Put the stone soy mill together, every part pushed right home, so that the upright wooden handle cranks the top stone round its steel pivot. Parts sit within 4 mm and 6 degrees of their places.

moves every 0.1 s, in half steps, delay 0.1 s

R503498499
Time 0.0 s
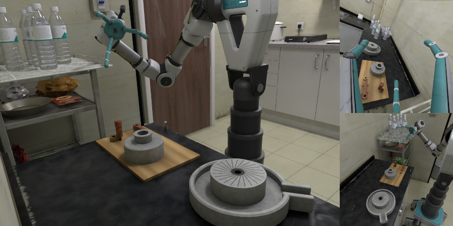C519 R456509470520520404402503480175t500404700i583548700m417548700e493559571

B499505500
B496517500
B493532500
B490546500
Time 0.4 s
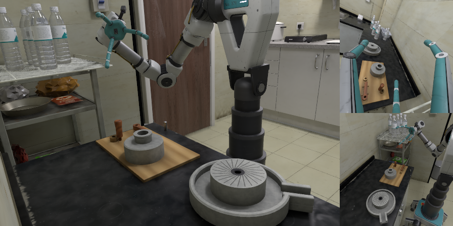C519 R458509469521520404402503480175t500404700i583548700m417548700e495559569

B488553500
B488553500
B489546500
B492533500
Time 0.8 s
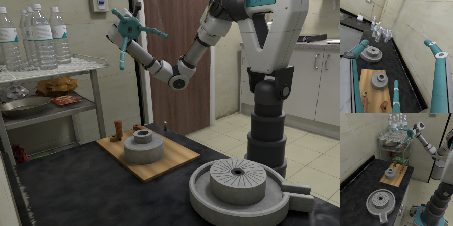C519 R475508449520521404402503480175t500404700i583548700m417548700e509559552

B496516500
hold
hold
hold
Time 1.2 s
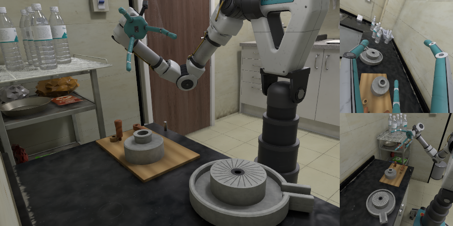C519 R479508444520521404402503480175t500404700i583548700m417548700e516559546

hold
hold
hold
hold
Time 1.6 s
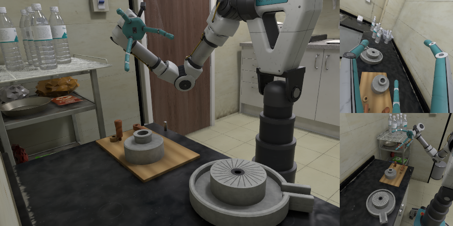C519 R478509446520520404402503480175t500404700i583548700m417548700e515559547

hold
hold
hold
R504504501504500500500t500503500i497499500m503499500
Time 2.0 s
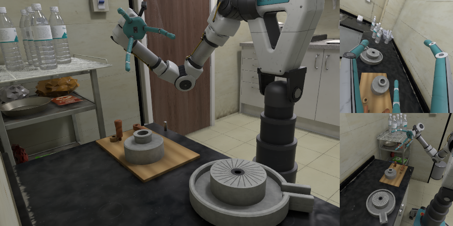C519 R478509445520520404402503480175t500404700i583548700m417548700e515559546

R507510505509500499500t500509500i492496500m508496500
R508522512517502500500t500512500i490494500m510494500
R510536519526502499500t500511500i491494500m509494500
R513548527537504499500t500511500i491494500m509494500
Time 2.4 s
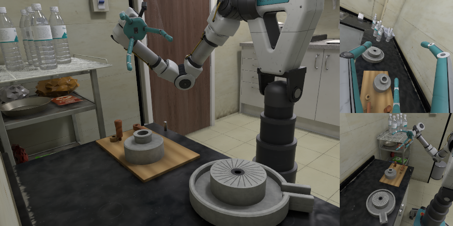C519 R479511446520525405402504480157t500415700i574543700m427543700e515558548

R516556532546504498500t500511500i491495500m509495500
R517560534549506500500t500511500i490495500m509495500
R519562535552506499500t500511500i490495500m510495500
R519562535554506500500t500511500i490494500m510495500
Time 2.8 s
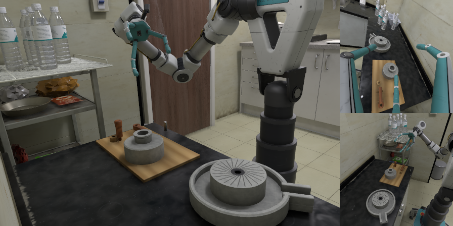C519 R480521452518546413402509484130t500430700i562536700m438536700e514551557

R517562534554508500500t500511500i491494500m510494500
R517562533555508502500t500511500i490494500m510494500
R519562533553510501500t500511500i490494500m510494500
R519566533553510501500t500511500i490494500m510494500
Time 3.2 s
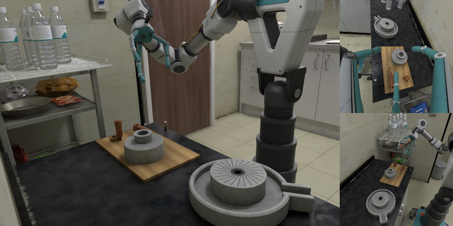C519 R483533458515569429401513491100t500444700i549528700m451528700e510541565

R517568533552512503500t500512500i490494500m510494500e476446523
R517574533554512504500t500512500i490494500m510494500
R518580531554512506500t500512500i489494500m510494500e473446515
R518588531554512506500t500512500i489494500m511494500e472444513
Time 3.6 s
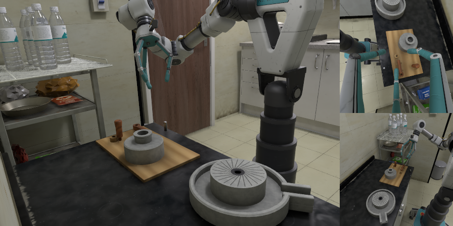C519 R485546465511586451401513501070t500460700i536521700m464521700e506532569

R520596531551514507500t500513500i489494500m511494500e474456505
R520606531551514507500t500513500i489494500m511494500e474466496
R518614531550514509500t500506500i495497500m505497500e473478487
R517612528546512507500t500504500i495497500m505497500e475486482
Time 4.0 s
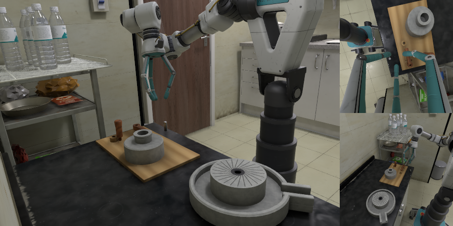C519 R487562471505597476401508511038t500477700i522513700m477513700e501525569

R514604525540510507500t500505498i494497498m506496498
R512580518529508507500t500516495i481489493m519489493
R510558513519506505500t500503499i496498499m504498499
R507532505t500494502i505503502m495503502
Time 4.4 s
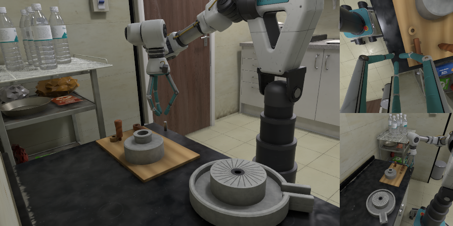C519 R488578476501600496402501518010t500488696i509506696m490506696e497525565

R506514502506502502500
hold
R503500499
hold
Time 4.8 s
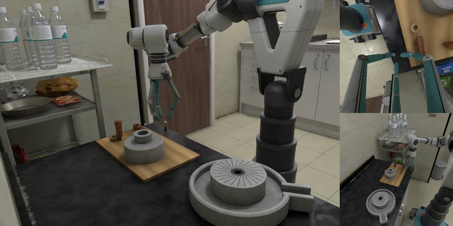C519 R489581477500600500402500519030t500479699i518511699m481511699e497527563

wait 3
R503496497
R506496496
hold
hold
R503496499
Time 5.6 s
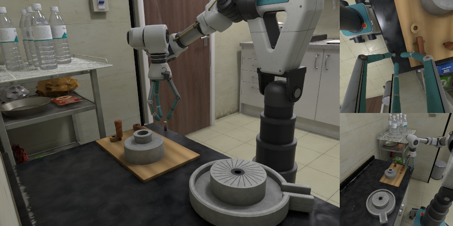C519 R489581477500600500402500519030t500479699i518511699m481511699e497527563

hold
hold
Rt500490500i484491499m516491499
hold
hold
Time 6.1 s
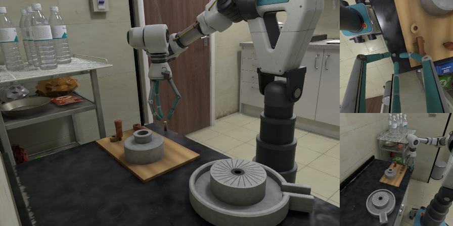C519 R489581477500600500402500519022t500473700i510506699m489506699e497527563

hold
Ri498499499
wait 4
R503504499
R501510498
R500522500
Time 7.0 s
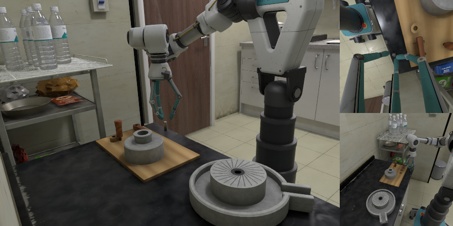C519 R489581477500600500402500519016t500469699i505502699m495502699e497527563

R500530500
R504530500
R507524498
hold
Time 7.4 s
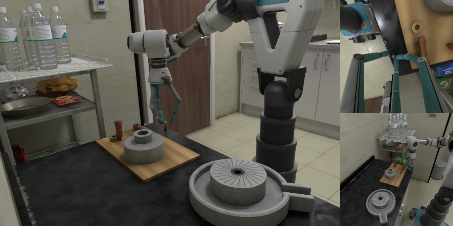C519 R489585477500600500402500519016t500469699i505502699m495502699e498528564

R507506498
hold
hold
hold
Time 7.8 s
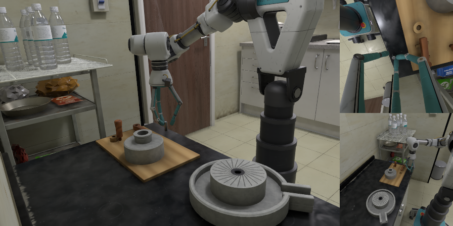C519 R489587477500600500402500519016t500469699i505502699m495502699e499529564

Rt500504501
Rt500502501
Rt500502501
Rt500504501
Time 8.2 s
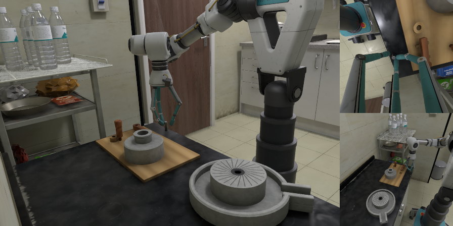C519 R489587477500600500402500519014t500471700i505502699m495502699e499529564

hold
Rt500505500
Rt500506499
Rt500506499
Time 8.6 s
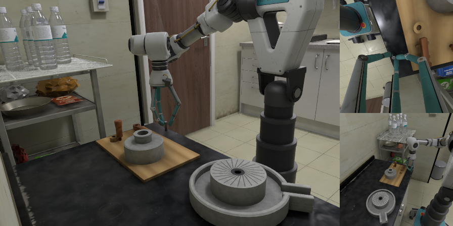C519 R489587477500600500402500519011t500476701i505502699m495502699e499529564

Rt500506499
Rt500505500
Rt500505500
Rt500505500
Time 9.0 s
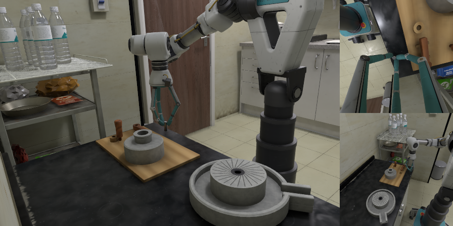C519 R490587477500600500402500519007t500482701i506503699m495503699e499529564

Rt500507499
Rt500508498
Rt500508498i496497499m504496498
Rt500508497i494495497m504494497
R503496497t500508497i494494497m505492497
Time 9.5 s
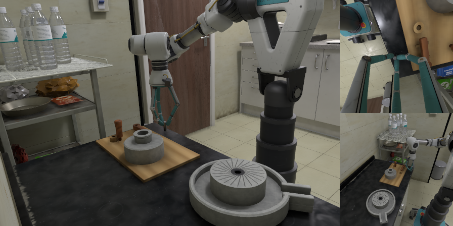C519 R489587477500600500402500519007t500485701i506504699m495504699e499529564

R505492493i495493497m505492497
R508484486m505492497
R516474465e475500471
R524466445499502502500e459496452
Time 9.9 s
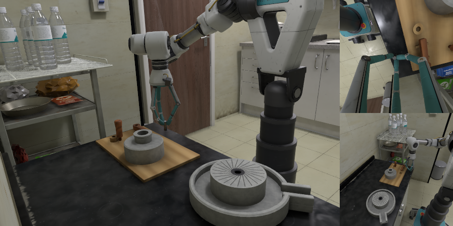C519 R490586476500600500402500519006t500484701i505503699m495503699e498529563

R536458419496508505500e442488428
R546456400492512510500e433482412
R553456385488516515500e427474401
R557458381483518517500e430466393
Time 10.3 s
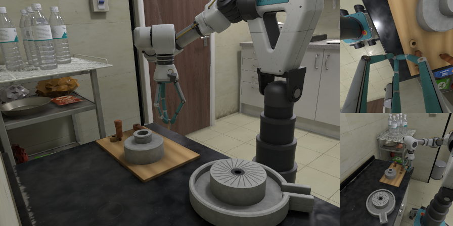C519 R495580464497600498403497523006t500484701i505503699m495503699e490529553

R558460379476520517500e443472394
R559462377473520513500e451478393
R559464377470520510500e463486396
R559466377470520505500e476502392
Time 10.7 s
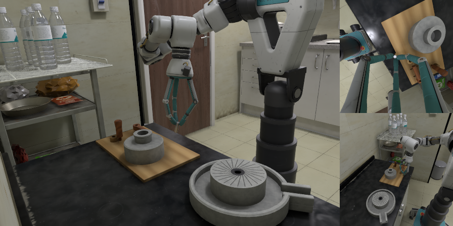C519 R502574444487598487406492534001t500489699i505501698m496498697e480525534

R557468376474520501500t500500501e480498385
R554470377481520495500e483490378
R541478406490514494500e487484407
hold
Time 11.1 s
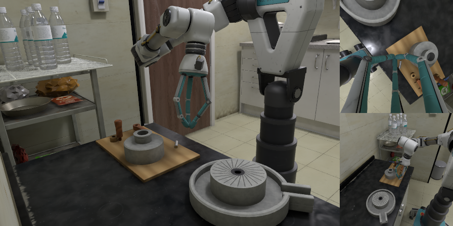C519 R510570424485596476410497544002t500488700i505499698m495497697e476524515

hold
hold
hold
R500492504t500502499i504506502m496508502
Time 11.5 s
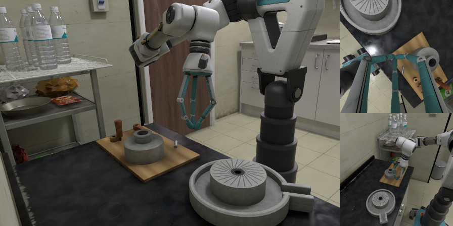C519 R512569419486596475411499546002t500488700i505499698m495497697e475523508

R498486512498502499500t500497499i509508502m491511502
R492488525493510497500t500493500i511509502m489511502
R489494534485522494500t500493500i508505500
R487502538478530489500i503502500
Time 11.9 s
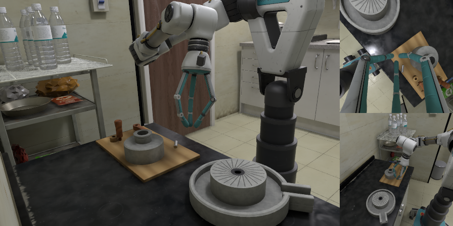C519 R511567421486595474413500549020t500483700i514508700m486508700e475522510

R487506538475536486500
R488510536472538483500
R488512536472540483500
R489514534470540482500
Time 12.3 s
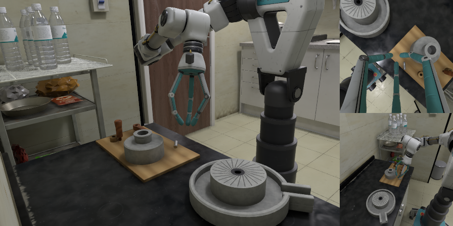C519 R509568427487592464424514563024t500481699i516509700m484509700e477524526

R489516534471540480500
R490516532472538478500
R488518532472538478500
R490518532471536476500
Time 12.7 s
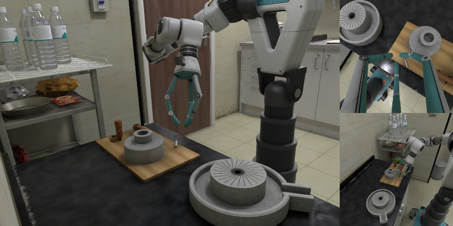C519 R507571431488587453441532574024t500481699i516509700m484509700e484525544

R490520532471536476500
R488518532472536474500
R490520531472534472500
R489520528472534472500
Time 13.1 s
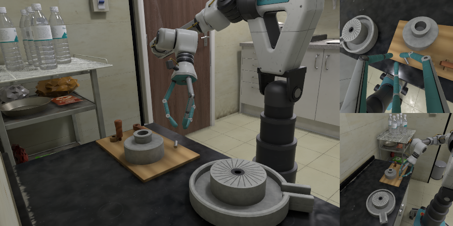C519 R505574436489581442462550578024t500481699i516509700m484509700e493522562

R491522529471532469500
R489522528471532469500
R489524528472532468500
R489528528474530468500
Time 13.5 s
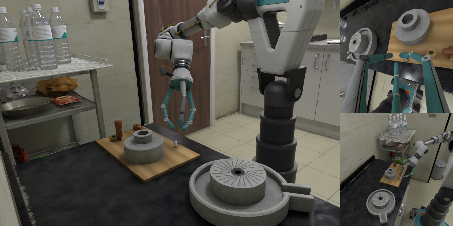C519 R503577440490573432485566573024t500481699i516509700m484509700e501514575

R490530526476526469500
R491530522481520478500
R492528514488512487500
R497520507494506493500
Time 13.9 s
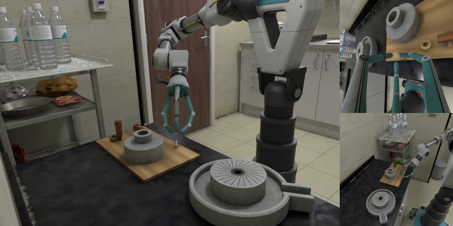C519 R501581443491565425505576565024t500481699i516509700m484509700e506508582

hold
hold
hold
hold
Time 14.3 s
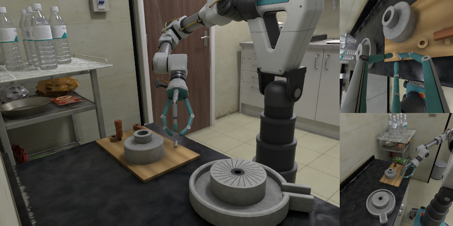C519 R500583444491564424508577564024t500481699i516509700m484509700e507507583

R504504495
R504510491500502500500
R506520485500504500500
R505528481500506500500
R507528483
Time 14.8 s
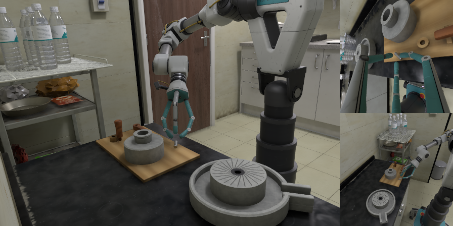C519 R501585443490564424508577564024t500481699i516509700m484509700e507509582

R504524489
R505516493
R503508497502502501500
hold
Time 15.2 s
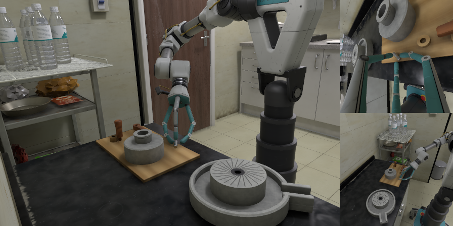C519 R501589441489564424510577564024t500481699i516509700m484509700e507514580

hold
hold
Ri500502500
Ri500501500m504498501
Ri494498500m506497499
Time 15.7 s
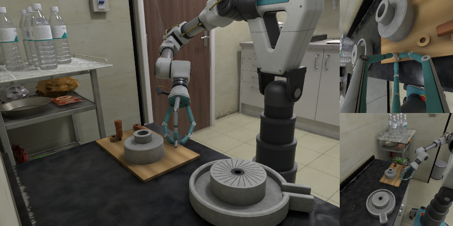C519 R501589441489565425510576564024t500481699i516508699m484509700e508515580

Rm506496499
Rm507495498
Rm507495498
hold
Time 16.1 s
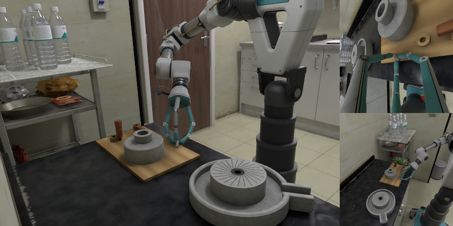C519 R501589441489565425510576564018t500481699i511506700m487507700e508515580

Ri497499500
Ri496499500m506496498
hold
hold
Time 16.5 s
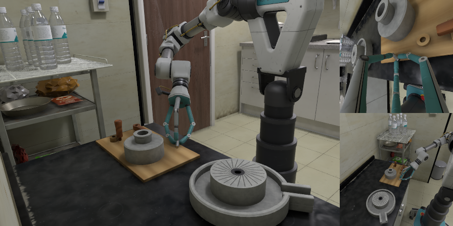C519 R501589441489565425510576564017t500481699i510506700m488507700e508515580

hold
R501496496
R501494496
R501492496i497500499
R501488498
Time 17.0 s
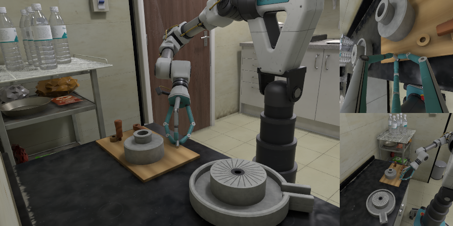C519 R501589441489565425510576564017t500481699i510506700m488507700e508515580

R503488497m504500499
R505486498i495499498m503502500
R506486496i495498498m502502500
R504486495
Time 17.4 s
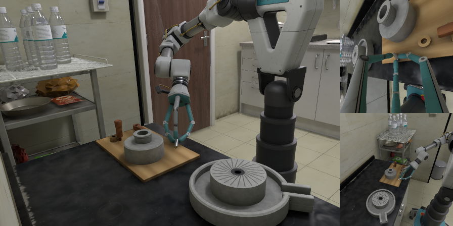C519 R501588441489565425510576564016t500481699i510506701m489505700e507515580

Ri496498499m504500499
hold
hold
hold
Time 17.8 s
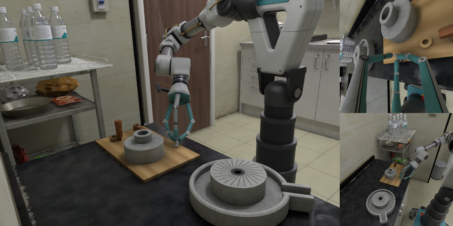C519 R501586440488565425510576564012t500481699i507504699m491506699e507515580

Rt500502500i508504500m493502500
Rt500501500i510505500m492503500
R504502501497498501500t500499500
R504506501497496501500t500499500
R503510503
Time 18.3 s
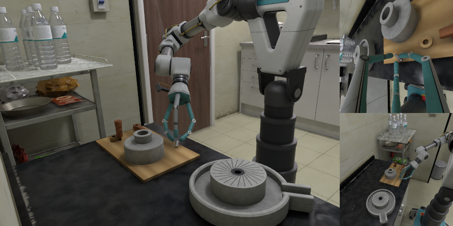C519 R501586440489565424510576564022t500482699i515509699m485509699e507514580

R500512500
R498510499500498500500
R498506499
R496502500
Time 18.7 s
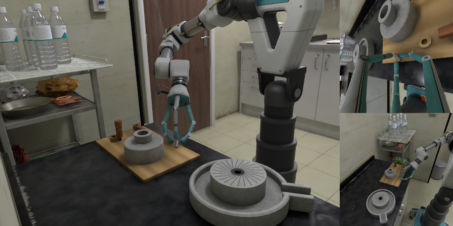C519 R501588441490564424508577563024t500482699i516509699m484509699e507514580

R496500500
R496500500
R496500499
R498500499
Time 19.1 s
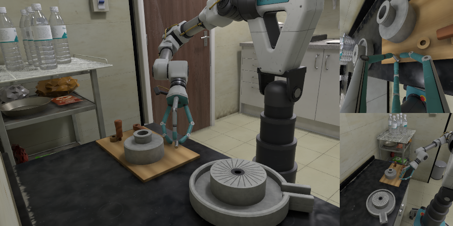C519 R500589441490564424508577563024t500482699i516509699m484509699e507514580

R501500498
R503500499
hold
hold
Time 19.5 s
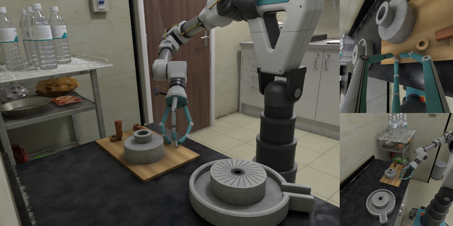C519 R499589441490564424508577563024t500482699i516509699m484509699e507514580

hold
hold
R504498500
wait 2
R504498500500490500500
R503498499500480500500
R499498497500468500500
R495498496499462502500
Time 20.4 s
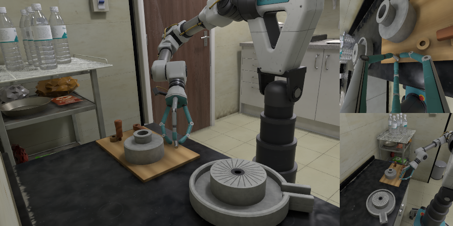C519 R500589441493564423506577564024t500482699i516509699m484509699e506513580

R493498495499464502500
R495498496499468502500i500501501e490500492
R500498496i500502501
hold
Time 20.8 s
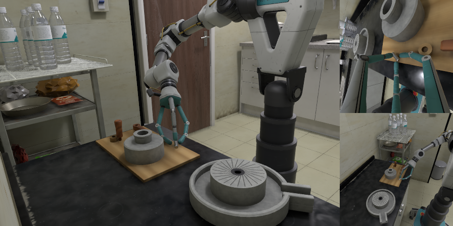C519 R499589441508564424494576564023t500482699i516508699m484509699e504512579

hold
hold
Ri501503501
hold
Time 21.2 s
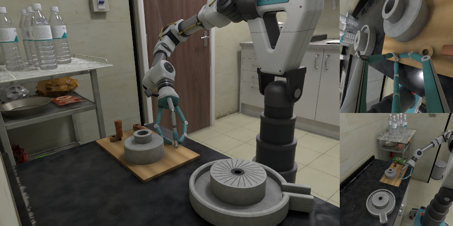C519 R499589441511564424490577563023t500482699i515508699m484509699e503512578

Ri500501500m503498501
Ri495498500m505497500
Rm505497500
Rm507497498
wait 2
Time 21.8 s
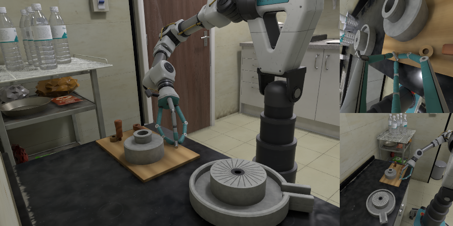C519 R500589441511564424490577564019t500482699i511506699m486508700e503512578

hold
hold
hold
hold
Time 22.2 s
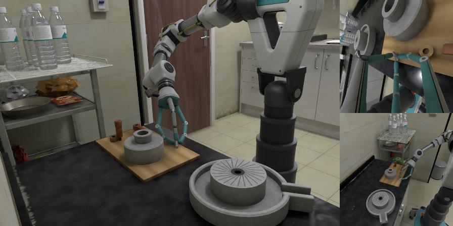C519 R500590441511564424490577564018t500482699i511506699m486508700e503512578

Ri494496499m507497499
hold
Ri494496498m507497498
Ri492497498
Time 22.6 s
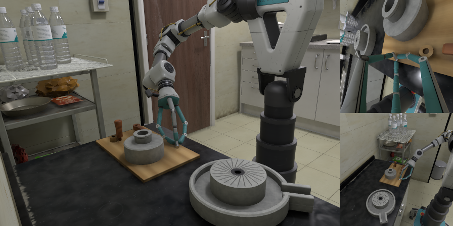C519 R500589441511564424490577564016t500482699i508504699m486507701e503512578

Ri491498497
Ri490500497
Ri489501497
hold
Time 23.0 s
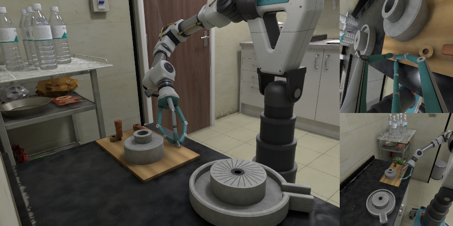C519 R499589441511564424490577564014t500482699i504501698m485508701e503512578

Ri490502497
hold
Ri492503498
Ri493503498
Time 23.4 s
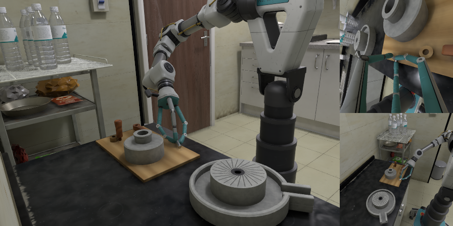C519 R499589441511564424490577563013t500482699i502501697m484509701e503512578

hold
hold
hold
hold
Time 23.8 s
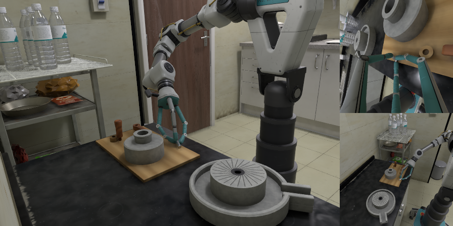C519 R499589441511564424490577563014t500482699i503501698m484509701e503512578

R504496495
hold
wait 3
R503496497
R503494497
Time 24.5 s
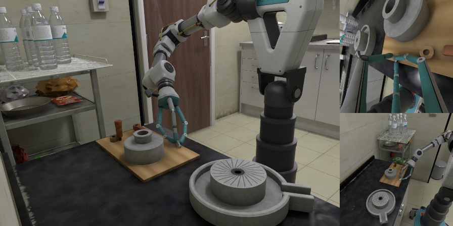C519 R499589440511564424490577563014t500482699i503501698m484509701e503512578

R503492497
R503490499
R503488497
R503486497
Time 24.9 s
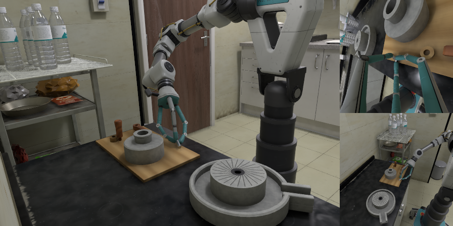C519 R499589440511564424490577563014t500482699i503502698m484509701e503512578

R504484495
R505486493
hold
R504492495
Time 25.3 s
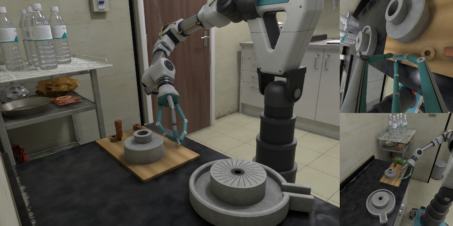C519 R499587440511564424490577563014t500482699i503502698m484509701e503511578

hold
hold
hold
R507490494
R510480487499498502500
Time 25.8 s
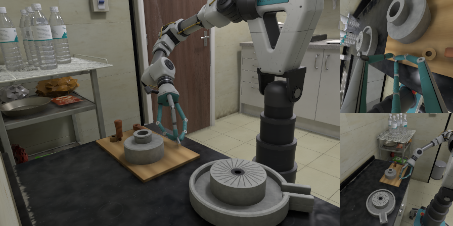C519 R499586440511564424490577563014t500482699i503502698m484509701e503511578

R521468469502496507500
R530460451505492515500
R536458441512488524500
R537460437515486534500
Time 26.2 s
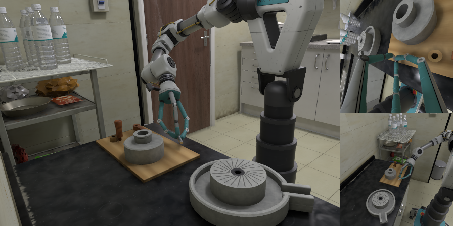C519 R502583437511565425487576564014t500482699i503502698m484509701e501512576

R535464438519484540500
R532466440519482544500
R530466441521482545500
R530468441522480543500
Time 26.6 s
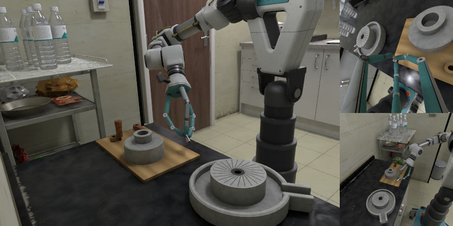C519 R507578428504572431468566568014t500482699i503502698m484509701e493518565

R530470441523480541500e441532370
R532470440523478541500
R532472440525478540500
R536472441525476540500
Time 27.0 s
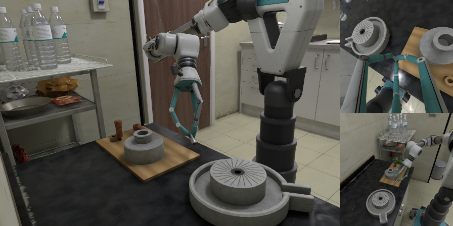C519 R510574419495580440447549570014t500482699i503502698m484509701e484525545

R536474441526476538500
R536474441528476539500
R537474439529476537500
R535476438529476537500
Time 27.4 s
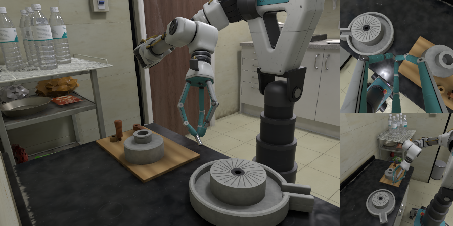C519 R515571410485585450431527567014t500482699i503502698m484509701e477526518

R537478439529474535500
R537478439530474533500e501440337
R537478439533474532500e507418339
R537480439533474532500e513400344
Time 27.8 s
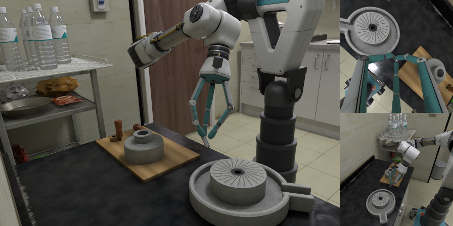C519 R519568402475588461419503559014t500482699i503502698m484509701e476521491

R537482439533474532500e524394350
R537482439533474530500e536392357
R537484437534474528500e546392366
R537484437535474526500e558394374
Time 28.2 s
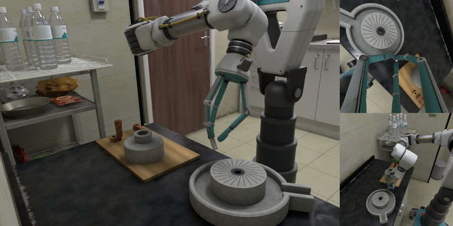C519 R524565393464589472413479545014t500482699i503502698m484509701e479506466

R537486437537474527500e567398382
R537488437537474525500e580402387
R537490437538474523500e587414397
R536494435536474523500e593436405
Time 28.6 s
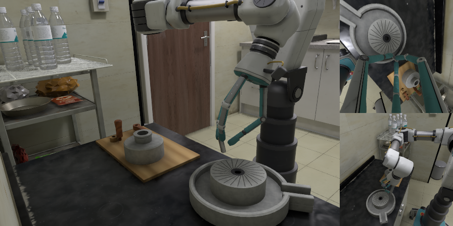C519 R528563384455588484413460527014t500482699i503502698m484509701e489490446

R539500432533478519500
R539508432528482515500
R533514444518488509500
R521518463
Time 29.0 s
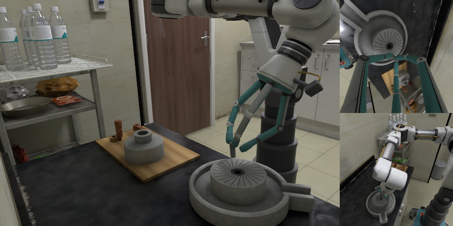C519 R533563374447584494415447507014t500482699i503502698m484509701e504482432

R512514481503496503500
hold
hold
hold
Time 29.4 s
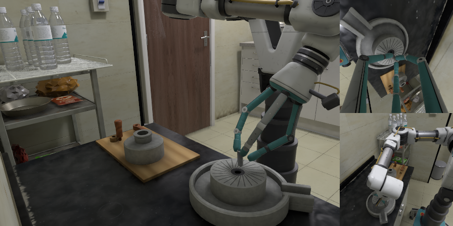C519 R536565369445583496417445502014t500482699i503502698m484509701e510483427

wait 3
R501500503
R499500504
hold
R500498504
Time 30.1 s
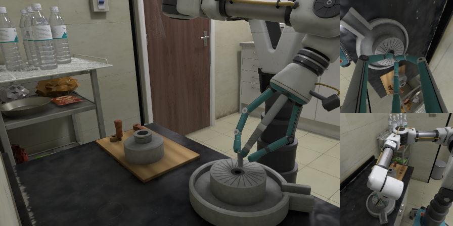C519 R536566369444583496417445502014t500482699i503502698m484509701e510483427

hold
hold
hold
R500502500502500507500e508522495
R501508498502500511500e514538492
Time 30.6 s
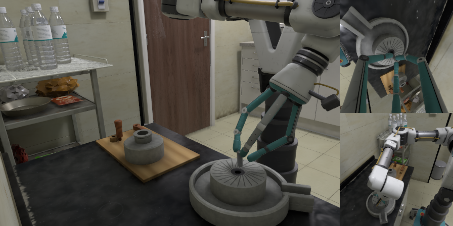C519 R536566370445583496417445502014t500482699i503502698m484509701e509483428

R503512499502500511500e514542492
R503514499e508532497
R502512501e505522498
R500512500e503516499
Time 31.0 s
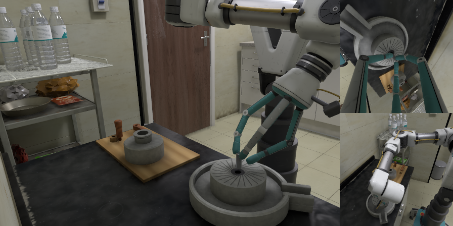C519 R535567370440580497420441502014t500482699i503502698m484509701e511488427

R502510501
R502508501
R502506501
R502504501
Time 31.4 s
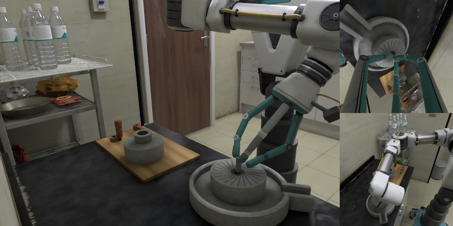C519 R535569369440580497420440502014t500482699i503502698m484509701e512490426

hold
hold
hold
Ri501500500m507497498
R499496502501500498500i500500501m502499499
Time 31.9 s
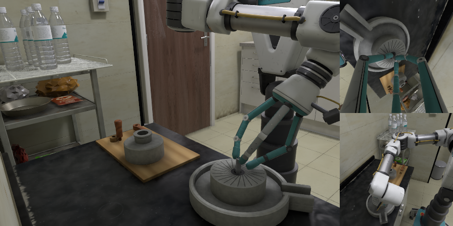C519 R535570369440580497420440502014t500482699i503502698m484509701e512491426

R497490501501500486500t500499500i500501500m499500500
R493486502502500473500t500498500i500501500m498501500
R490482503503500460500t500497500i501502499m498501500
R488482504503500454500t500497500i502502500m498502500
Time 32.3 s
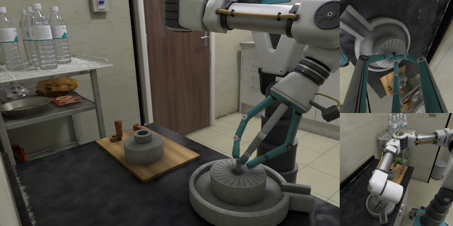C519 R535569369444583497417444501016t500481699i504501698m483509701e509491428

R488482504502500451500t500496500i506505500m496502500
R485482505502502451500t500498500i511507501m498501499
R483482506502502451500t500501500i511506501m500500499
R483482506502500451500i507504501e446538561
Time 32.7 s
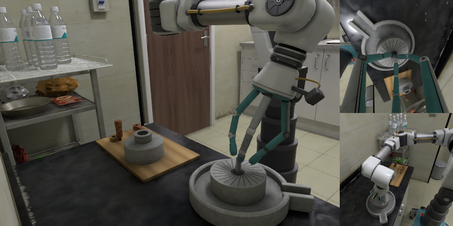C519 R535568370467594499406467501027t500476699i511506698m479511701e499493436

R482484508502500451500i503502501m501500500
R482486508502500456500
R485490505500500466500
hold
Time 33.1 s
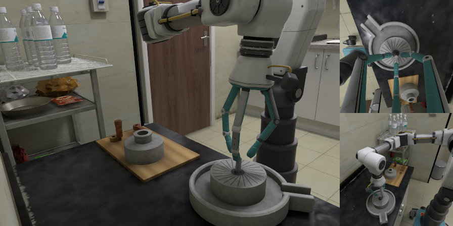C519 R533566371492600500400492501030t500478699i518510700m481511700e491498446

Rm501500499
R502498501501500498500
hold
hold
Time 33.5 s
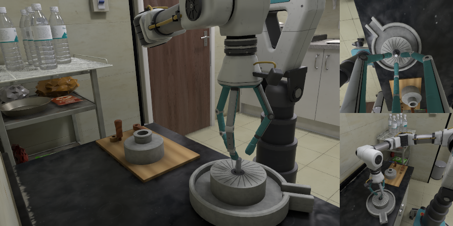C519 R533565371501600500400501501030t500478699i518511700m482511699e489501449

R503498499
hold
R503498497
hold
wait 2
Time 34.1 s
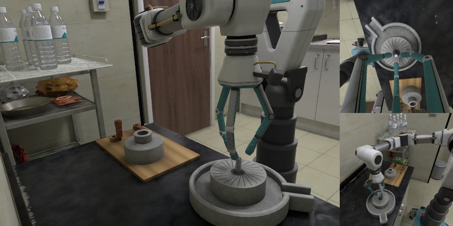C519 R533565371501600500400501501030t500478699i518511700m482511699e489500448

Rt500503500i497498500m502499500
R504500500t500505500i495497500m503498500
Rt500505500m503498500
Rt500505500i495497500m503498500
R503498499t500505500i495497500m503498500
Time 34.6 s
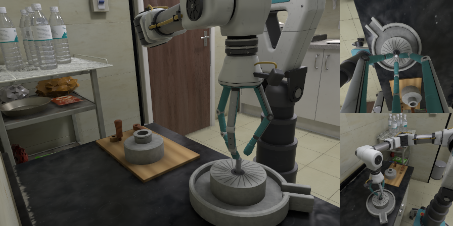C519 R533565371500600500400500501020t500484699i513508700m485509699e489501448

Rt500505500i495497500m503498500
Rt500505500i495497500m503498500
Rt500505500i495497500m503498500
Rt500505500i495497500m503498500
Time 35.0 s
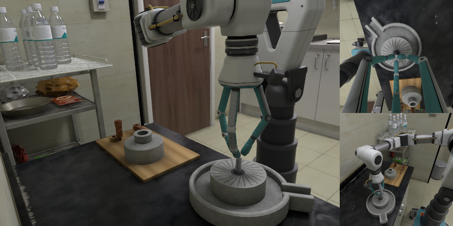C519 R533565371501600500400501501008t500490699i507504700m488507699e489500448

Rt500505500i496498500m503498500
Rt500505500i497498500m503498501
Rm503498501
R503500499m504498500
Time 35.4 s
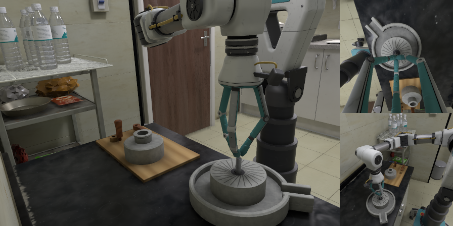C519 R533565371501600500400501501001t500495700i504504701m492504700e489500448

R505504498m506497499
R507510498t500506498i493495497m506497498
R507512498t500507497i492494496m506497497
R504512501m506497497
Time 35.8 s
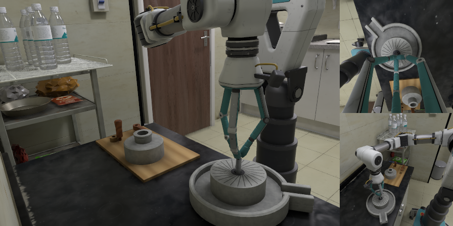C519 R533566371500600500400500501000t500495700i504504701m494503700e489501448

R501514503
R500518504t500506498i492494497
R500524506t500508498i489492496m508495497
R500528504t500509497i488492495m509494496
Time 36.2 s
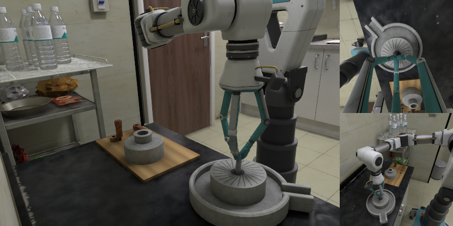C519 R533567371501600500400501501000t500496700i504504700m494504699e489501448

R500532504
R499536502
R498540499
R496542499m510495497
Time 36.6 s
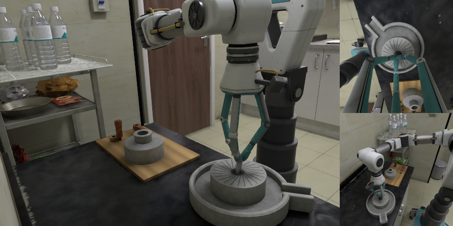C519 R534569372501600499400501501000t500495700i504503700m493503699e489503449

R496548499
R496552499
R494550498
R493546495503502503500
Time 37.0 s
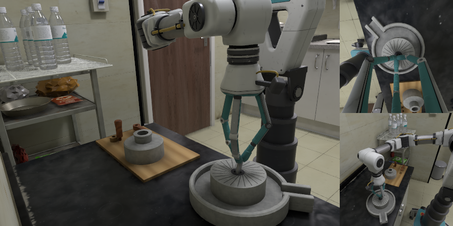C519 R535569371501600499400501500000t500495699i504505699m493504699e490503449

R493532495
R493520495
R493518497
hold
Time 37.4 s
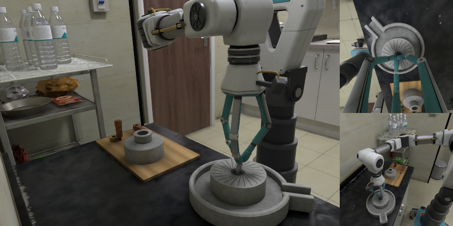C519 R534569371501600500400501501000t500495699i504504699m493504699e490503448

hold
hold
R492520499
R489520500
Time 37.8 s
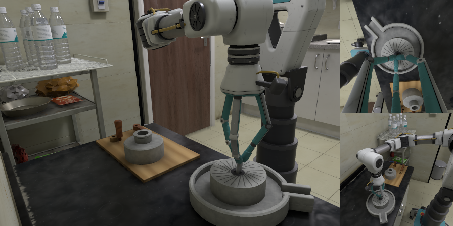C519 R534569371501600500400501501000t500494699i504503700m493503699e490503448

R487522501
R485526501
R487530501
R491532501
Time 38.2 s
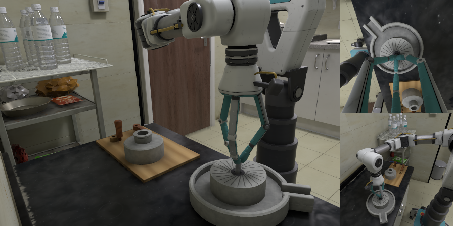C519 R533570371501600500400501501000t500495699i504504700m493504700e490503448

R496536500
R500538500
R502540501
R504538501
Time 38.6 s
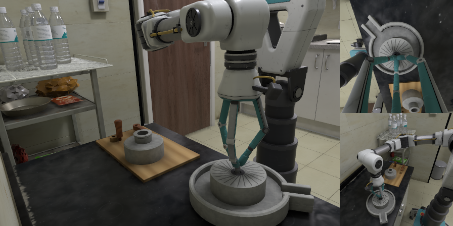C519 R533571371501600499400501501000t500495699i504504700m493504700e490504449

R504536501
R502528501
R502516501
R502502501
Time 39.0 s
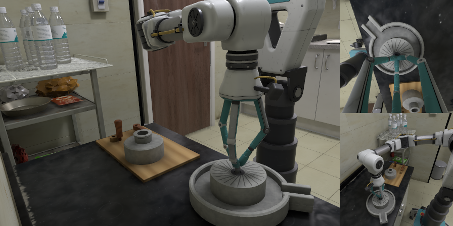C519 R533572371500600499400500501000t500497698i504506700m493506700e490504448

R502500501
hold
hold
Rt500509497m511493495
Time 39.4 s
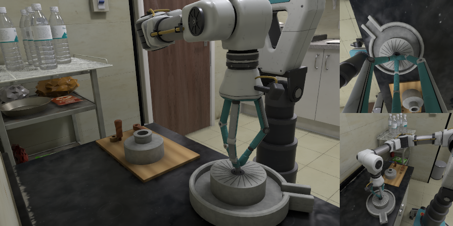C519 R533571371500600500400500501000t500496699i504505700m493505700e490503448

Rt500510497i486489494m512492495
Rt500511496i485488493m514491494
hold
R502500501t500505497i491492494m509494495
R502498501t500494499i503499498m499500498
R504502501t500486500i511504499m492504499
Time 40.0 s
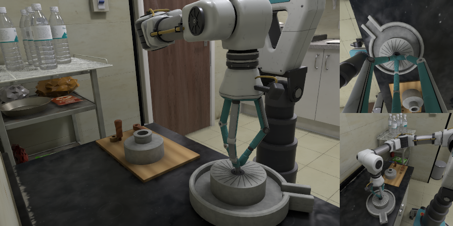C519 R533571371500600500400500501000t500496699i504505700m494504699e490503448

R504506501t500487501i512505500m490505501
R504514501
R502518501
Rt500499500m499501500
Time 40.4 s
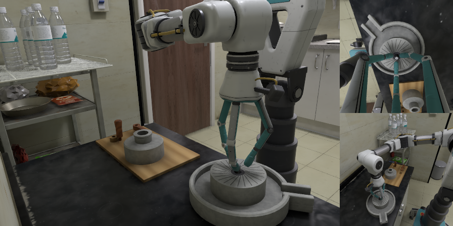C519 R533572371500600500400500501023t500482699i516509699m484509699e490503448

R503508499
hold
hold
hold
Rt500503500i498499500m502499500
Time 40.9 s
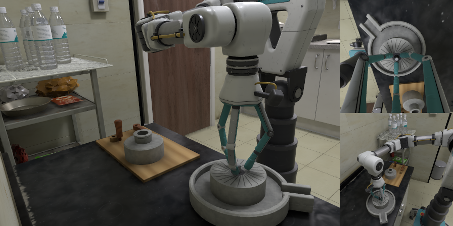C519 R533574371500600500400500501024t500482699i516509699m484509699e490504449

Rt500505500i496498500m504498500
Rm504498500
Rt500505500i496498500m504498500
Rt500505500i496498500m504498500
Rt500505500i496498500m504498500
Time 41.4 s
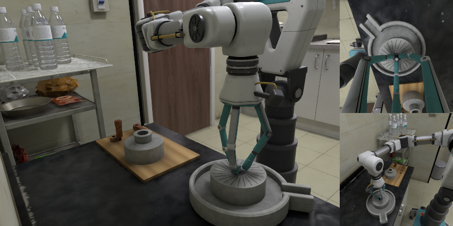C519 R533574371500600500400500501014t500487699i512507699m488507699e490504449

Rt500505500i496498500m500499500
Rt500502499i497498499m503498499
Rt500507497i491494496m510494496
Rt500509496i488493494m514492494
Rm513493495
R502496501i489494495
R502494501
hold
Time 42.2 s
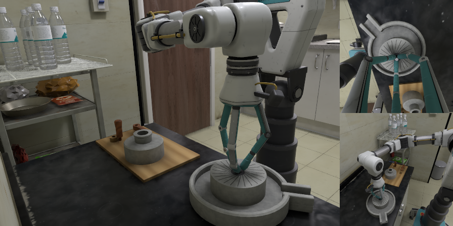C519 R533574371500600500400500501007t500492699i509505699m490505699e490504449

hold
R503492499t500504499i494497498m506497498
R500490500t500500499i499500500m500499500
R497486503t500499500i501500500m499500500
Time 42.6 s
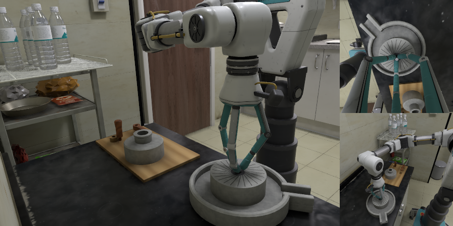C519 R533574371500600500400500501007t500492699i509505699m490505699e490504449

R492484510t500499500i501501500m499501500
R475480525497502501500t500498500i502501499m499502499e476500529
R458478542495508502500t500498500i502502500m498502500
R443478557483514504500t500490500i507504500m493504500
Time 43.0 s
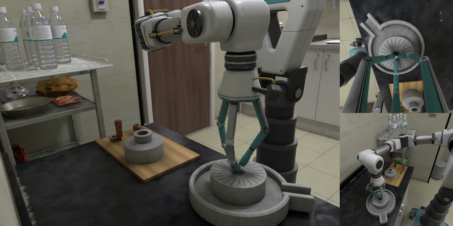C519 R532572372500600500400500501012t500489699i511506699m489506699e488503450

R437480568474522507500t500485500i512507500m489507500
R435482573467526508500t500483500i515509500m485509500
R436486576464528510500t500484500i516509500m485509500
R436488576463528511500t500484500i516509500m485509500
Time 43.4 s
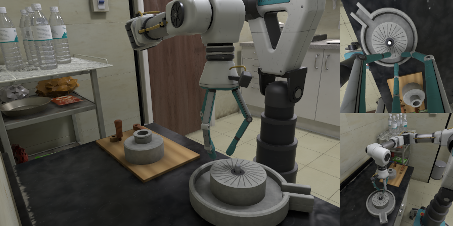C519 R522569381496599488401497511040t500473699i523513699m477513699e479503465

R437490574463528513500t500485500i513508500m487507500
R436492572464530514500i508505500
R436494572470530512500m496502500
R435494567487530506500
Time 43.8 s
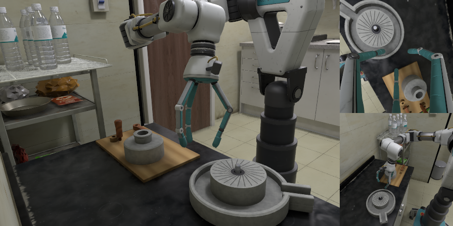C519 R511567391486594470404495527079t500454699i540523699m461523699e471504486

R432494564506528496500
R430494559520528488500
R428494558529530481500
R427496560532530478500
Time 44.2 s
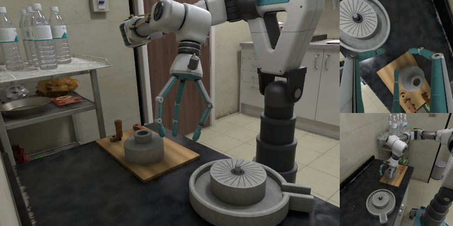C519 R500566402481594470409496542081t500453699i541524699m460523699e469504500

R427496560533530476500
R426498559532530474500
R426500559530528473500
R427504560523524479500
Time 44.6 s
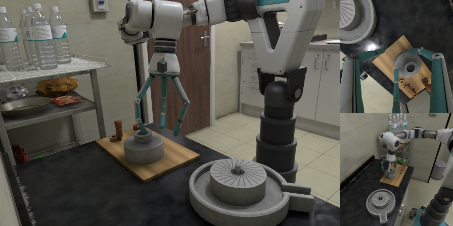C519 R489566412490599488417498555081t500453699i541524699m460523699e468502504

R434506558516518487500
R450510547509512493500
R465510534
R482508519
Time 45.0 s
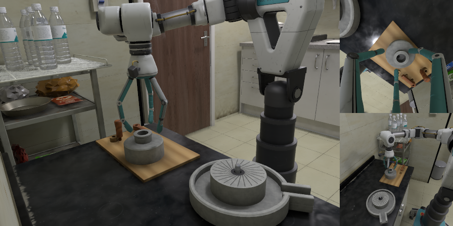C519 R479568422499600499423500564081t500453699i541524699m460523699e468501510

hold
hold
hold
hold
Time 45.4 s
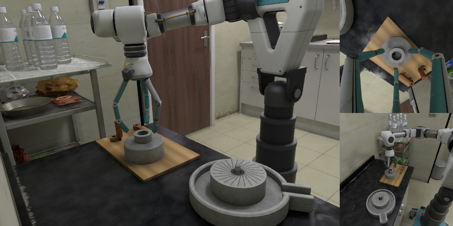C519 R476569425500600500424500565081t500453699i541524699m460523699e468502513

R503506499t500505500i496497500m504498500
R503512499
R503526497t500505500i496497500m504498500
R503536497t500505500i496498500m504498500
R503536497t500505500i496498500m504498500
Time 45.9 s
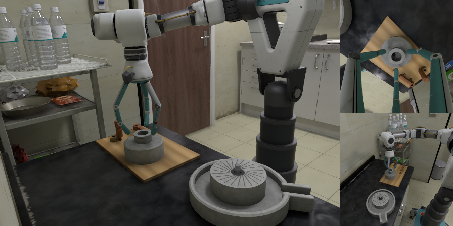C519 R476571424500600500424500565071t500459699i537521699m464521699e469502512

R503530499t500505500i496498500m504498500
Rt500505500i496498500m504497500
Rt500505500i496498500m504497500
R503502499t500505500i496498500m504497500
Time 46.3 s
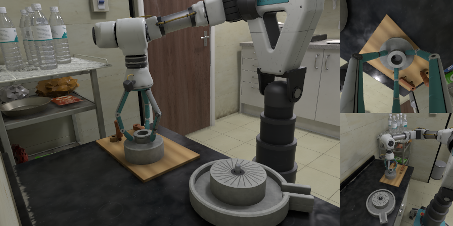C519 R476576424500600500424500565059t500466699i532518699m468518700e469505512

Rt500505500i496498500m505498500
Rt500505500i496498500m505498500
Rt500505500i496498500m505498500
Rt500499500i496498500m500499500
Rt500512497i485491496m515491496
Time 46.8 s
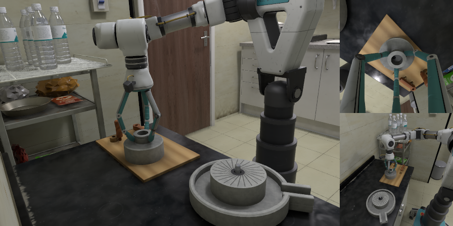C519 R476577424500600500424500565048t500471700i527516700m473515700e469505512

Rt500525492i470482489m531482488
Rt500536487i458476481m544475480
Rt500534487i459476481
Rt500533488
Ri459475481
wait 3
R503494499
hold
hold
R503488499
R506480496
R513468490
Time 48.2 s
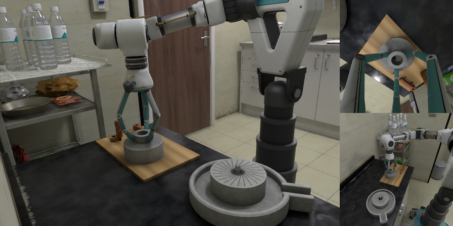C519 R476577424500600501424500565044t500474698i525516699m475515699e469505512

R522454481497504501500
R536442469497512501500
R545430462499524502500
R549434457500536500500
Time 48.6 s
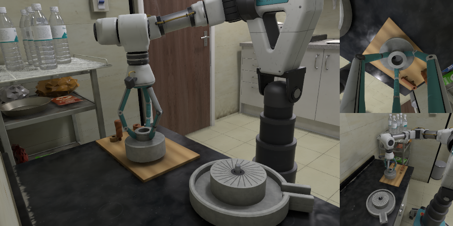C519 R478573422500600500425500567044t500474698i525516699m475515699e469504510

R550440455500544500500
R548452459500548500500
R548456459500550500500
R548460461500552500500
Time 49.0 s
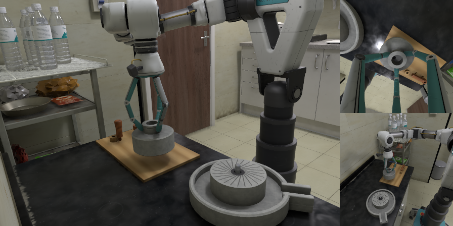C519 R485565415500600500441500581044t500474698i525515699m475515699e469502502

R548460459500552500500t500531489i458475481m542474480
R548462459500552500500
R548464459500552500500
R549466457500552500500e508490452
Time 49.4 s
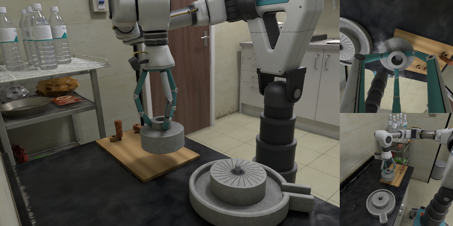C519 R492561409500600500465500594044t500474698i525515699m475515699e469501494

R548466459500552500500e506474451
R548466459500552500500e508474452
R549466457499550502500e509476450
R549468457500550500500e511484449
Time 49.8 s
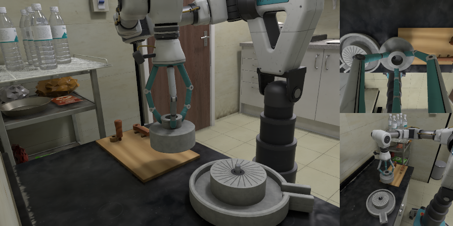C519 R499557403500600500492500600044t500474698i525516699m475515699e471498485

R549470457500552500500e513488449
R549470457500552500500e516488448
R549470457500552500500e515476450
R551470458500552500500e514464452
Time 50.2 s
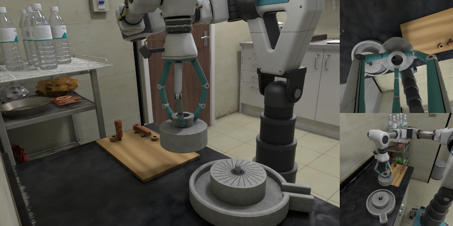C519 R506554396500600500520500598044t500474698i525516699m475515699e473497477

R551472458500552500500e517464451
R551474458500552500500e520474450
R550474455497552501500e521484450
R552476456498552499500e524490449
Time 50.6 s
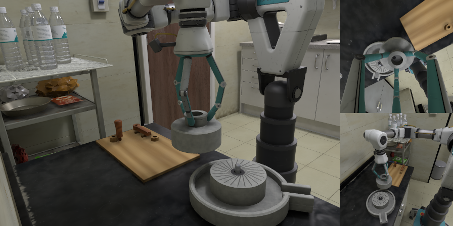C519 R513551389500600500546500589044t500474698i525516699m475515699e476492468

R550476455498552499500e527490448
R552478456500552500500e529492449
R552480456500550500500e531492448
R554484455500550500500e534494447
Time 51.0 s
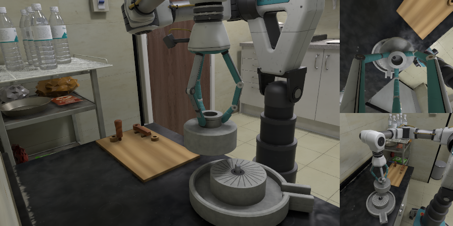C519 R520550382500600500569500572044t500474698i525516699m475515699e480491460

R555488453500548500500e536496445
R552496454500538500500e534498451
R548502459500528500500
R535506471
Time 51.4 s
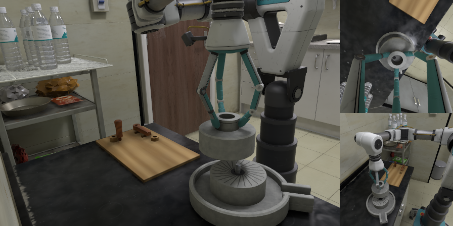C519 R528549375500600500585500553044t500474698i525516699m475515699e485491452

R522508483
hold
hold
hold
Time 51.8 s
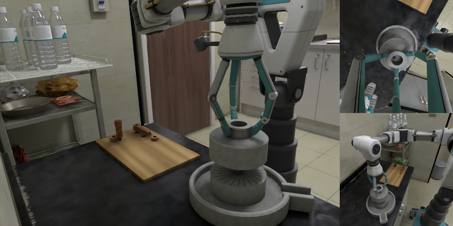C519 R532552371500600500588500547044t500474698i525516699m475515699e488492448

R504490501
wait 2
Rt500530490i458474480m543475479
hold
R503488503
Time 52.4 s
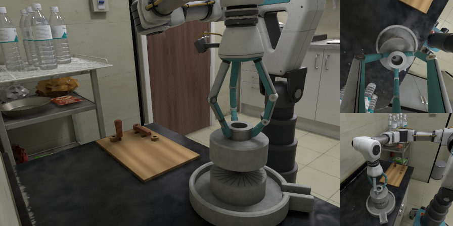C519 R532553371500600500588500547044t500474698i525515699m475515699e488492448

hold
hold
R503488503
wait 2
R504496501
R502504501501500498500
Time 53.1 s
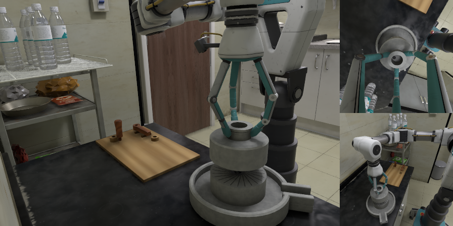C519 R532553371500600500588500547044t500474698i525515699m475515699e488492448

R502510501
R502510501
R504510501
R504510501
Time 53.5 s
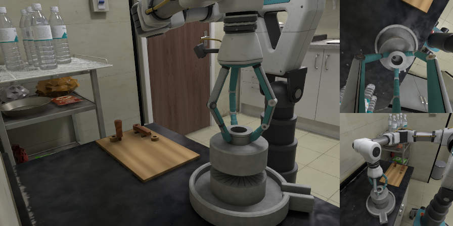C519 R532556371501600500588499547044t500474698i525515699m475515699e488493448

R504510501
R502510501
R502508501
R502508501
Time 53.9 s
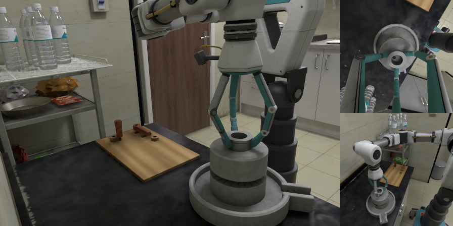C519 R533559371501600500588499547044t500474698i525515699m475515699e488495448

R502508501
R504506501
R504504501
R504502501i457476479
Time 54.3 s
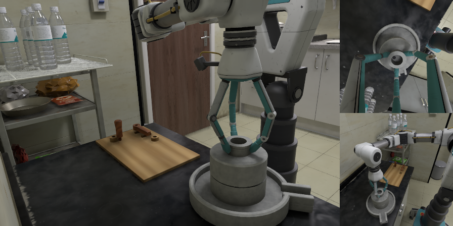C519 R532562371501600500588499547044t500474698i525515699m475515699e488497448

hold
hold
hold
R504506501t500516496i478487492m523487492
R504504501t500501500i500500501m500500501
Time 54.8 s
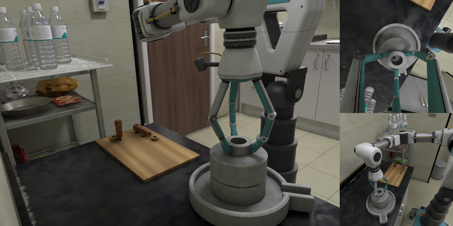C519 R532562371501600500588499547044t500474698i525515699m475515699e488497448

R501496503t500499500i501501500m499501500
R500486506t500499500i501501500m499501500
R491468518t500499500i501501500m499501500
R479450537499498502500t500499500i502501500m499501500
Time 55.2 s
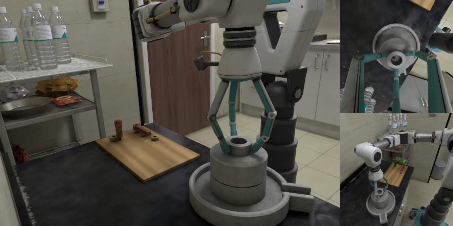C519 R532561371501600500588499547049t500470699i527516699m472516700e488497448

R460446564495492502500t500491500i507504500m495503499
R442452593490486505500t500488500i508504500m497502498
R428468614484482507500t500491501
R425484625481478510500m498501500
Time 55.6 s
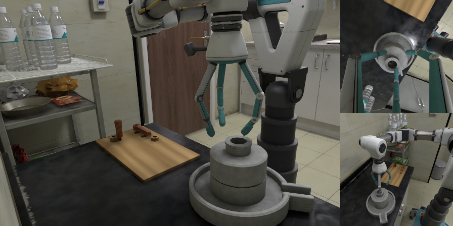C519 R526554381500600497586502551068t500459699i534520699m465521699e482494456

R425498627480476514500
R427508628480476518500m501500501
R427514626481476521500
R428520624484476524500
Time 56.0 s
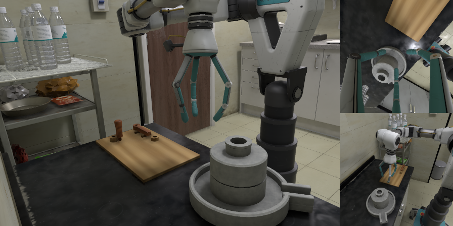C519 R513554400494599485579514560070t500458700i535520699m464521699e471494481

R428524624488476525500
R429528622492478525500
R428530620504478519500
R427532615515478512500
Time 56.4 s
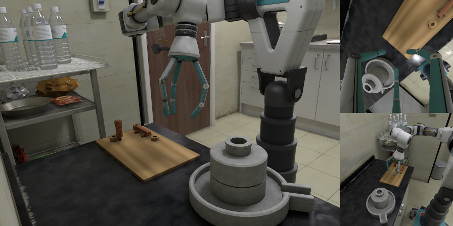C519 R501557418484596476568528568070t500458700i535520699m464521700e467494508

R424534612523478502500
R422536611527476498500
R422536611529476492500
R422538613526476489500e533492609
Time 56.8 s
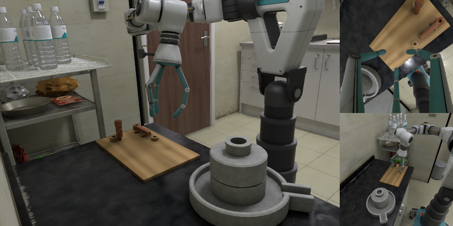C519 R489563437484598485558522578070t500458700i535520699m464521700e470494529

R422540613525476486500
R422544613521476485500
R422546611515476482500
R426548608512478485500
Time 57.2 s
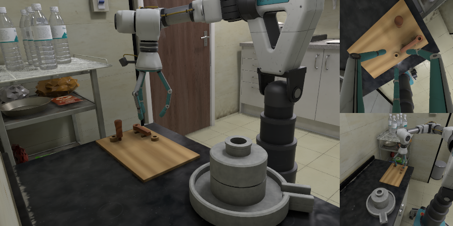C519 R477570455493600496548507587070t500458700i535520699m464521700e475494545

R434546599507484488500
R445540586505488493500
R460534564
R473526541
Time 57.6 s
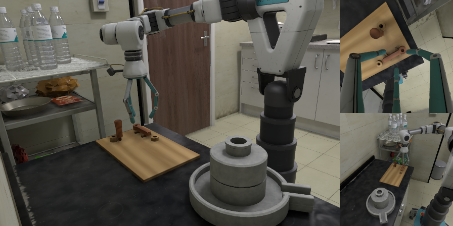C519 R467577471500600499541501591070t500458700i535520699m464521700e481494557

R487516523
hold
hold
hold
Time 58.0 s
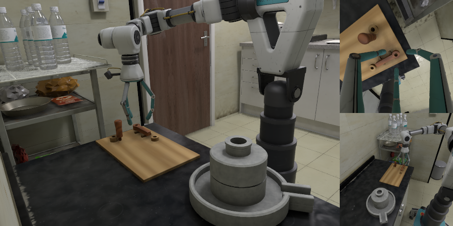C519 R464580475500600500540500592070t500458700i535520699m464521700e483495561

hold
hold
hold
R503496497
hold
hold
R503498497
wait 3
R501504498t500503500i498499501m502498500
R499512497t500505500i496498501m504497500
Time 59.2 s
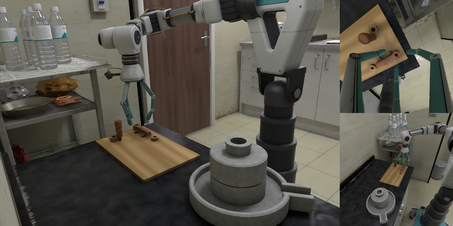C519 R464580474500600500540500592070t500458700i535520699m464521700e483495560

R499526497t500505500m504497500
R501536498t500506500i495497500m505497500
R501536498t500506500i495497500m505497500
R503530499t500506500i495497500m505497500
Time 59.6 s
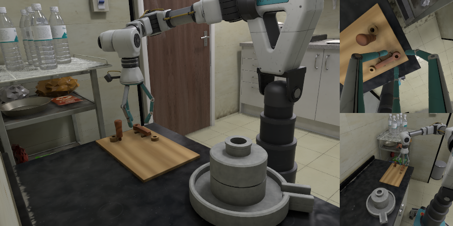C519 R464584474500600500540500592059t500464700i531518700m469518700e483496560

Rt500506500i495497500m505497500
Rt500506500i495497500m505497500
Rt500506500i495497500m505497500
Rt500506500i495497500m505497500
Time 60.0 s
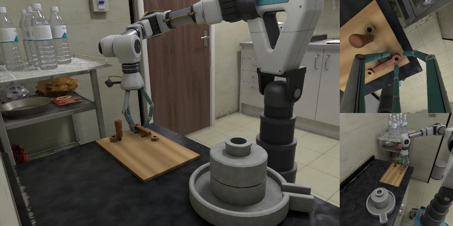C519 R464588474500600500540500592043t500473700i524514700m475514700e483497559

Rt500506500i495497500m505497500
Rt500506500i495497500m505497500
Rt500506500i495497500m505497500
Rt500506500i495497500m505497500
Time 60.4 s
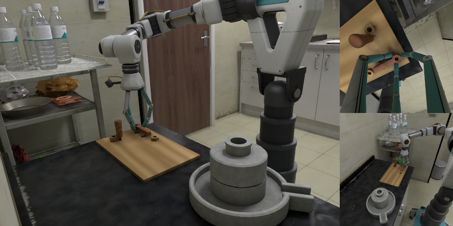C519 R464588474500600500540500592028t500481700i518510700m482511700e483498559

Rt500502499i498499499m502499499
Rt500505498i492496497m508496497
Rt500510496i486492495m513493495
Rt500513495i483490493m517490493
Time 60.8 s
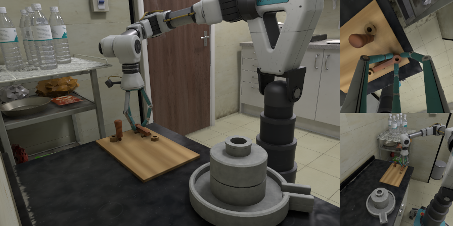C519 R464588474500600500540500592024t500483700i517510700m483510700e483498559

Rt500512496m517491494
R506492496i483490493
R513484490i484490494
R530474477m517492494e493490491
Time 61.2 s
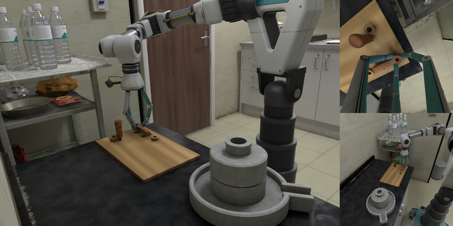C519 R464588474500600500540500592022t500485699i516510699m484509699e483498559

R549468463500504500500
R573464445500512500500
R591462430500522500500
R603462422500532500500
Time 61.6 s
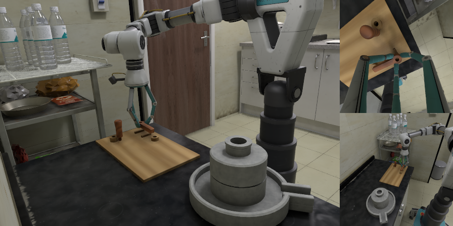C519 R470584469500600500542500591022t500485699i516509699m484509699e481496556

R609464418500538500500
R611466414500540500500
R613468413500542500500e463510397
R613470413500542500500i483491494m517492494
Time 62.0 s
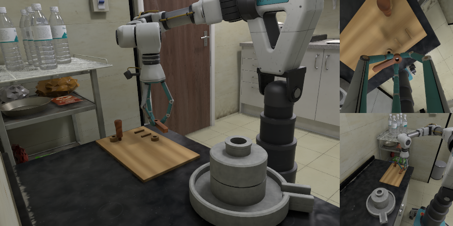C519 R486578457500600500557501582022t500485699i516509699m484509699e475498545

R613470413500542500500
R615474414501542498500
R613474413501544498500
R613476413500544500500
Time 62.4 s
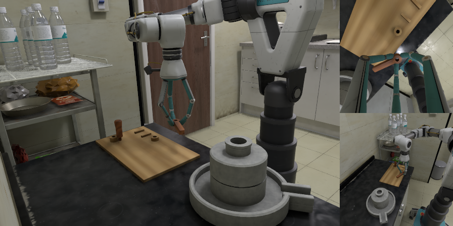C519 R503574443499600500574500567022t500485699i516510699m484509699e470500525

R613476413500544500500
R613478413498544499500
R614478411498542499500t500510497m518493494e519512351
R613482413498542499500e529508353
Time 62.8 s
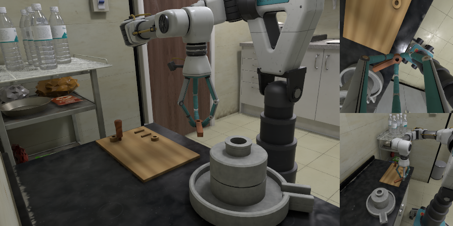C519 R520571430500600500588500548022t500485699i516510699m484509699e469504501

R611484412500538500500e537508356
R600488421500530500500
R585492430500520500500
R563498447
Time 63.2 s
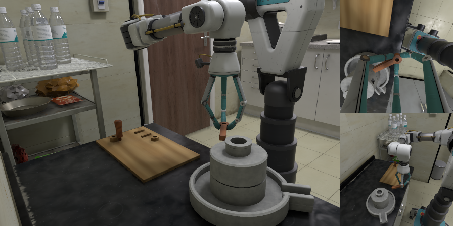C519 R536568416500600500596500529022t500485699i517510700m484509699e474505478

R542502463
hold
R513502490
R506500496498500499500i482492493
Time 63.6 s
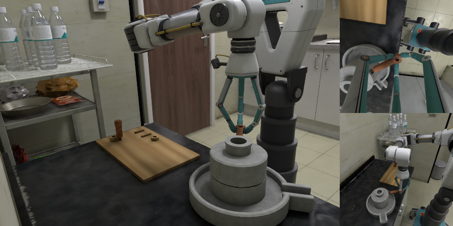C519 R544569409500600500597500525022t500485699i517510700m484509699e479506467

hold
hold
hold
hold
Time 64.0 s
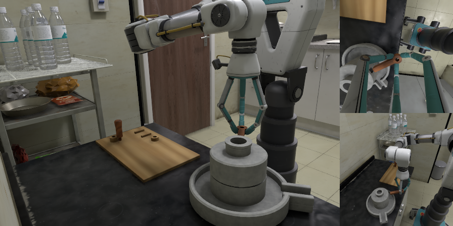C519 R545569409500600500597500525022t500485699i516510699m484509699e479506467

hold
R502500501
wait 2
R501500498
R498502493502498501500m518494494
R495502490
R496502488
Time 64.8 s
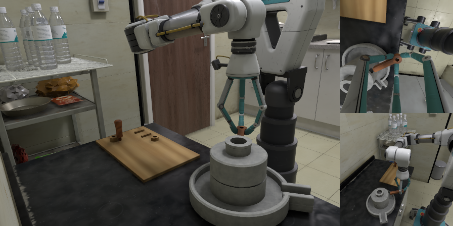C519 R544569409500600500597500525022t500485699i516510699m484510699e479506467

R497500486
R498500484
R498498484
R498498484
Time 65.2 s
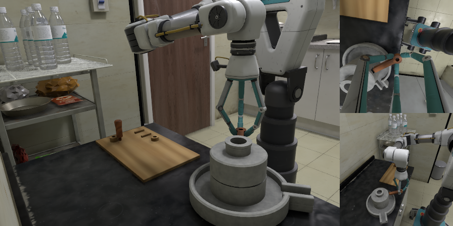C519 R543570407500600500597500526022t500485699i517510699m485510699e479506466

R498498484
R498498484
R498498482t500508498i481491493m518492494
R497498480
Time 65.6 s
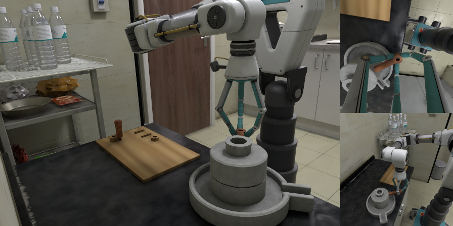C519 R543570405500600501597500526022t500487698i518511700m486511699e479506466

R495498479t500506499i478490493m515491494
R495498479
R504498501
Rt501504498i475490492m512492495
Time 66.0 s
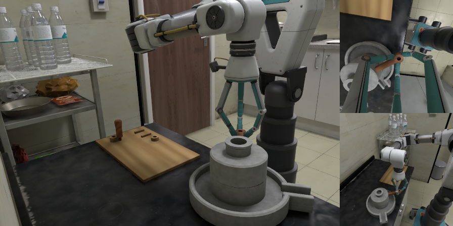C519 R542570403500600501597500526022t500488698i521513700m489511698e480506465

hold
hold
hold
Rt501506498m514495495
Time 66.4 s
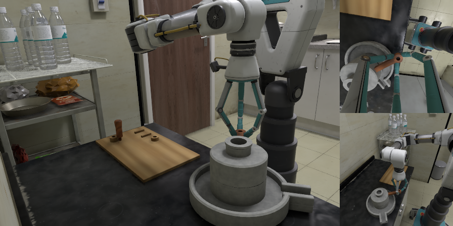C519 R542570404500600500597500526022t500487698i520511700m487509699e480506465

R503498497501504503500
R505498491502508505500
R505492487509510504500e510484474
R503484482520508497500e513464462
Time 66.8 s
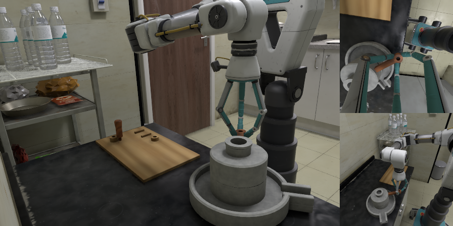C519 R543570404499600501597501524022t500487698i520511700m487510699e480506464

R499484480t501506498m514495495e508458469
R499498487499502502500t501505498i476491491
R500512494479502509500t501505499
R503524499465500512500t501504499
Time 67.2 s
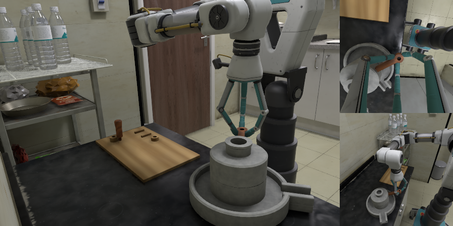C519 R543568403499600508598499521022t500488698i521513700m489511698e481501460

R501518496t501504499
R499502491495500502500t501504499
R500488489510500495500t501504499
R501486492t501504499
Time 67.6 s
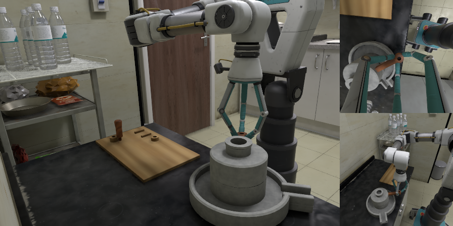C519 R543571403496600497598505521022t500489698i521513700m489511698e479501463

R503490497t501504499
R505494504t501504499
R504496506t501504499m513494496
Rt501504499i476489492m513495496
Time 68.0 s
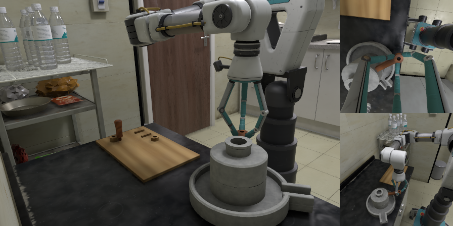C519 R543570403498600501598502521022t500488698i520513700m488511699e480501462

Rt501504498
Rt501502499i483492495m510497497
Rt501502499m510497497
Rt501503499
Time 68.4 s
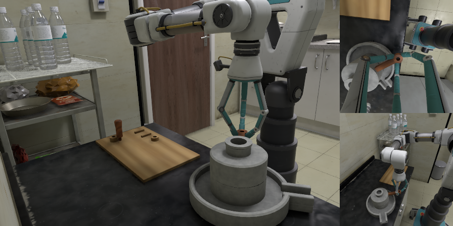C519 R543569403498600501598502521022t500486698i519511700m487510699e480500462

Rt501503499i481492494
hold
Rt500496499i505503500m496503500
Rt500497499m492505502
Rt500497499m492505502
Rt500494500i505503500m492504502
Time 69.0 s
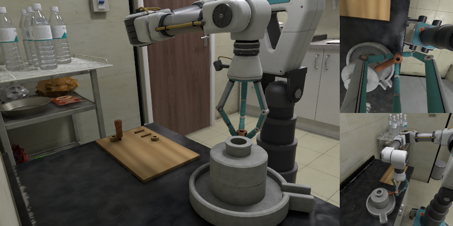C519 R543569403498600501598502521032t500483698i523513700m481513700e480500462

Rt500492501i505503500m491504501
Rt500491502i505503500m491504501
Rt500491502i504502500m491504501
Rt500492501m491504501
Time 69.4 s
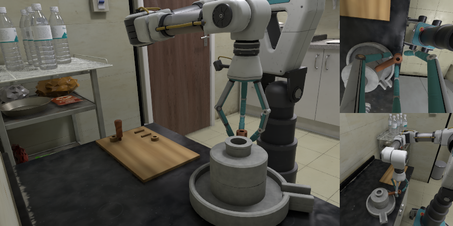C519 R543569403498600501598502521050t500474699i528517700m470518702e480500462

Rt500494500i502501500m491504501
Rt500495500m491504501
Rm492505500
Rm492505500
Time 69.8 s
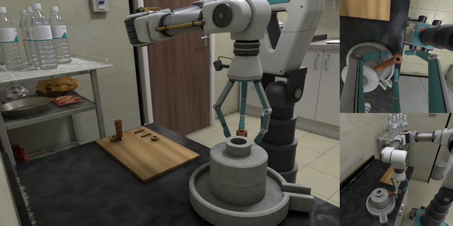C519 R543569403498600501598502521066t500465699i531518700m459523703e480500462

Rm492505500
Rm492505500
Rm491505500
Rm469518494
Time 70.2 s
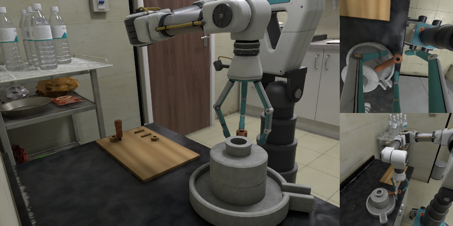C519 R543569403498600501598502521074t500464700i531518700m449530703e480500462

Rm469518493e497460497
Rm469518490e494422493
Rm472516487e495388490
Rm478513489e500378489
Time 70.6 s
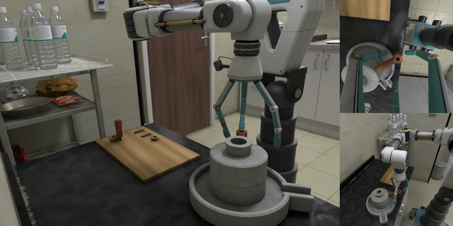C519 R543569403497600501598502521102t500464700i531518700m412551695e479496462

Rm483509491e507374488
Rm489506494e516372487
R502498501m490505495e526376482
Rm491505495e532380484
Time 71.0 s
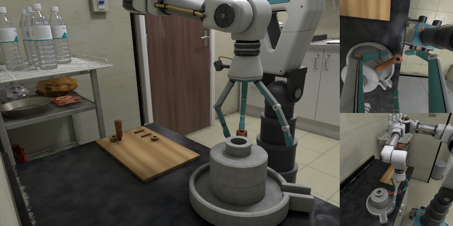C519 R543569403497600501598502521120t500464700i531518700m389564683e480477459

Rm493504495e541384482
Re550384481
Re557388479
Re561396481
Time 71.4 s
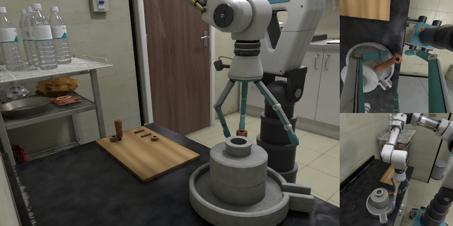C519 R543569403497600501598502521126t500464700i531518700m381568677e486458456

Re565402482
R502498501500504500500e565414482
R502498501497510501500e552436488
R503498503493520502500
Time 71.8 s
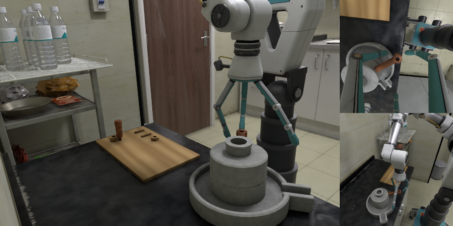C519 R543569403497600501598502520127t500464700i531518700m381569677e496442452

R504500506489530500500
R506498507485538501500
R506498507483542500500
R508498507481544499500
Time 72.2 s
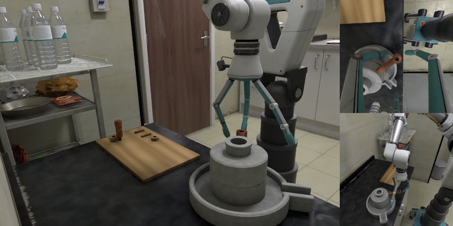C519 R543569404497600496600504505127t500464700i531518700m381569677e502435452

R508498507482544497500
R506498507482544497500
R504500506482546497500
R504500506482546497500e569452488
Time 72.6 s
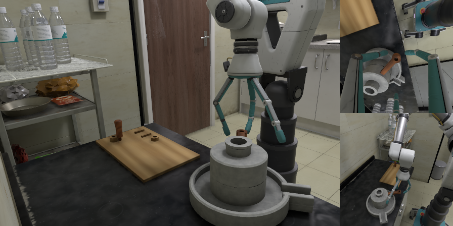C519 R544569404495599487598502481127t500464700i531518700m381569677e507428453

R506500502484546498500e582450483
R505500504487546495500e610446476
R504498501488546493500e633446472
R501498498490548492500
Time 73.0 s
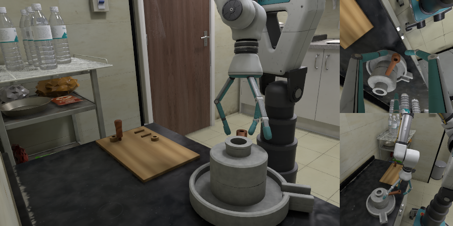C519 R544569405493598480590497457127t500464700i531518700m381569677e520420450

R500498496490548492500
R498498495493546491500
R499498497500544489500
R501498496506536490500e461508506
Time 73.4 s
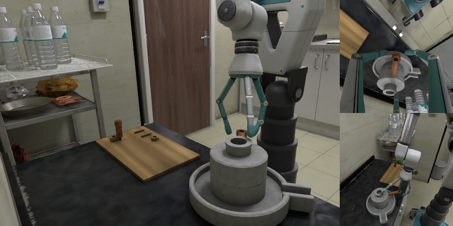C519 R544569404492597477577491436127t500464700i531518700m381569677e539414446

R501498498515524489500e421520514
R501498503521512491500
R503498508520506493500
R506498511515502495500
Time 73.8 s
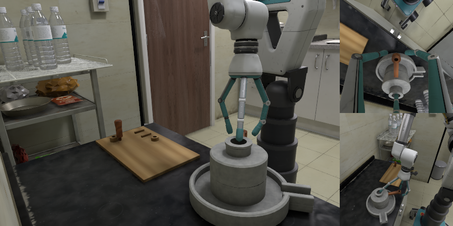C519 R544569404495599485567493426127t500464700i531518700m380569677e531416448

Rm501500501
Rm503498504
Rm507496507
Rm512494511
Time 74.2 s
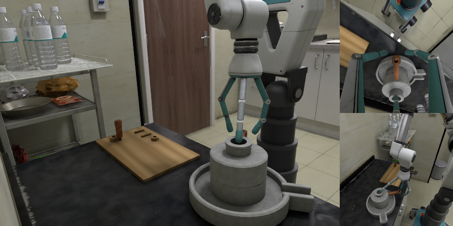C519 R544569406496599490566495425130t500464700i531518700m376571673e526417449

Rm516491513
Rm515492512
Rt500518500i485491500m510495508
Rt500519501i481489500m511494509
Rt500518500m514492511
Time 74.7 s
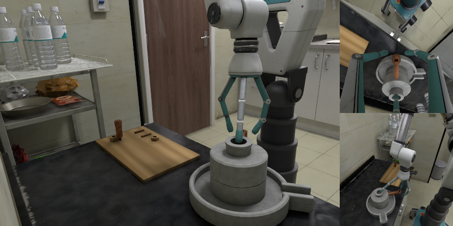C519 R544569405496599489566494425122t500469700i528516700m379570676e526417449

Rm516491512
Rt500504499i496498499m518490513
Rt500506498i493496498m520488515
Rt500509498i490495498m523487517
Rt500511497i488493497m525486519
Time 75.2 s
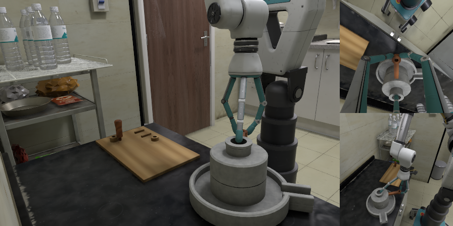C519 R544569405496599489566494425100t500485700i514508701m380569676e526417449

Rt500513496i486492496m524486518
R503502503t500514495i484492494
Rt500515494i483491492m527484519
hold
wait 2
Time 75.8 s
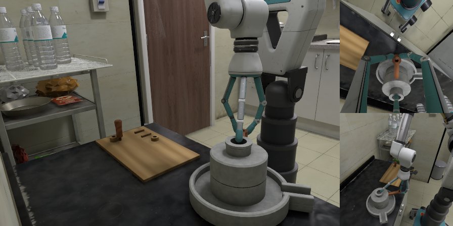C519 R544569406496599489566494426099t500487699i513508700m380569676e526417449

R503506499t500499501i499499500m519489515
R500508494t500505498i491494497m545474526
Rt500514495i482489492m553469528
Rt500524490i471485487m561465529
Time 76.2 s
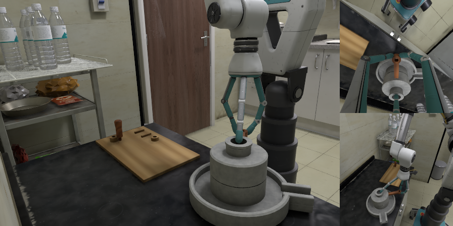C519 R544569405496599488566494425100t500483700i515506700m382568678e526417449

Rt500527489i468487486m558467527
Rt500525491i469488487m556467527
Ri470486487
Rm555466526
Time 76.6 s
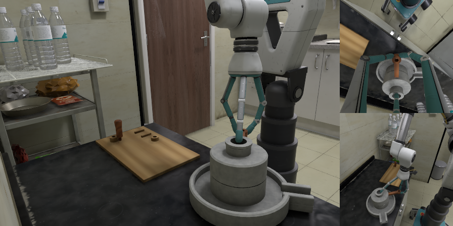C519 R544568404496599488566494426097t500485699i514507699m384567680e526417449

R504510501504500500500t500528489i465482483m560463527
R503514497503500499500t500535485i457478477m570457528
R500516494t500536484i456477475m571457527
R499518491502500501500i456476475
R498516489502500501500t501529487i459481477m572458527
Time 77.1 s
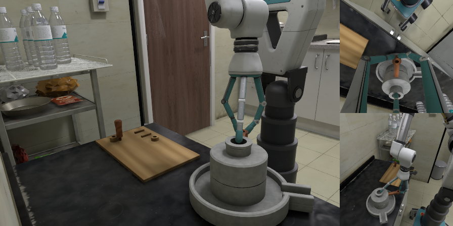C519 R544569404496599487566493426089t500491697i511503698m385565680e527417449

R496516488502500501500t500530486i459480476m580455526
R497514486
R498514484503500499500
R498514484502500501500m577455523
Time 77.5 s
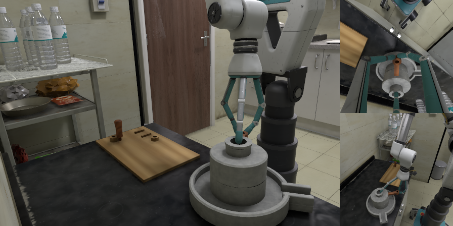C519 R543569402495599484567491426086t500491697i511503698m389564683e529417448

R498514482
R498514482504500501500
Rm573457520
hold
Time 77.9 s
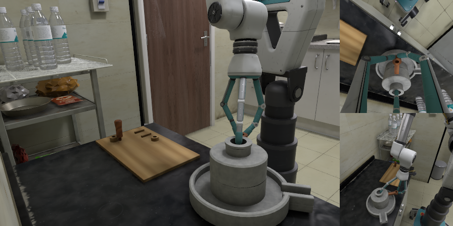C519 R543569400494598481567490426081t500491697i511502698m396560687e531416447

hold
hold
R497506480497500501500t500516494i478490490m535480515
R492502467487500506500t500501500i500500501m500500501
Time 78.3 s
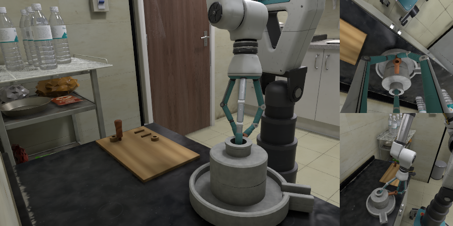C519 R542569400493598481567490426080t500490697i512502698m398559689e532416446

R490496464483500506500t500499500i500501500m499500500
R492488467485500505500t500501499i499503500m499500499
R497476475489500502500t500502499i495503499
R500466483t500502499i492502499
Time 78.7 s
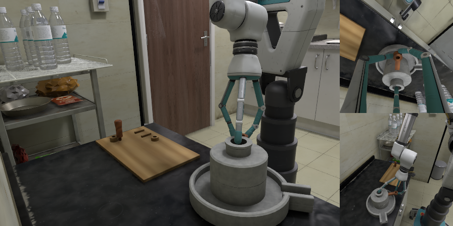C519 R541568397491596474567486427094t500484698i527498700m398559689e539415445

R502468488495500502500t500488500i497509498m507496504
Rt500471501i506517498m512493508
Rt500461501i520524498m513492509
Rt500466500i527528499m510494506
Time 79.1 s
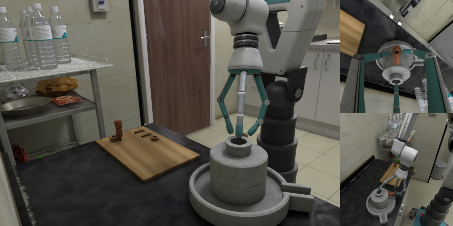C519 R541564395490595471567485428105t500464699i531511699m407554694e541412447

Rt500476500i523520500m507496503
R503498499t500482501i517512501
Rt500483501i515507501m502499501
Rt500483500i515507501m501499501
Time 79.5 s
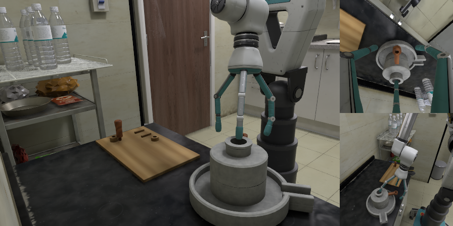C519 R541564395490595471567485428147t500429700i561536699m416549699e541412448

Rt500484500i515508500
Rt500484500i514508500
Rt500489500i509505500
hold
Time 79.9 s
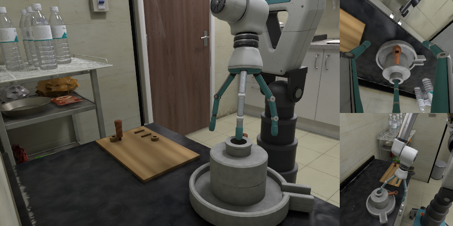C519 R541564395490595471567485428175t500406700i581547700m416548700e541412448

R502496501t500503500i497498500m503499500
R499490502t500510500i491495500m507496500
R493480506t500511500i490495500m510494500
R474472518500498500500t500511500i491495500m510494500
R453468533502494501500t500511500i491495500m510494500
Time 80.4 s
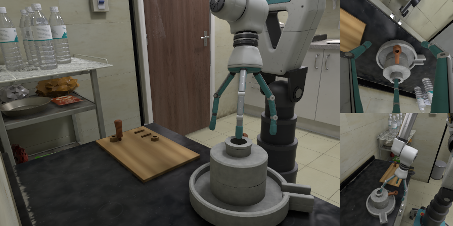C519 R540563395490595471567485428161t500413700i574543700m424544700e540411449

R426470553500488504500t500511500i491494500m509495500
R403476567499482508500t500511500i491494500m509495500
R393484576498476512500t500511500i491494500m510494500e404492587
R387490581499472514500t500511500i490495500m510494500e384504599
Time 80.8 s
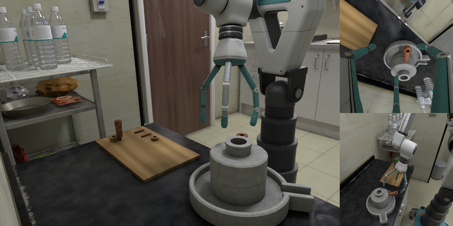C519 R530559401490595470571486431133t500428700i563536700m436537700e530408459

R383496581499470519500t500509500i491495500m509495500e367520611
R378502581500472522500t500509500i488494500m511494500e359536625
R381506580503472525500t500501500i499500500m501500500e357552642
R382508576508472524500t500505500i494496500m507496500e363568655
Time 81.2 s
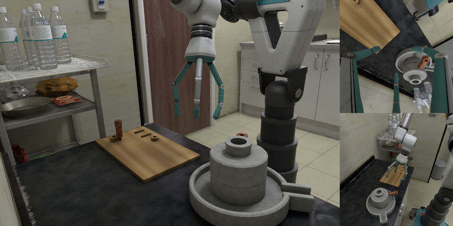C519 R512558414487594468582491443105t500441700i550529700m449530700e511409475

R384508573516472519500t500499500i503501500m498501500e370586664
R386510572524472511500e385600663
R386510572531472503500e396620663
R384514573536470497500e408636653
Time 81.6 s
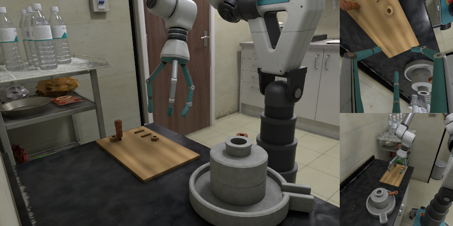C519 R493559426482594471590503456102t500442700i550528700m451529700e491421500

R381516574536468490500e423650637
R380518576536466486500e439648618
R380520578533466483500e453644598
R382522576529468481500e465636574
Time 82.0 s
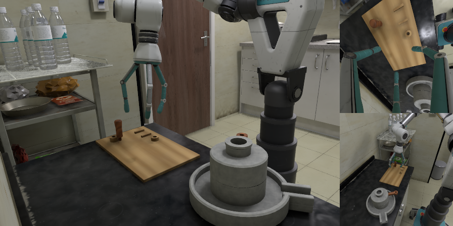C519 R475562438489598486596507472104t500442700i551529700m449529700e478442522

R391524571521474485500e476622562
R406524564514482491500e486602552
R429522550e494574543
R455518534504494500500
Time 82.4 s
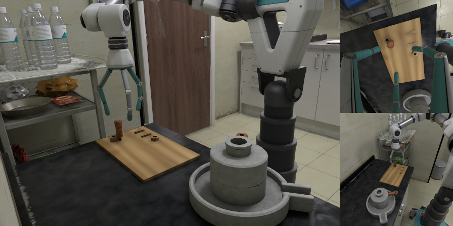C519 R458566450500600498599500487104t500442700i551529700m449529700e473461533

R476512518
R489506506
hold
hold
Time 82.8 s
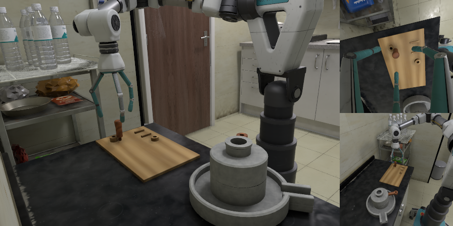C519 R452568454501600500599499490104t500442700i551529700m449529700e473467536

hold
R503506499t500501500i499500500m501499500
R503514499t500506500i494497500m506496500
R501534498t500511500i490495500m510494500
R501550498t500511500i490494500m510494500
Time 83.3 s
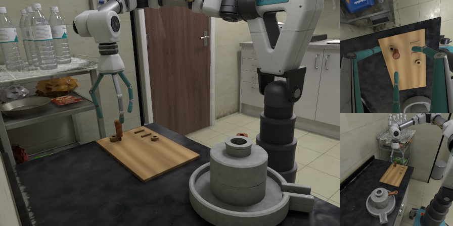C519 R452569454500600500599500490101t500444700i549528700m451528700e472467536

R501562498t500511500i490494500m510494500
R503566499t500512500i490494500m510494500
R503554499t500512500i489494500m511494500
R503540499499500502500t500513500i489494500m511494500
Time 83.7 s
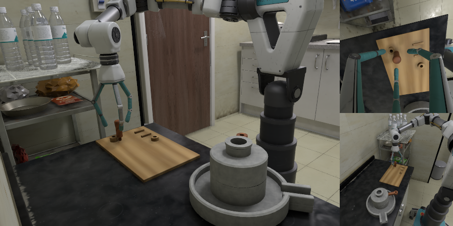C519 R451578454500600500599500490069t500459700i536521700m464520700e471471534

R503522499t500513500i489494500m511494500
Rt500513500i489493500m511494500
Rt500513500i489493500m511494500
Rt500506500i490494500m510494500
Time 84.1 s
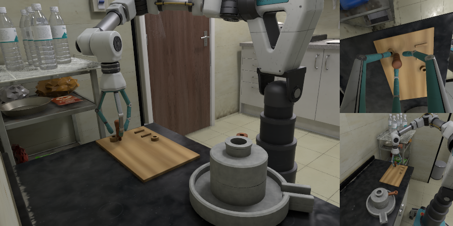C519 R451583454500600500599500490037t500477700i522513700m478513700e471474533

Rt500506500i495497500m505497500
Rt500504499i497498499m503498499
Rt500511496i489494495m510494495
Rt500516494i480489491m519489491
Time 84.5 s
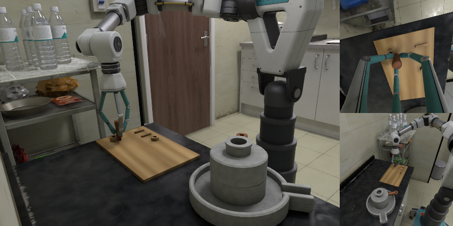C519 R451584454500600500599500490020t500485700i515508700m486508700e471474533

Rt500518493i477487490m523487490
hold
Rt500516494
Ri478486490
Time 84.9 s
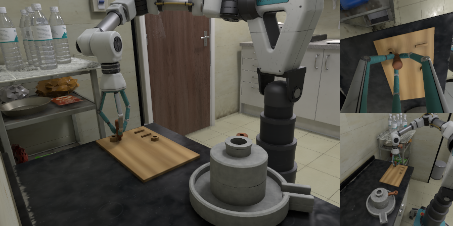C519 R451584454500600500599500490016t500487699i513508699m487508699e471474533

hold
R508490497
R516482491
R534472479
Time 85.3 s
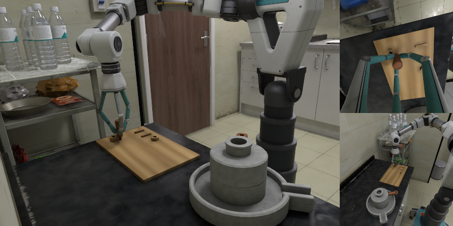C519 R451583454500600500599500490016t500487699i513508699m487508699e471474533

R556464466499500502500
R581456452495500509500
R604454442492500514500
R620454435486500518500e500454466
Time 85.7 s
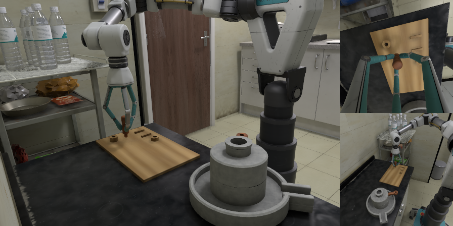C519 R460578449497600499599502490016t500487699i513508699m487508699e471471531

R626454431483500521500i477487490m522488491
R628456430479500520500
R629460432476500518500
R628462432473498513500
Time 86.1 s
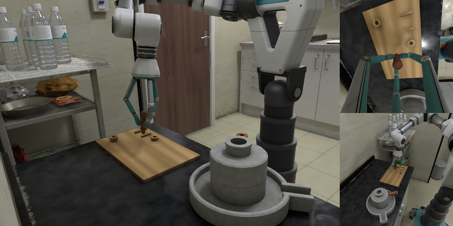C519 R478571437486599490599513489016t500487699i513508699m487508699e470464525

R628462432475498510500e500472434
R626464429484498498500m523489491
R623464426496498488500
R623464421508500479500
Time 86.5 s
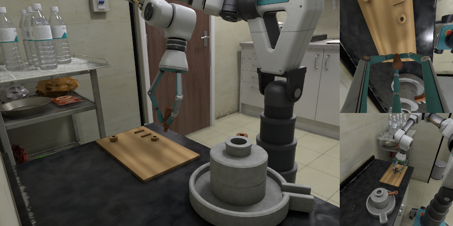C519 R496566426482596478598516488016t500487698i513508699m487508699e470459513

R621466421518500477500e511492373
R624466419521500478500e522490361
R624468418525498480500
R626470418525498484500
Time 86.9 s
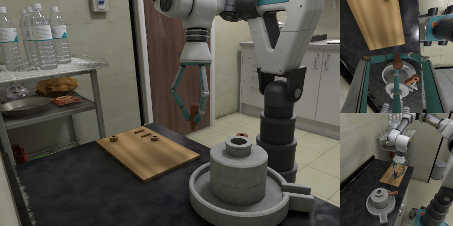C519 R515561414493599487599506489016t500487698i513508699m488508699e472457493

R624474419524500488500
R614478428518500492500
R599484438
R575492456
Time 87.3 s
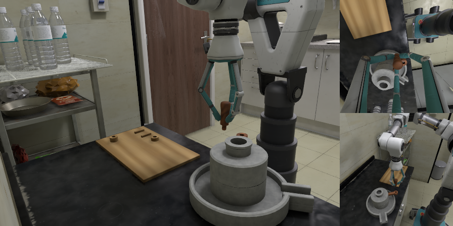C519 R534557403499600499599501490016t500487698i513508699m488508699e479457470

R552500471501500498500
R529502486t500515495i477488490
R516502493
hold
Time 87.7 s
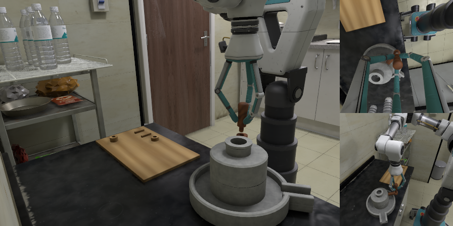C519 R542557398500600500599500490016t500487698i513508699m487508699e484457460

hold
hold
R500502500500500496500t500518493i472485487m527487488
R497506501498500493500t500523491i466482483m533483484
R497512501498500493500t500524490i465481482m534483483
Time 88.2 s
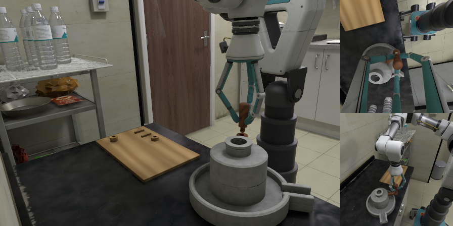C519 R542557398501600500599499490016t500488698i513509699m488508699e484458460

R500514500
R503514499t500523491
R503514499
R503514499
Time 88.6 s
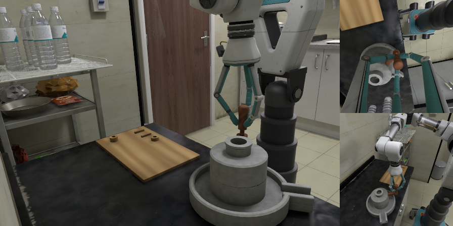C519 R542559398504600499599496490015t500488698i513509699m488509699e482460461

R502512501
hold
hold
hold
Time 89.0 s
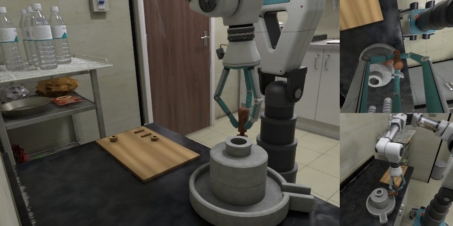C519 R542561398504600499599496490015t500488698i513509699m488509699e482461461

R503504499
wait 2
R502508501496500499500
R500512504493500497500
R500516504491500496500
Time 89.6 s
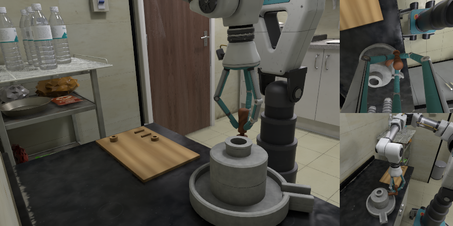C519 R542561398504600499599496490015t500488698i513509699m488509699e482461461

R499518502
R502518501
R503520499
R503522499
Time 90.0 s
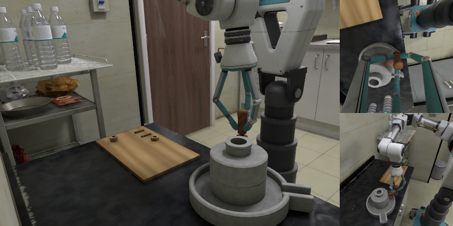C519 R542562398506600495599494490015t500488698i513509699m488509698e480462464

R501524498t500522492i465482482m534484484
R501524498
R501524498
hold
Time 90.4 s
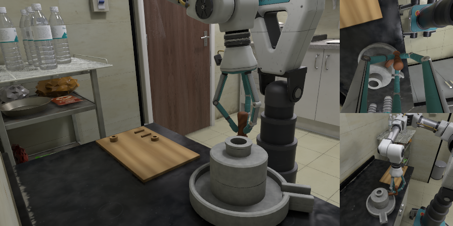C519 R542564398506600495599493490015t500489698i513509699m488509698e480463463

R501518496
Rt500524490i467479484m531479484
R500514496
hold
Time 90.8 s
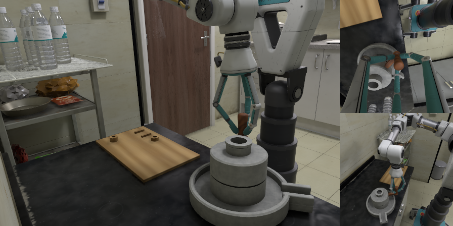C519 R542565398506600495599493490015t500489697i514509699m488509698e480464463

hold
R501500498
R503488499
R502486501
hold
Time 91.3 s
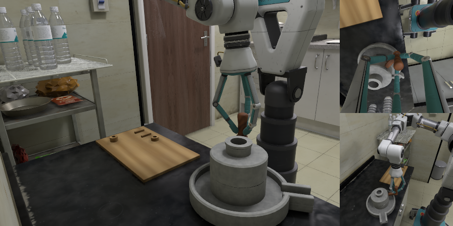C519 R541564398506600495599493490015t500489697i514509699m488509698e480464463

hold
R504494501
hold
hold
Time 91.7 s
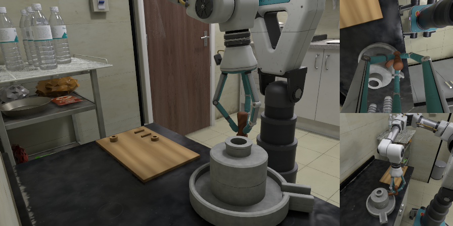C519 R541563398506600495599494490015t500489698i513509699m488508699e480463464

R503498499t500512495i483489493m517490493
Rt500501500i500500501m500500501
R503492499t500499500i501500500m499500500
R503482499t500499500i501501500m499501500
R503462499t500498499i501501499m499501499
R504440501t500498500i501501500m498501500
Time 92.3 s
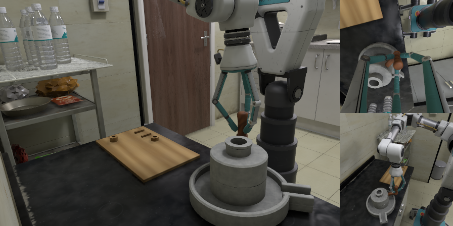C519 R541563398506600495599494490020t500487698i516510700m486510699e480463464

R504412506497500503500t500490501i507504500m493504500
R508394514493500506500t500484502i512506500m488506501e506430534
R511386532487500510500t500480501i515507500m485508500e506416552
R516388551482500512500t500483501i513506500m485507500e506410567
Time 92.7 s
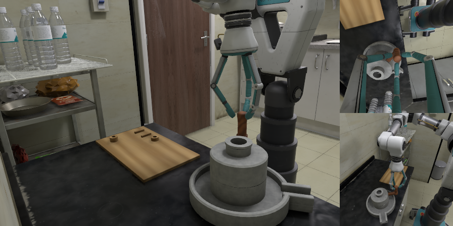C519 R541551399505600493599495490038t500476699i522514700m479514699e480456467

R517404560480502512500
R517422560482502512500i504502500
R513444548487500510500
R511462532491500507500t500499500
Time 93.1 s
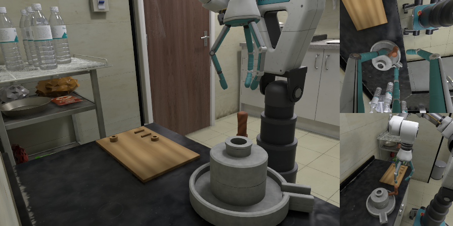C519 R543536406498599483599500490068t500459700i535520700m465520699e482443477

R508478518
hold
hold
hold
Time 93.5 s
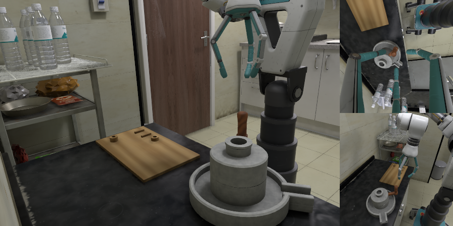C519 R544531410495598479599502490069t500459700i535520700m464520699e482438481

hold
hold
hold
hold
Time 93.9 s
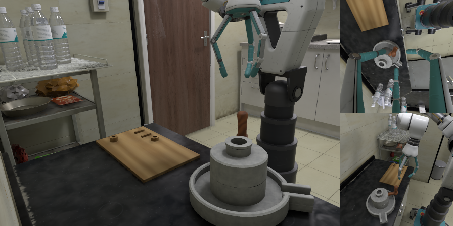C519 R544531410495598479599502490069t500459700i535520700m464520699e482438481

hold
hold
hold
hold
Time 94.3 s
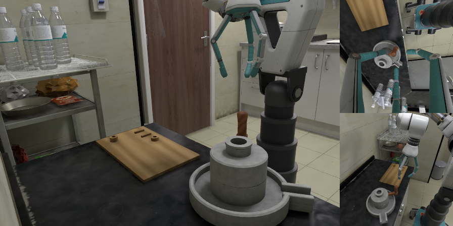C519 R544531410495598479599502490069t500459700i535520700m464520699e482438481

done
